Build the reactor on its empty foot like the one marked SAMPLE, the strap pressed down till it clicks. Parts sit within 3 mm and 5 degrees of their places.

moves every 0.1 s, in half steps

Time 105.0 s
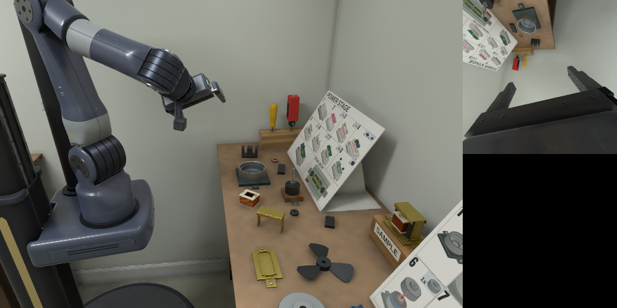C526 R484563448523557579407537501110e400501440

hold
R502502504500498498500
R504506510498494496472
R506512520496486490500
R510520532496478482500
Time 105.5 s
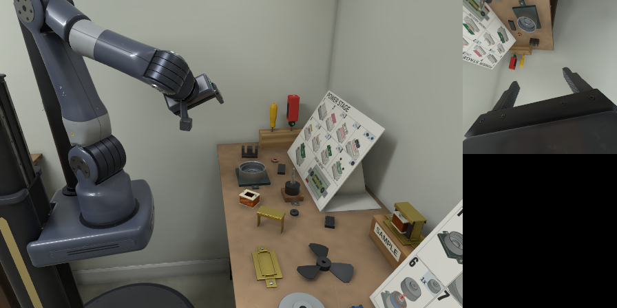C526 R485565451521557579410542493088e401501438

R514528544494470476500
R518532554492462472500
R521536558492460470500
R521538560492460470500
R521538560490460468500
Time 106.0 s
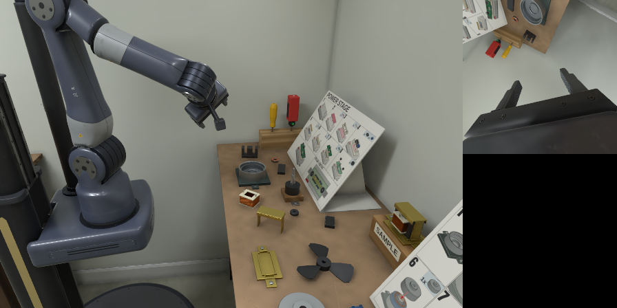C526 R490574467507560580432562460082e411500433

R521536558490458468500
R523536558490458468500
R523538558492460468500
R521538558492460468500
R521538558492458470500
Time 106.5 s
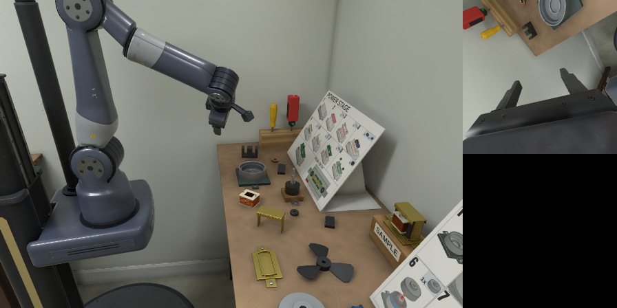C526 R496585483495567574475571434082e426501433

R523538558490458470500
R523538556490460468500
R523538556492460468500
R523538556492460470500
R525538556492460470500
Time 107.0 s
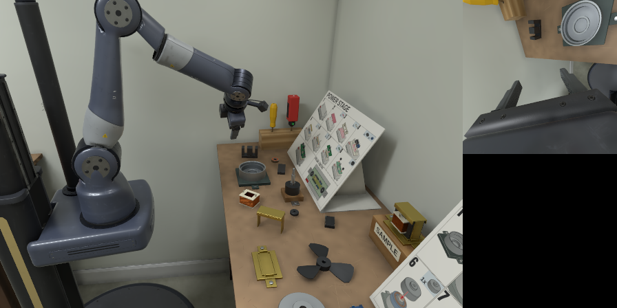C526 R503596500488576564522565427082e441504440

R525538556492458468500
R523538556492458468500
R523536556492460468500
R525536556492460470500
R525538556490460470500
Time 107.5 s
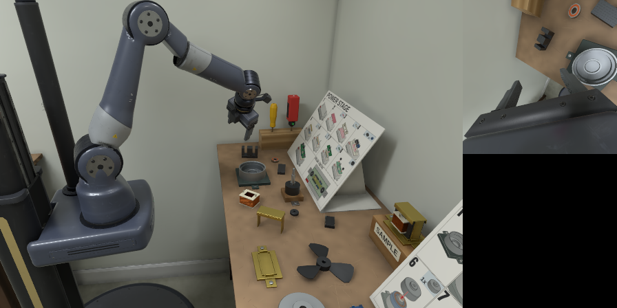C526 R510606516489585552566546440082e452510451

R527538556490460468500
R525536556492460468500
R527536556492458468500
R527536556492458468500
R524538554492462470500
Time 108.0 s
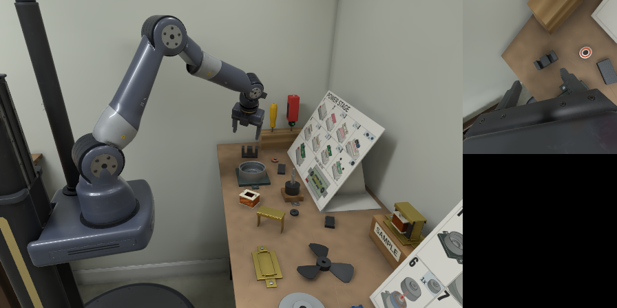C526 R517617532497591541594517470082e459519464

R522538550492464472500
R520534540494470478500
R514530530496478484500
R508524516498486490500
R504516506500494494500
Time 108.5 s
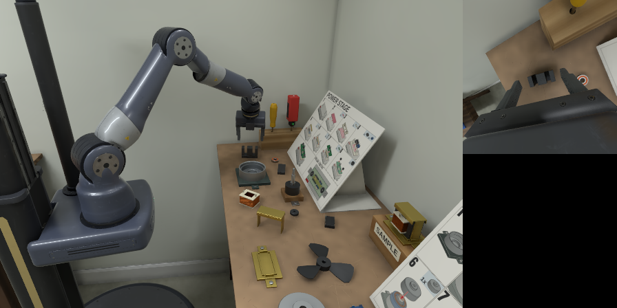C526 R521626541503593536600500491082e464526473

R500508500
hold
hold
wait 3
R498496496
hold
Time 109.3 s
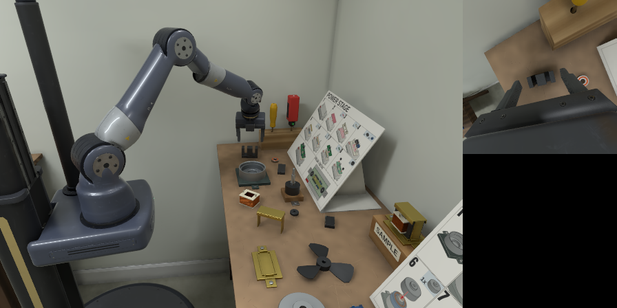C526 R521626541503593536600500491082e464527474

R498496496
hold
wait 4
R500506498
R498514498
R498526498
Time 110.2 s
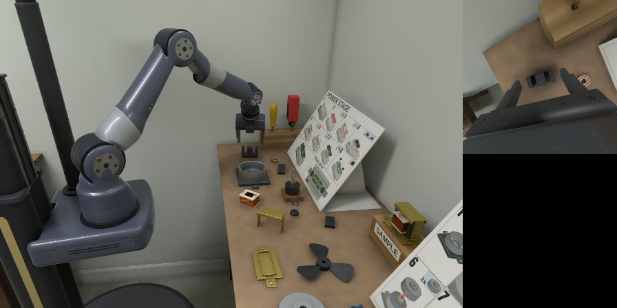C526 R521628540503593536600500490082e464527474

R498536500
R498542500500502500500
R498538498
R498528496
R498518496
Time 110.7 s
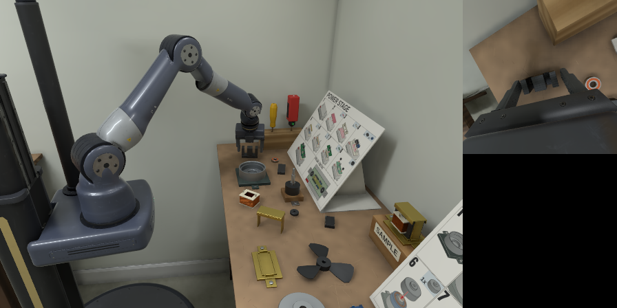C526 R521638541504593536599500490082e467532477

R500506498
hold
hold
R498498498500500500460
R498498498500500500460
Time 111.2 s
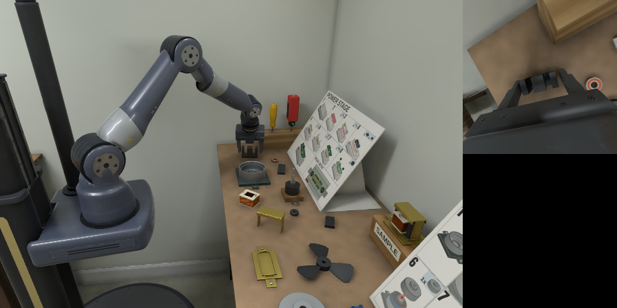C526 R521639541504593536599500490073e467532477

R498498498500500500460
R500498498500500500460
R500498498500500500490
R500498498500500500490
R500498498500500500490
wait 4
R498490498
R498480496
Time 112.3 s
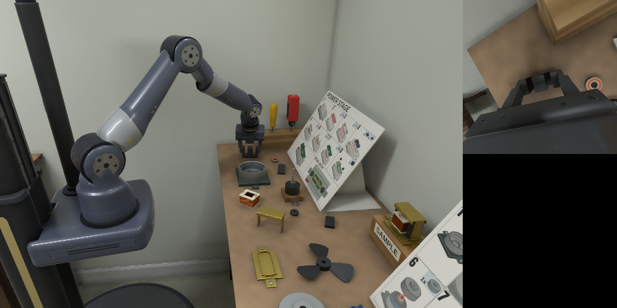C526 R521639541503593536599500490066e467532477

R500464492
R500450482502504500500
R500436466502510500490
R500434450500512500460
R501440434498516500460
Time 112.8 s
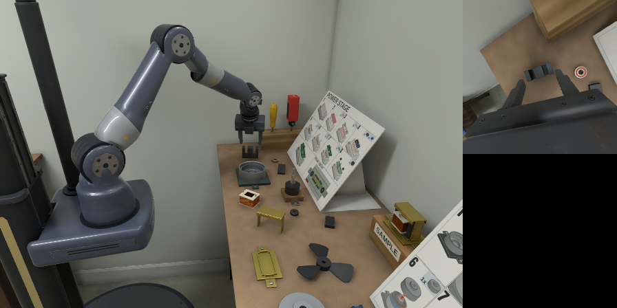C526 R521625534506593536599500484060e462523470

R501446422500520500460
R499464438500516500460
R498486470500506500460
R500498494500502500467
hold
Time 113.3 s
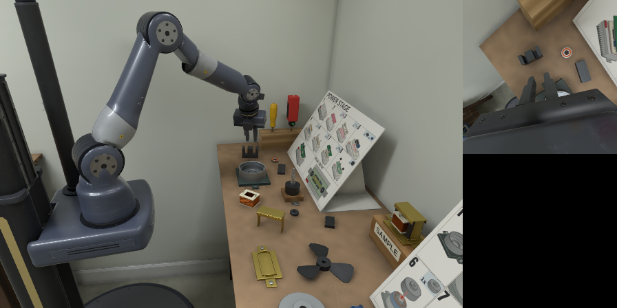C526 R522618522510593536596500473015e457516462

hold
hold
R498500504500498500510
R498502514500496500540
R500508530500492500540
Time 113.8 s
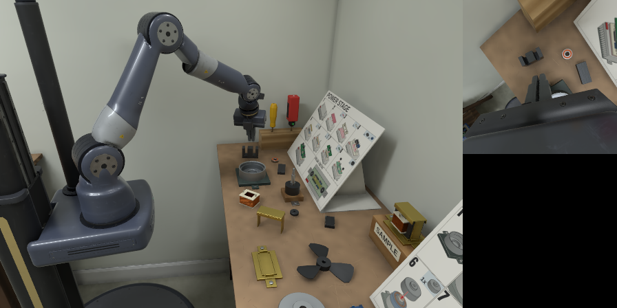C526 R522618524510593536597500474008e458517463

R500512542500488500540
R500516550500486500540
R498518554500484500540
R498518546500486500540
R500516536502490500538
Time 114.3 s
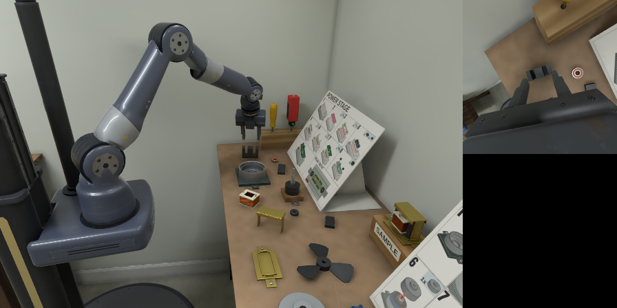C526 R522623537505593536599500487053e462524471

R500512520502494500500
R498508508
R498502500
hold
hold
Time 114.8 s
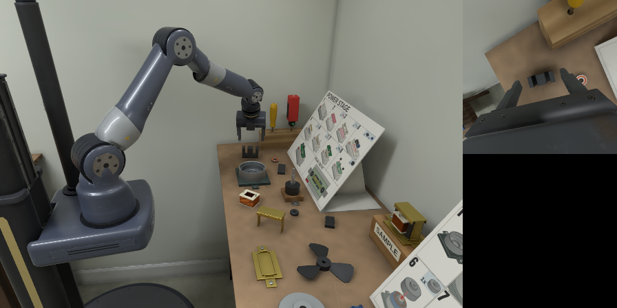C526 R522625540504593537599500490082e464526473

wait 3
R498504498
R498510498
R498520498
R498526498
R498534498
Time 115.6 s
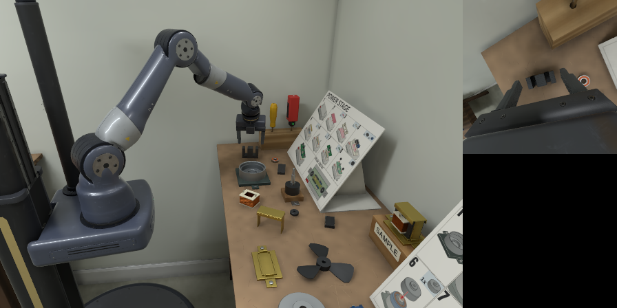C526 R522630540504593537599500490082e465528474

R498536498
R498534498
R498528498
R498520496
R500510496
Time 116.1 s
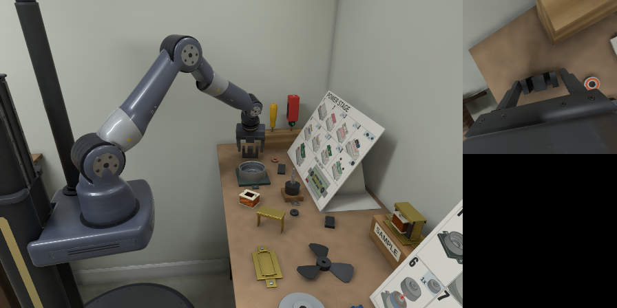C526 R522638540504593537599500490082e467532476

R500504498
hold
hold
R498498498500500498460
R498498498500500498460
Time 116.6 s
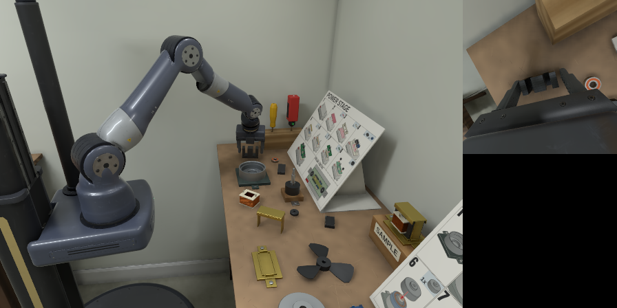C526 R522639540504593536599500490076e468532477

R498496498500500500460
R500496498500500500460
R500496498500500500490
R500496498500500500490
R500496498500500500490
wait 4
R498490498
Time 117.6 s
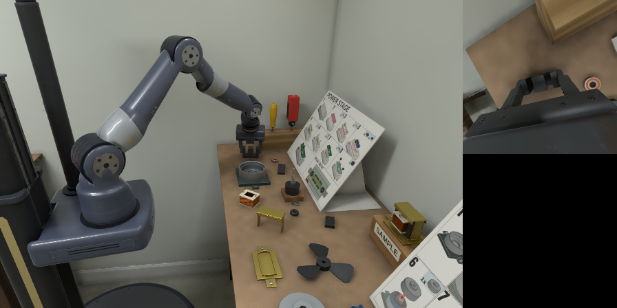C526 R522639540504593536599499490066e468532477

R498480496
R498462490502502500500
R500448482502504500500
R500436466500508500500
R502430450500514500500
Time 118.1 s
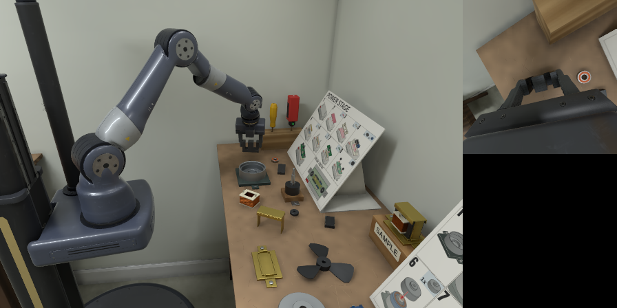C526 R522629537505593536599500486066e464526472

R501432432500518500500
R499440422500520500500
R499454414500522500500
R501466410500522500500
R501480408500522500500
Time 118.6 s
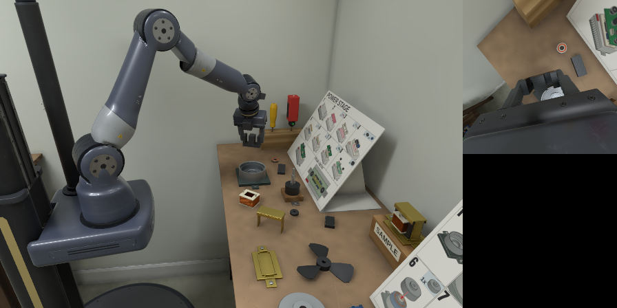C526 R522616516512593535595500468066e455514458

R501490406500524500500
R499494404500526500500
R499496404500526500500
R501496404500524500500
R501496404500524500500
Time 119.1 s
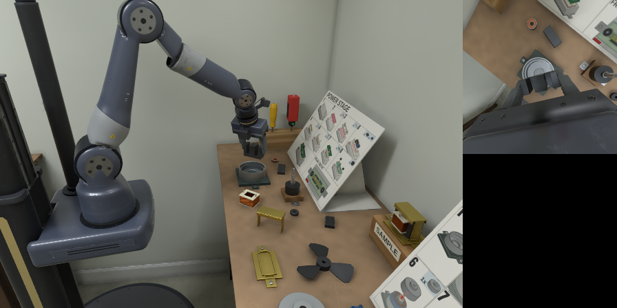C526 R523615490520593531585500447066e449508447

R501498404498526500500
R501498404498526500500
R501496404500524500500
R501496404500524500500
R501496404500526500500
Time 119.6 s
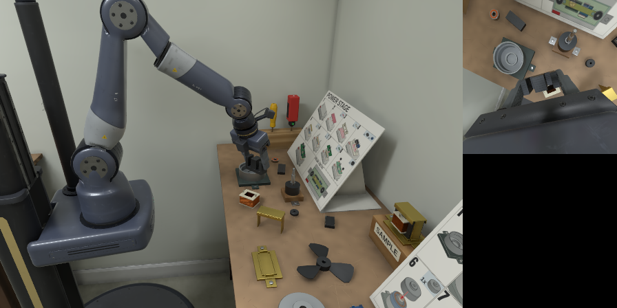C526 R523615463526593526570500428066e444505438

R501496406500526500500
R501498406500524500500
R499498404500524500500
R501496404498524500500
R501496404498526500500
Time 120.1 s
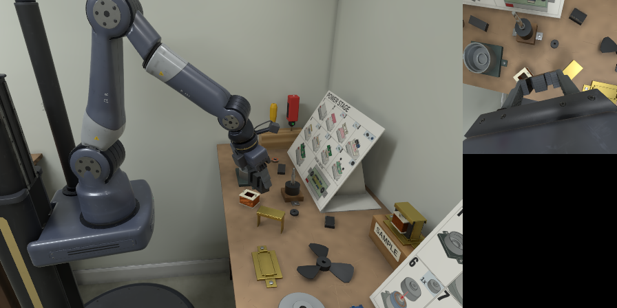C526 R523615438531593519551500414066e442504430

R501498404500526500500
R501498404500524500500
R501502404500524500500
R501510404500526500500
R501522404498526500500
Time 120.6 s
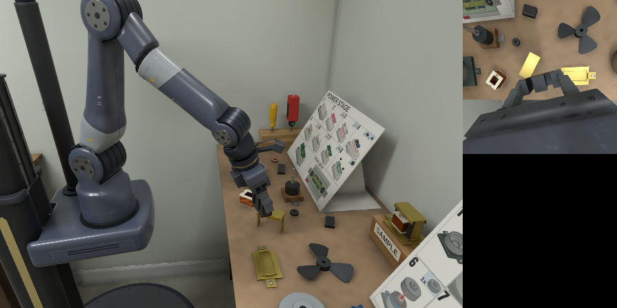C526 R523616411535593511529501404066e443505423

R501534406498524500500
R501544416500522500500
R501550430500518500500
R502546452498512500500
R500540470498508500500
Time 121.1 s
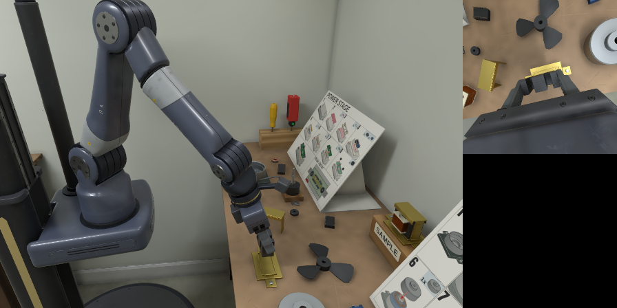C526 R524628391536593504511500401066e452510413

R498526486
R498516496
hold
hold
hold
hold
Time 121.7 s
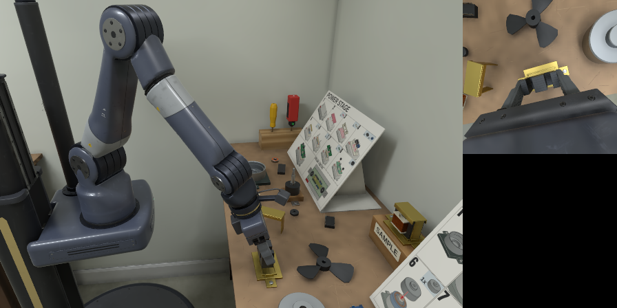C526 R524633389536593503509500400066e455512411

hold
R500498504
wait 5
R498496500
hold
hold
hold
R500498498
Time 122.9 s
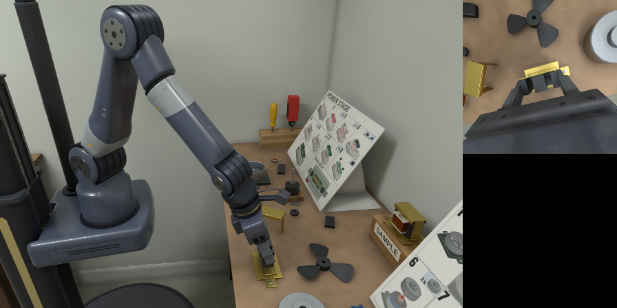C526 R524633389536593503510500400066e455513411

R500502496
R502504496502500498500
R502504496
R502506498
R500506500
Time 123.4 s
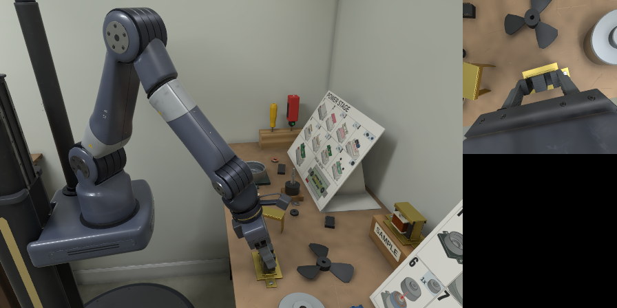C526 R525635388537593504509501400066e457514410

R498506500
R498506500
R498508500
R498506500
R498504500
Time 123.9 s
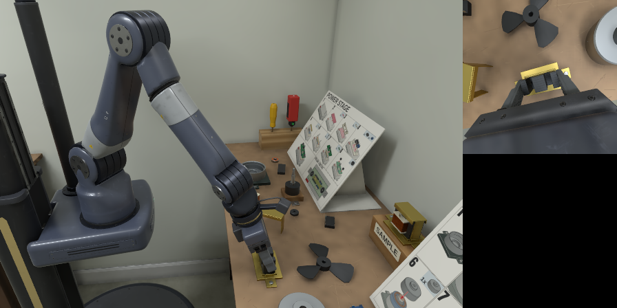C526 R525638388537593504510500400066e459515409

hold
hold
R498496500
hold
hold
hold
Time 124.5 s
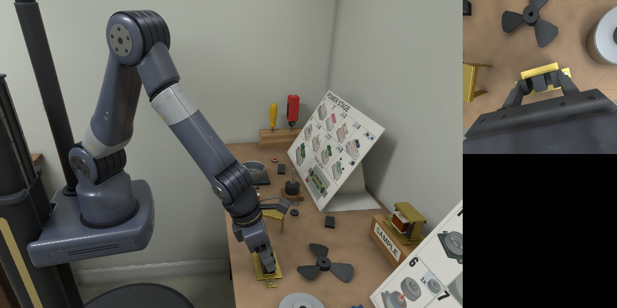C526 R525638388537593504509501400066e459515409

R500500500500500500516
hold
hold
hold
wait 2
R498494500
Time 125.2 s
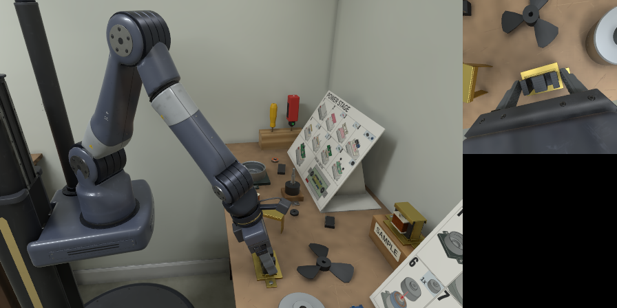C526 R525638388537593504509501400082e459515409

R498488500
R496472502
R492456506500498500486
R484442514500494500500
R474434524500488502500
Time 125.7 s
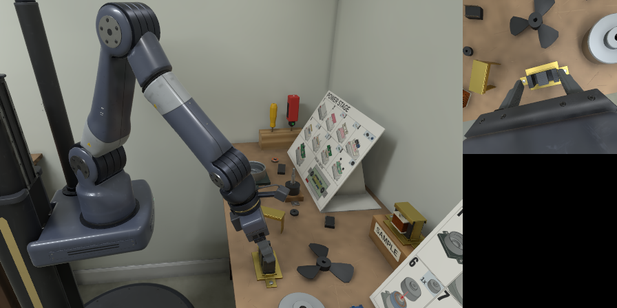C526 R523629390537593505511501401069e452511413

R464434538500482502500
R458440550500478502500
R461454564500474502500
R465468576498470502500
R477482584498468502500
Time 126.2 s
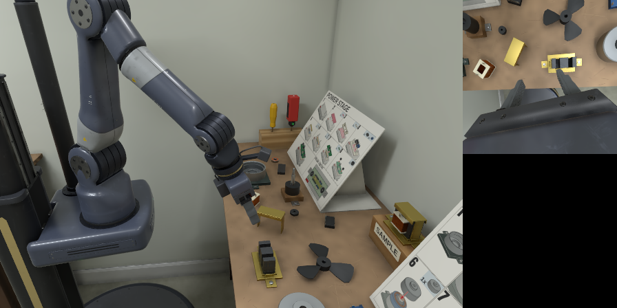C526 R513615405533594511533500406068e436503423

R487488590500468504500
R497494592500468504500
R503496594500468502500
R507498594500468502500
R511500592500466502500
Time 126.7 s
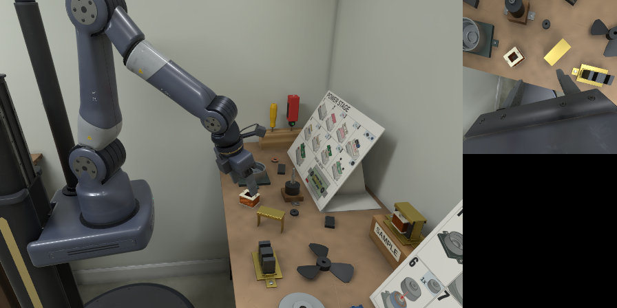C526 R512613431526595519560500420068e434502429

R515512588500468502500
R515524582498472502500
R515540574498474500500
R513550560500478500500
R508550542502484500500
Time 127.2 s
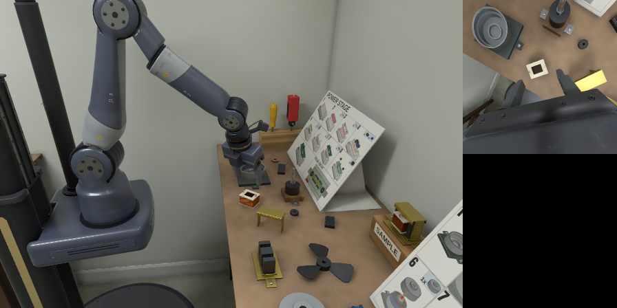C526 R516621452519595523578499438068e445505434

R504544526500490500500
R502532512500496500500
R500520506
hold
hold
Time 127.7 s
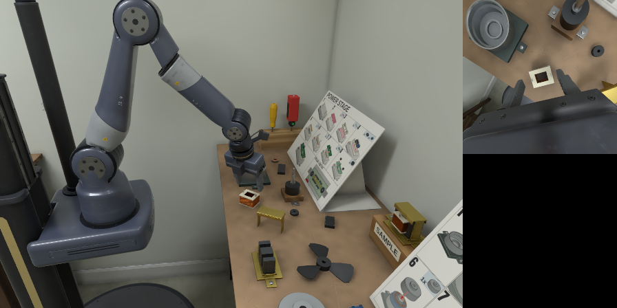C526 R517629456518595524581500442068e452508436

R500498498
hold
hold
hold
R500500498
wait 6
R498506500
R500516500
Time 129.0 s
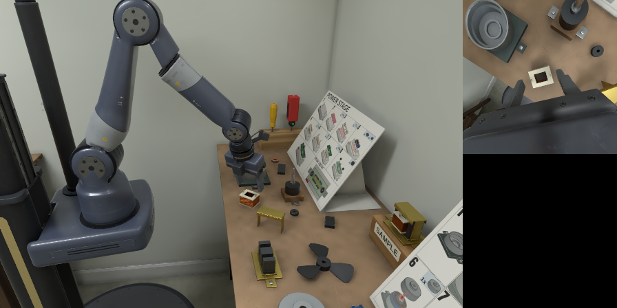C526 R517630456518595524581500441068e453509436

R500528500
R502538500500498500500
R500542500
R500540500
R498530500
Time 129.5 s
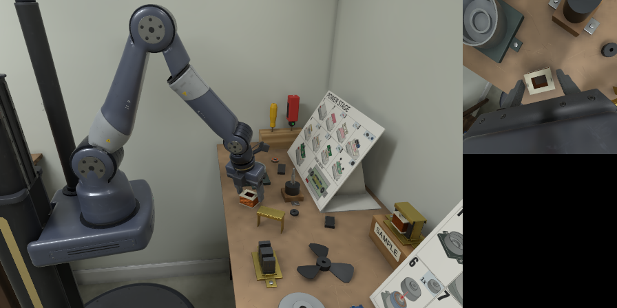C526 R517640456517595524582500442068e461513437

R498518500
R498508498
hold
hold
R500498500500500500460
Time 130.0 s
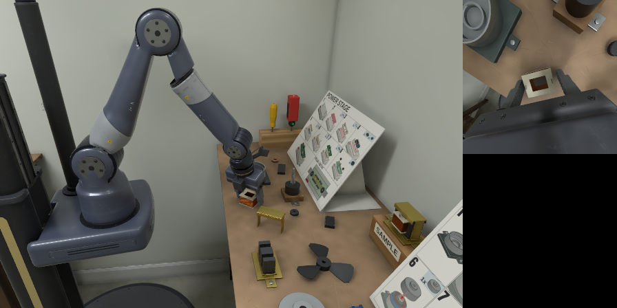C526 R517642456517595524582500442068e463514437

R500498500500500500460
R500498500500500500460
R498500498500500500460
R500500498500500500490
R498500498500500500490
R500500500500500500490
hold
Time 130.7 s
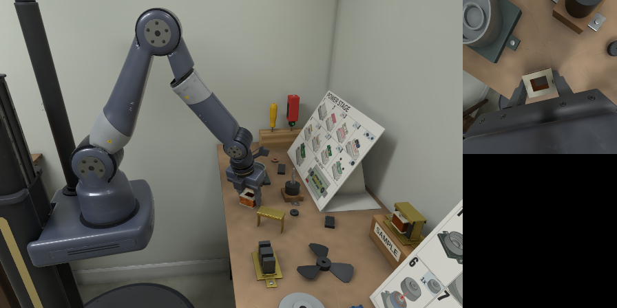C526 R517642456517596524582500442052e463514437

hold
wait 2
R498492498
R498484498
R500470496500504500500
R502458492500510500500
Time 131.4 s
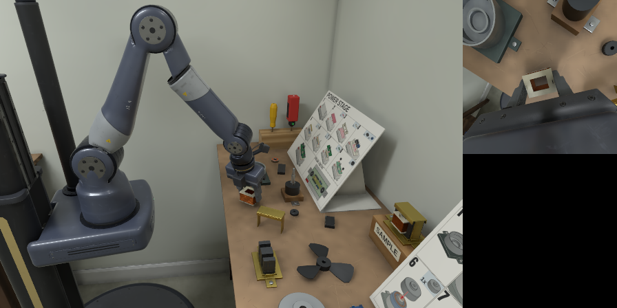C526 R518638456517596524580500440052e460513437

R502446482500518500500
R504442472500528500500
R506442462500538500500
R508448454500544498500
R506456452500548500500
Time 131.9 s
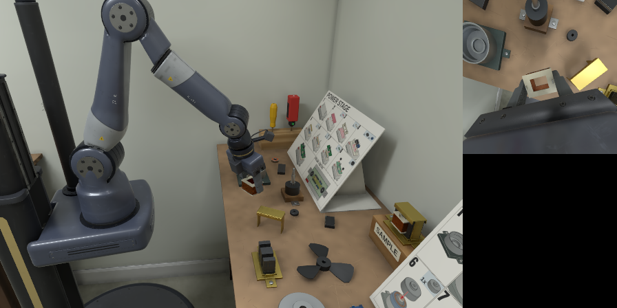C526 R519623446525595517557500418052e448506434

R506464450500552500500
R508476450500552500500
R506486450500550500500
R506494448498550500500
R506498450498550500500
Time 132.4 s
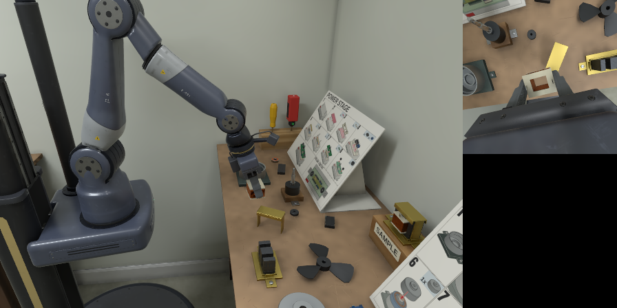C526 R521619432529595504512500401052e442504432

R506500450500552500500
R504498448500552500500
R504498448498550500500
R504498450498550500500
R504500452500550500500
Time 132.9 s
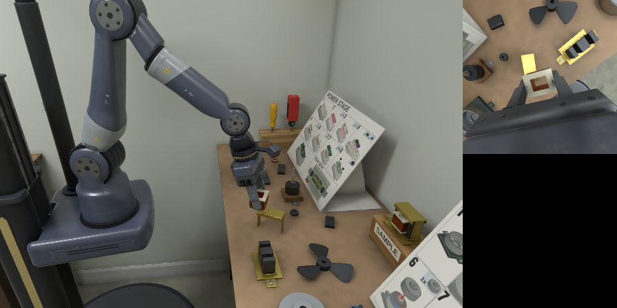C526 R522619418528595489465500406052e444505430

R502500450500552500500
R502500450498552500500
R502498450498550500500
R502500450500550500500
R502500450500552500500
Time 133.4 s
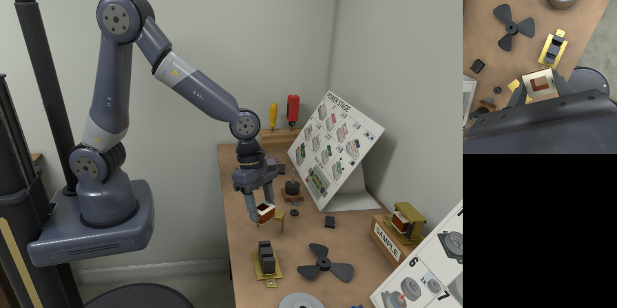C526 R523620405519596478425500434052e449507427

R502500452498552500500
R502502452498550500500
R502502452500550498500
R500504454500548498500
R500508460498542500500
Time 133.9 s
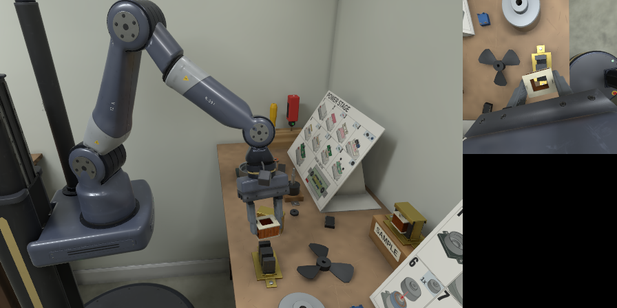C526 R523621392508595471403500475052e455510423

R500516468498534500500
R500520478500524500500
R498520486500514500500
R498518494500506500500
R498512500
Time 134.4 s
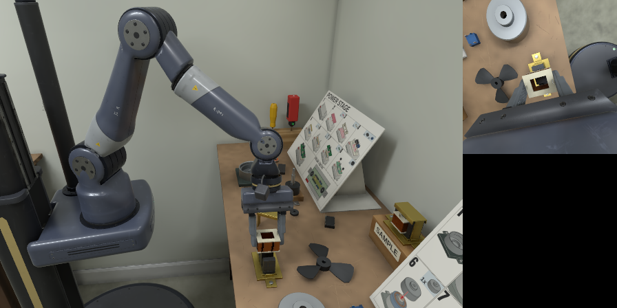C526 R523627387503595470400500491052e461514420

hold
R500500502
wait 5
R498498500
R498502500500500498500
R498504498500502496500
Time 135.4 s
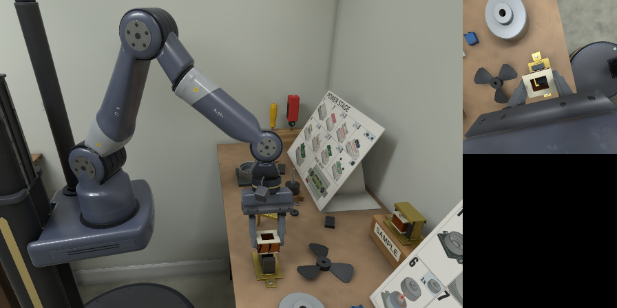C526 R523627387503595470400501491052e461514420

R498508498
R500508500
R500510500
R498508500
R498508500
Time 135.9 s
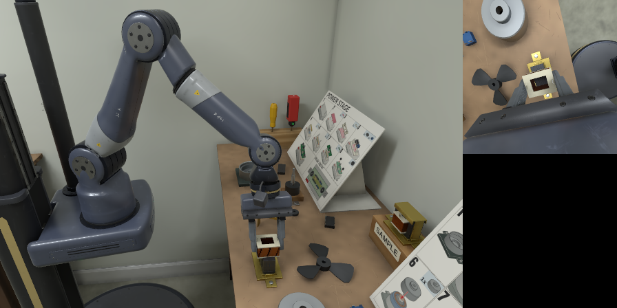C526 R523630387504595470400502492052e463515420

R498508500
R498510500
R498510500
R500510500
R500508500
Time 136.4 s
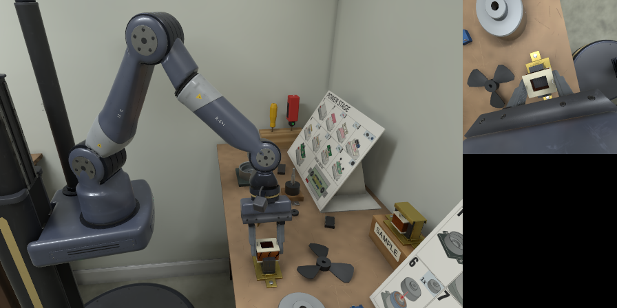C526 R523634387504595470400502492052e465516419

R498508500
R498510500
R498510500
R498508500
R498508500
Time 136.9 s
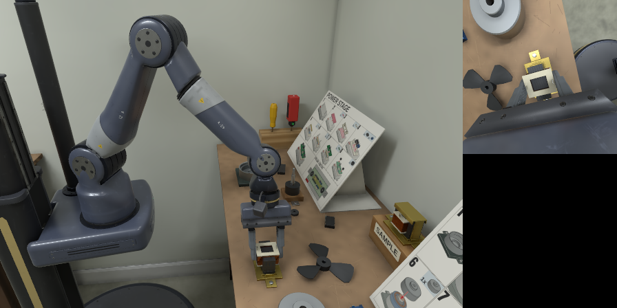C526 R523637387504595470400502491052e466518419

R498508500
R500506500
hold
hold
R500498500
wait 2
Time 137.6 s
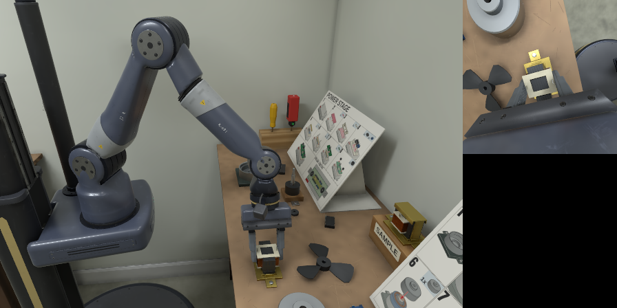C526 R524638387504595470400502492052e467518419

R498498500
R498500500500500500516
hold
hold
hold
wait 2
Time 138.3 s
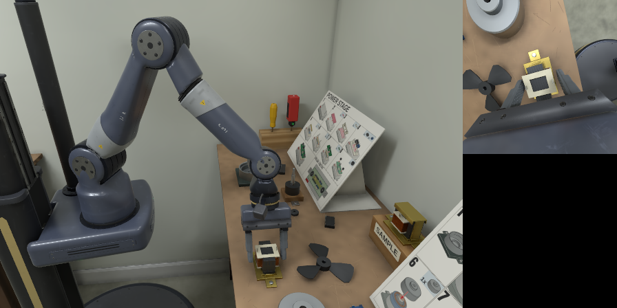C526 R523638387504595470400502492068e467518419

R498492500
R498484500
R498468504502498498500
R498454510500496498514
R496438522500494500500
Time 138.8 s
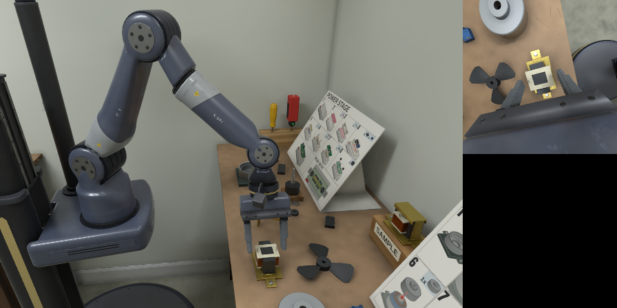C526 R523630389505595471401502489074e463515420

R498430536500490502500
R496430552500484500500
R495438568498478500500
R495454578498476500500
R497470586498474500500
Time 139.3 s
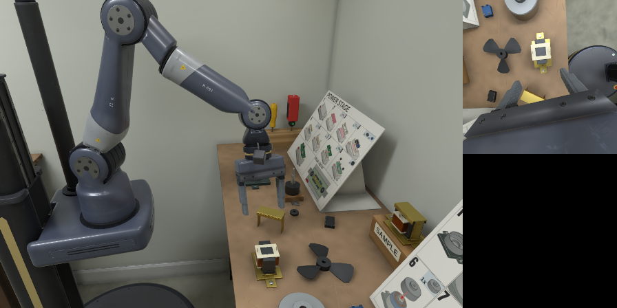C526 R522614406511595471404502471082e450507428

R499484588500472500500
R501492590500472500500
R503496592500472500500
R507498592498472500500
R509500592498472500500
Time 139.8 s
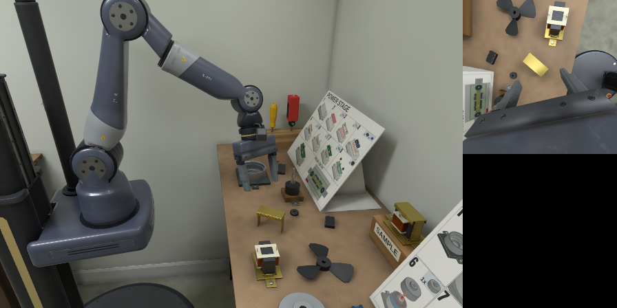C526 R523612432518594473415501447082e446506437

R513500592500472500500
R517500590500472500500
R519500590500472498500
R523500590500472498500
R525500588500472500500
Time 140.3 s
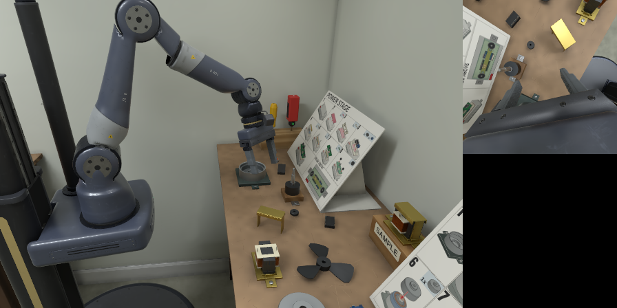C526 R529612457525594477432501427082e449508445

R529498588500472500500
R531498588500472498500
R533500586500472498500
R533500586500472498500
R535502584500472498500
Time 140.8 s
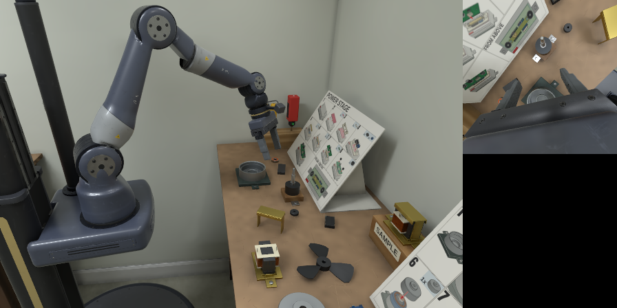C526 R538612481531594484454500411082e455513455

R537506584500472498500
R539516582502472498500
R537526578502474498500
R533538568500478498500
R527548560500480500500
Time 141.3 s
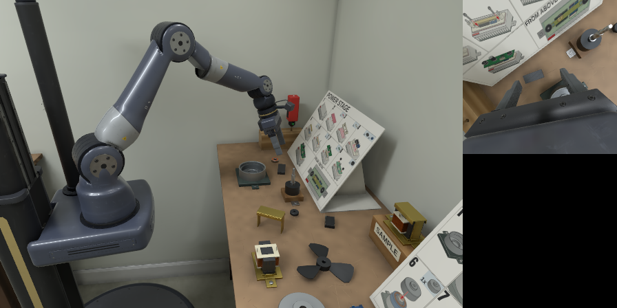C526 R548620502535593491476500403082e464523466

R518550540500486500500
R512548526502490498500
R506532512
R502518504
hold
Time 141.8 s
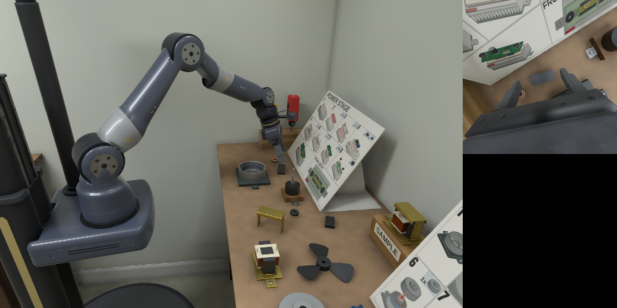C526 R550629508536593494482501402082e470530471

R498500498
hold
hold
hold
hold
R498498496
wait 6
R498504498
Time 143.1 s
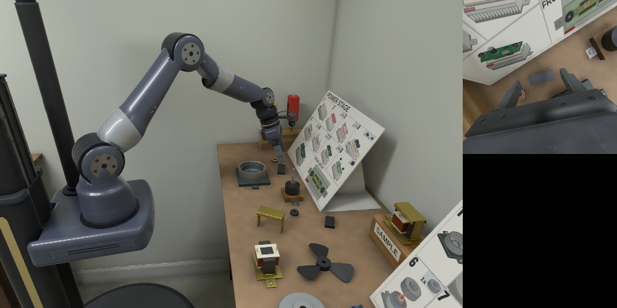C526 R550630508536593494482501402082e470530471

R498514500498500500500
R498528500
R500538500
R500540500
R498538500
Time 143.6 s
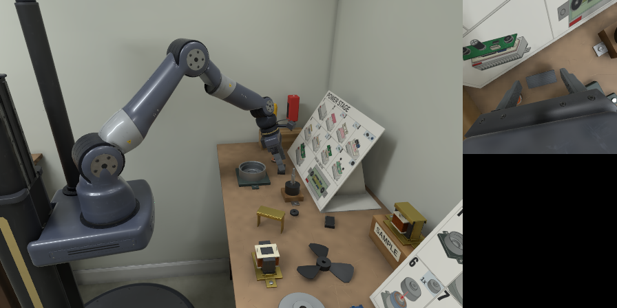C526 R550639508536593493482500402082e472534473

R498528498
R498520498
hold
hold
R500498498500500498460
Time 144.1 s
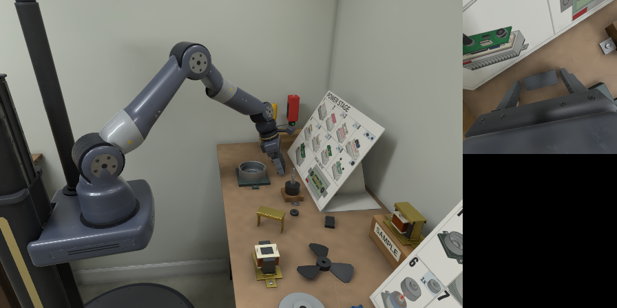C526 R550643508536593493482500402082e474536474

R500498498500500500460
R498498498500500500460
R498498496500500500460
R498498498500500500490
R498498498500500500490
R498498498500500500490
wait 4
R500490498
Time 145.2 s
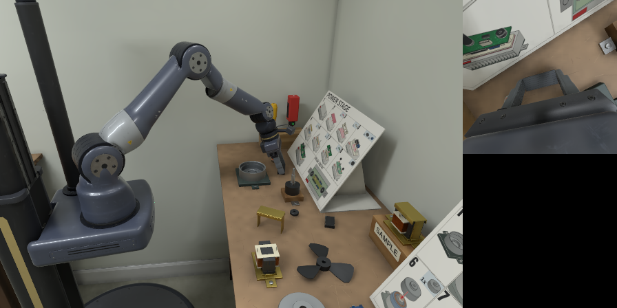C526 R550643508536593493482500402065e474536474

R498480496
R496464492
R494452486
R488440474500498500500
R480434462
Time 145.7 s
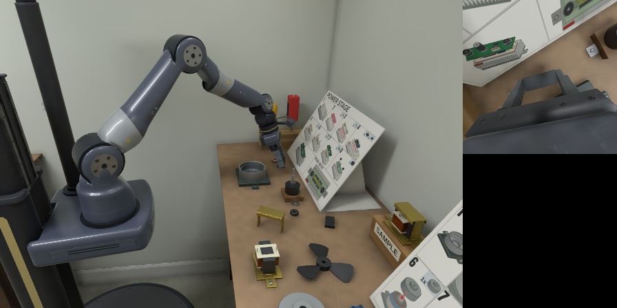C526 R549633505536593493483499402065e470530470

R472438446500496500500
R467444434500494500500
R465456426
R463468422500496500500
R463482418500494500500
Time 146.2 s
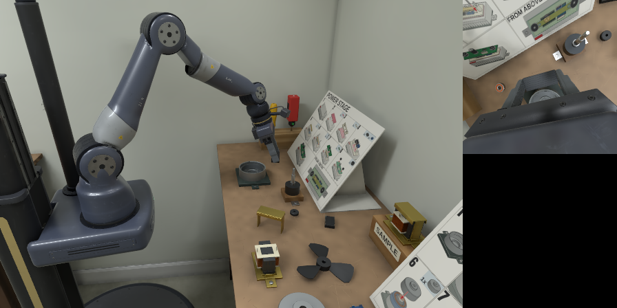C526 R540620488537593495487500401065e459516457

R463490414500494500500
R463496412500494500500
R465496412500494500500
R467498412500494500500
R469498412500494500500
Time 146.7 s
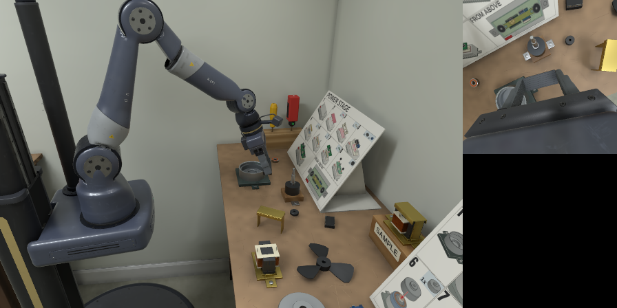C526 R531619464537593497493500400065e449508445

R473498412500496500500
R475498410500496500500
R479498410500494500500
R481498408500494500500
R485498408500494500500
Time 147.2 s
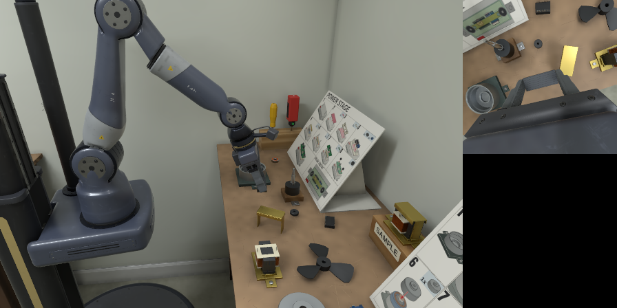C526 R525619439538593500498501400065e443505435

R487498410500494500500
R493498408498494500500
R495498408498494500500
R497500408500494500500
R499500408500494500500
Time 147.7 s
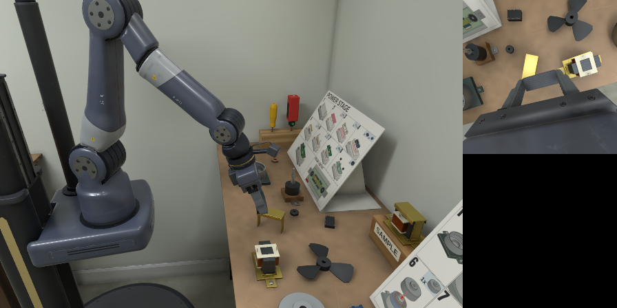C526 R523619414537593502504500400065e442505426

R503502408500494500500
R503504412500494500500
R503510422498494500500
R503516436498496500500
R504520454
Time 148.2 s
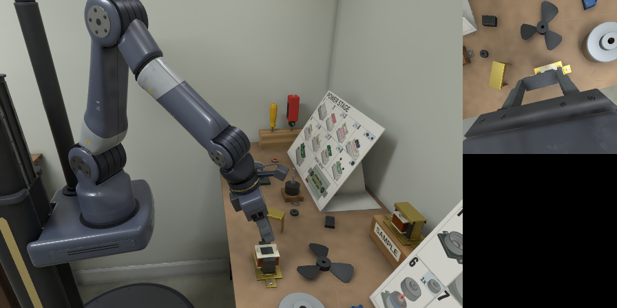C526 R524621392537593503509500400065e447508416

R502522472500498500500
R500518488
R500514496
R498508500
hold
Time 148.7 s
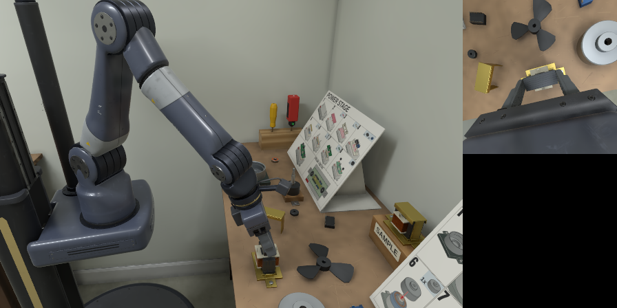C526 R524626388537593504510500400065e451510413

hold
hold
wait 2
R500498504
hold
hold
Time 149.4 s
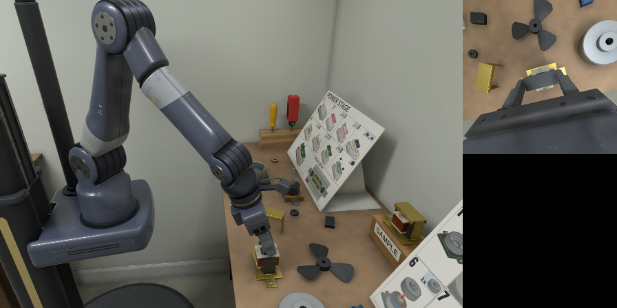C526 R524626388537593504510500400065e451510413

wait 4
R498500500
R498502500
R500504498
R500506498498502500500
R500508500
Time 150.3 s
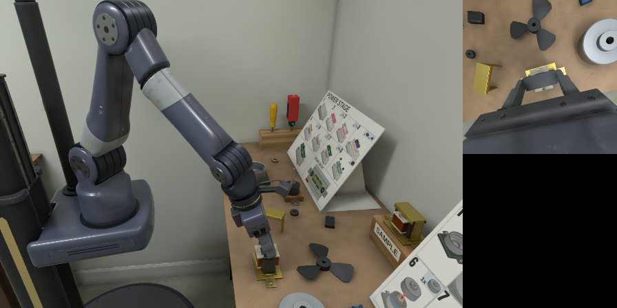C526 R524628388537593503509499400065e452510413

R500508500
R498508500
R498510500
R498508500498500500500
R500506500
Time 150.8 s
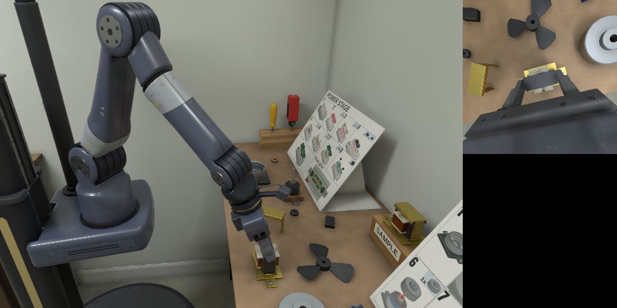C526 R524630388537593502509498400065e454511412

hold
hold
R498502500500500500517
hold
hold
hold
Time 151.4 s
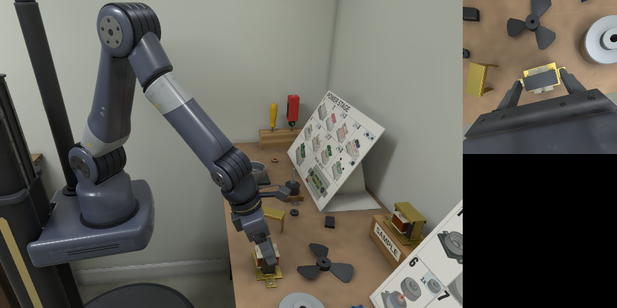C526 R524631388537593502509498400082e454512412

hold
hold
R500492500
R500482500
R500472506500496500500
R502468512500490500506
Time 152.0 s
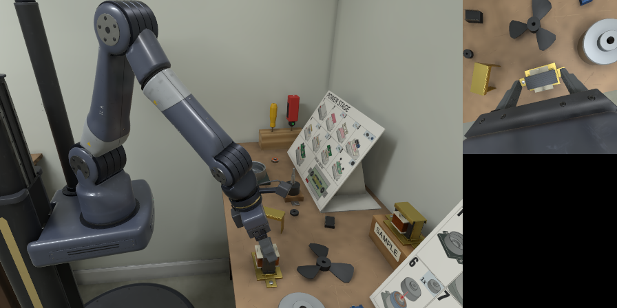C526 R524627389537593502510498401082e452510413

R504466526502480500500
R506470538502470502500
R508478550500458502500
R511488558500450502500
R511492564500448502500
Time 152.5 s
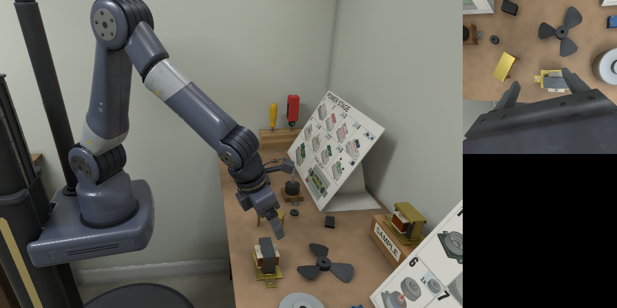C526 R526621400533594513541499409088e450509417

R509492566500448502500
R509492564500448502500
R509494562500448502500
R509496560500450502500
R506500554500454502500
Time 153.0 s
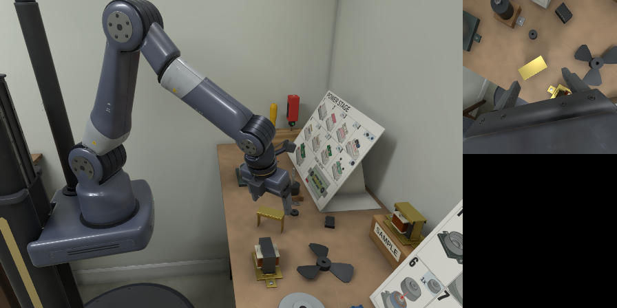C526 R529619417520594526579500439088e454510420

R506506540500464502500
R504510528500474502500
R500510516500486500500
R498508506
R498506502500500500500
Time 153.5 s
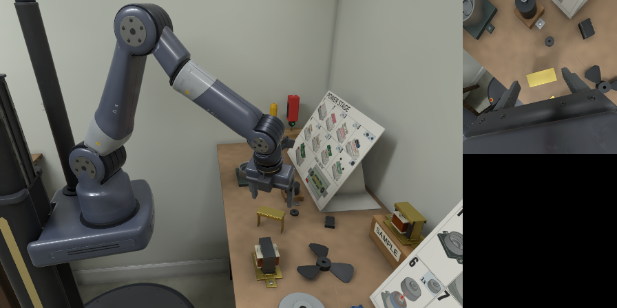C526 R530622424514595529590500457088e459512422

hold
hold
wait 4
R500504498
R500512498
R500522500
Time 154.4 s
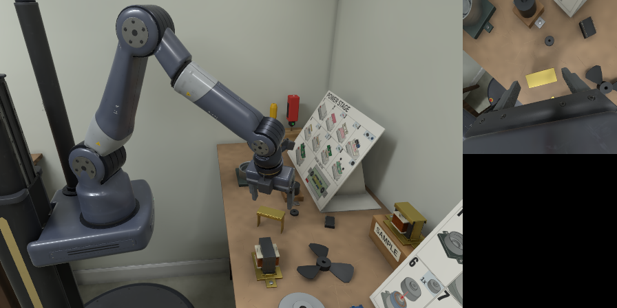C526 R530623424513595529590500457088e460513422

R500530500
R500536500
R498538498498500500500
R498534498
R498530500
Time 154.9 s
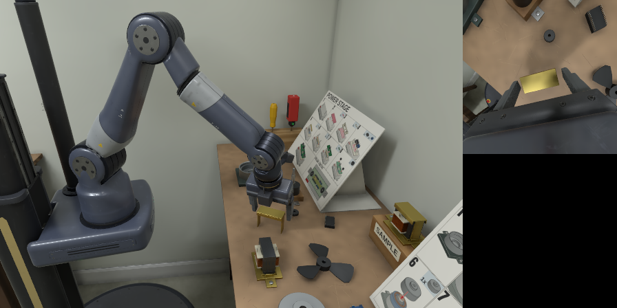C526 R530633424513595528590500457088e465516421

R500522500
R500512500
R498504500
R498500500
hold
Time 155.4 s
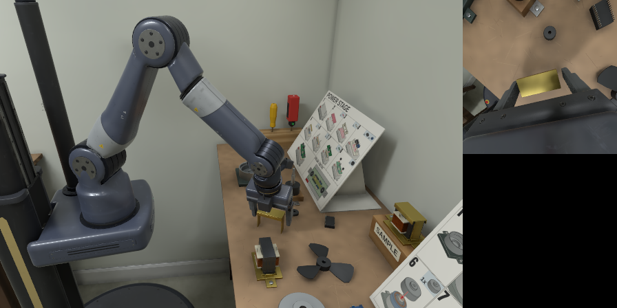C526 R530636424513595528590500457088e467518420

R500500500500500500460
R498500500500500500460
R498498500500500500460
R500498500500500500460
R500498500500500500490
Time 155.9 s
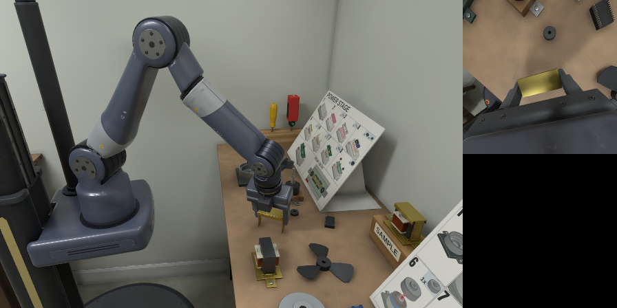C526 R530637424513595528590500457072e467518420

R498498500500500500490
R498498500500500498490
hold
hold
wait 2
R498492500
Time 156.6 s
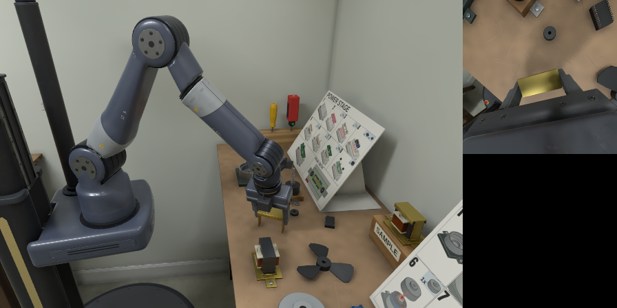C526 R530636424514595528590500457072e467518420

R498484498
R498472496500504500500
R498458490500508502500
R496446480500516502500
R496440468500524500500
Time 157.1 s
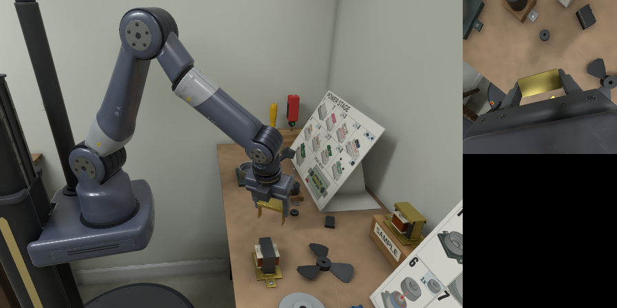C526 R530626421516595527586500449072e461514421

R494442458500536500500
R492448448500544500500
R489456442500548500500
R489462440500548500500
R489470440500550500500
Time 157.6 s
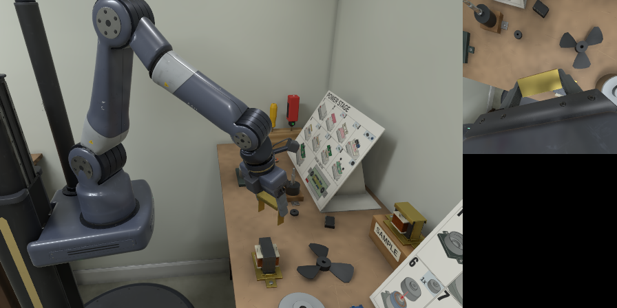C526 R528613406526595518557500418072e449508419

R489478440500550500500
R489488440500548500500
R489496442498546502500
R490508452500540502500
R492518462500532500500
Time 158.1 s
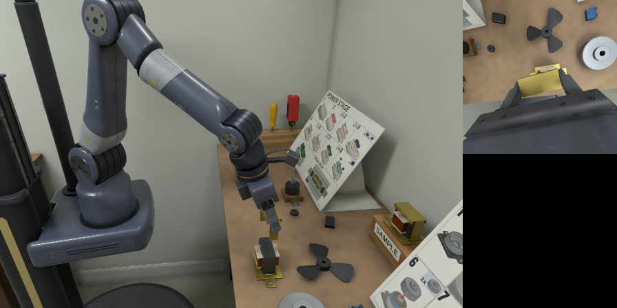C526 R525613391530595507518501402072e445507417

R494524474500522500500
R496524484498514500500
R498518492
R498512498
R498506500
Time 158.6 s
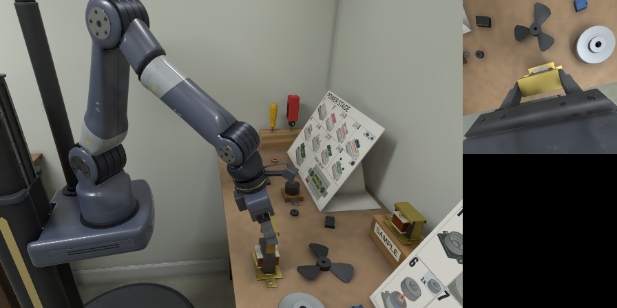C526 R524618388531595503509500400072e448508415

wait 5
R500500500
R500502500502500500500
R500506500
R498508500
R498510502
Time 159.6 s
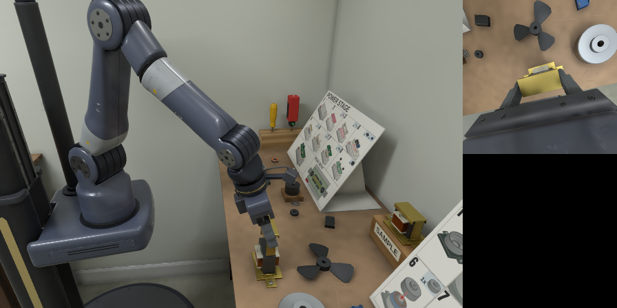C526 R524619388531595504509501400072e449509415

R500510502502500500500
R500510500
R500508500
R498510500
R498510500
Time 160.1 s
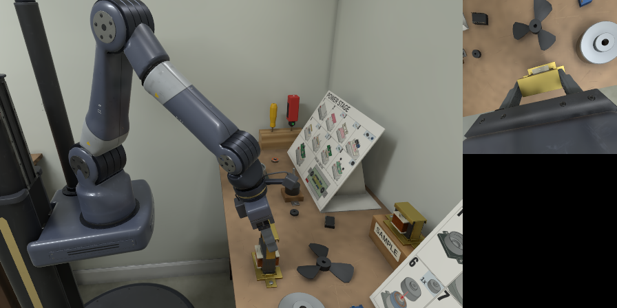C526 R524622388531595505509502400072e451510414

R498510500
R500510500
R500510500
R500510500
R498510502
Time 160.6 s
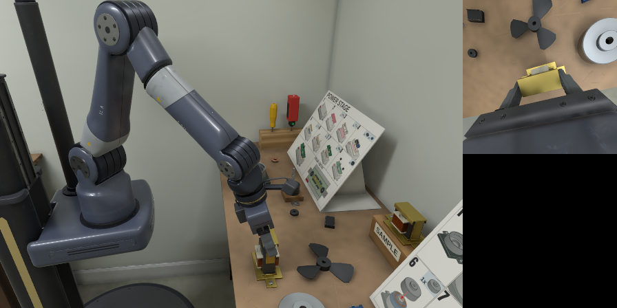C526 R524626388531595505509502400072e452511413

R498510502
R498510500
R498510500
R500510500
R500510500
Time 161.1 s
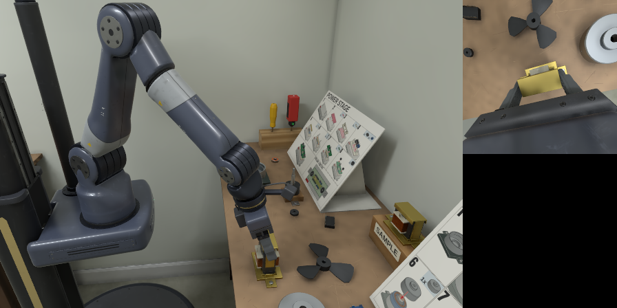C526 R524629388531595505509502400072e454512412

R498508500
R498510500
R498510500
R500510500
R500510500
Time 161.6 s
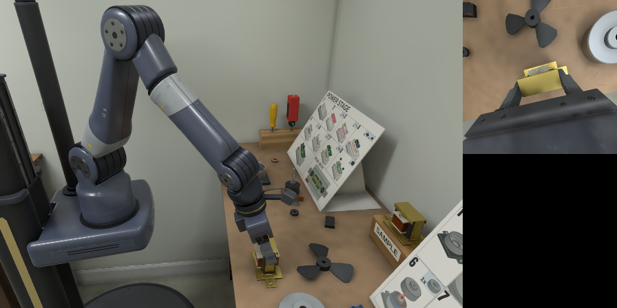C526 R524632388531595505509502400072e456513411

R500510500
R498510502
R498510502
R498508500
R498506500
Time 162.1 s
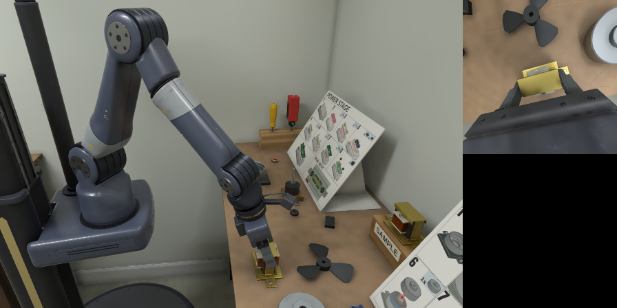C526 R524635388531595505509502400072e458514410

R498504500
hold
hold
R500508500
R500514500
R500518500
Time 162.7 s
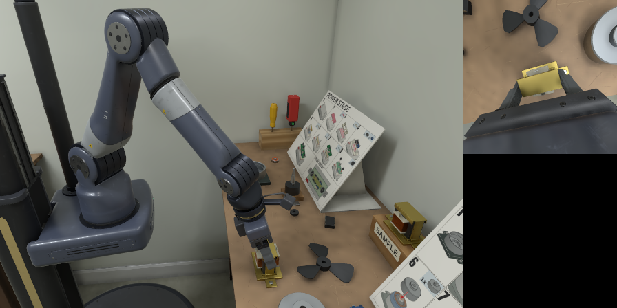C526 R524635388531595505509502400072e458514410

R498522500
hold
R500522500
R500524500
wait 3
R500506500
R500510500
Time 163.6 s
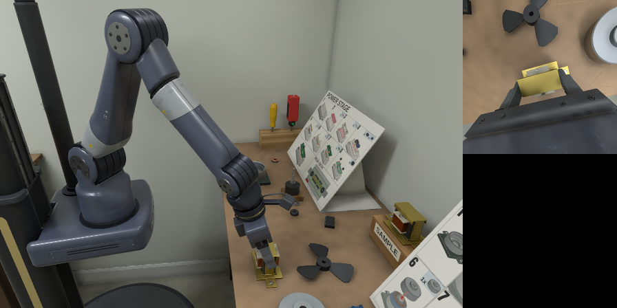C526 R524635388532595504509501400072e458514410

R500506500
R500500498
hold
R500498498
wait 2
R500498498502500502516
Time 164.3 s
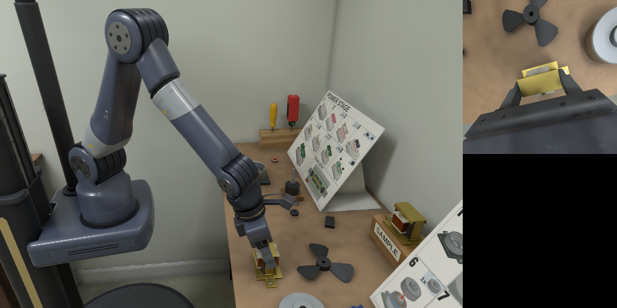C526 R524635388531595504510501400072e458514410

hold
hold
hold
R498500502
hold
R498498502
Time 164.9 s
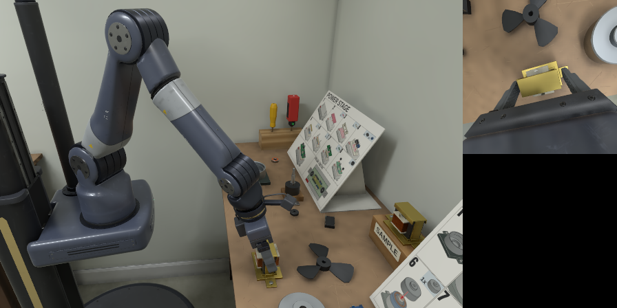C526 R524635388531595505509502400088e458514410

R500492500
R498482500
R496470500
R490458500
R484446498
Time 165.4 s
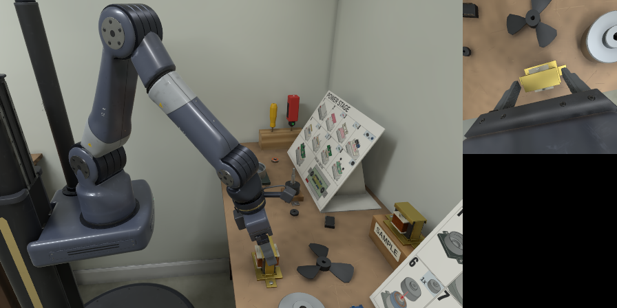C526 R523629388531595505509502400088e454511412

R474438496
R468432496
R466434496
R468444498
R476458498
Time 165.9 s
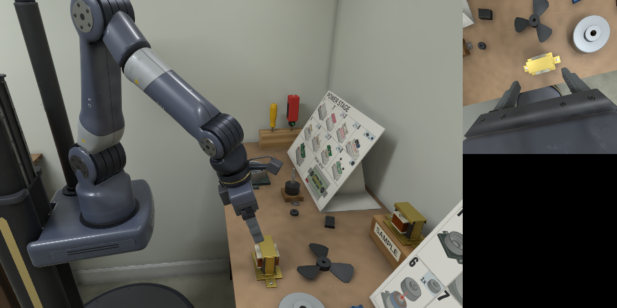C526 R515612388531595505509502400088e439505418

R484470498
R492484498
R496494500
hold
hold
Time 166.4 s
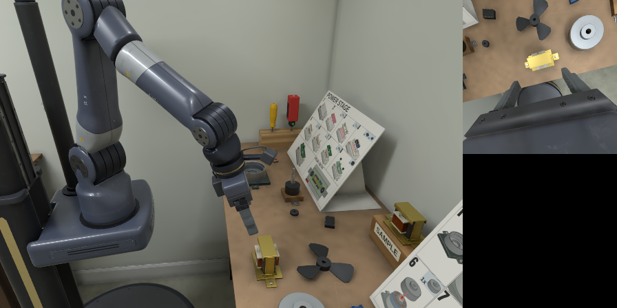C526 R513607387531595505509502400088e435503420

hold
hold
hold
R500500500
hold
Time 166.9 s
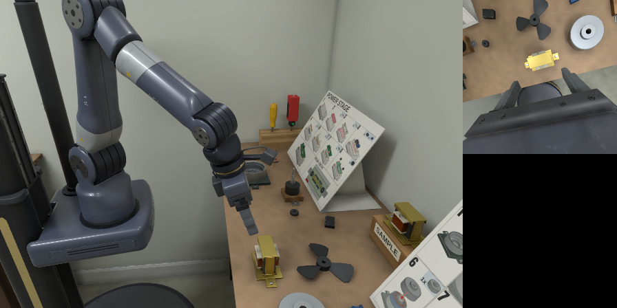C526 R513608387531595505509502400088e435503420

hold
R500500500
done
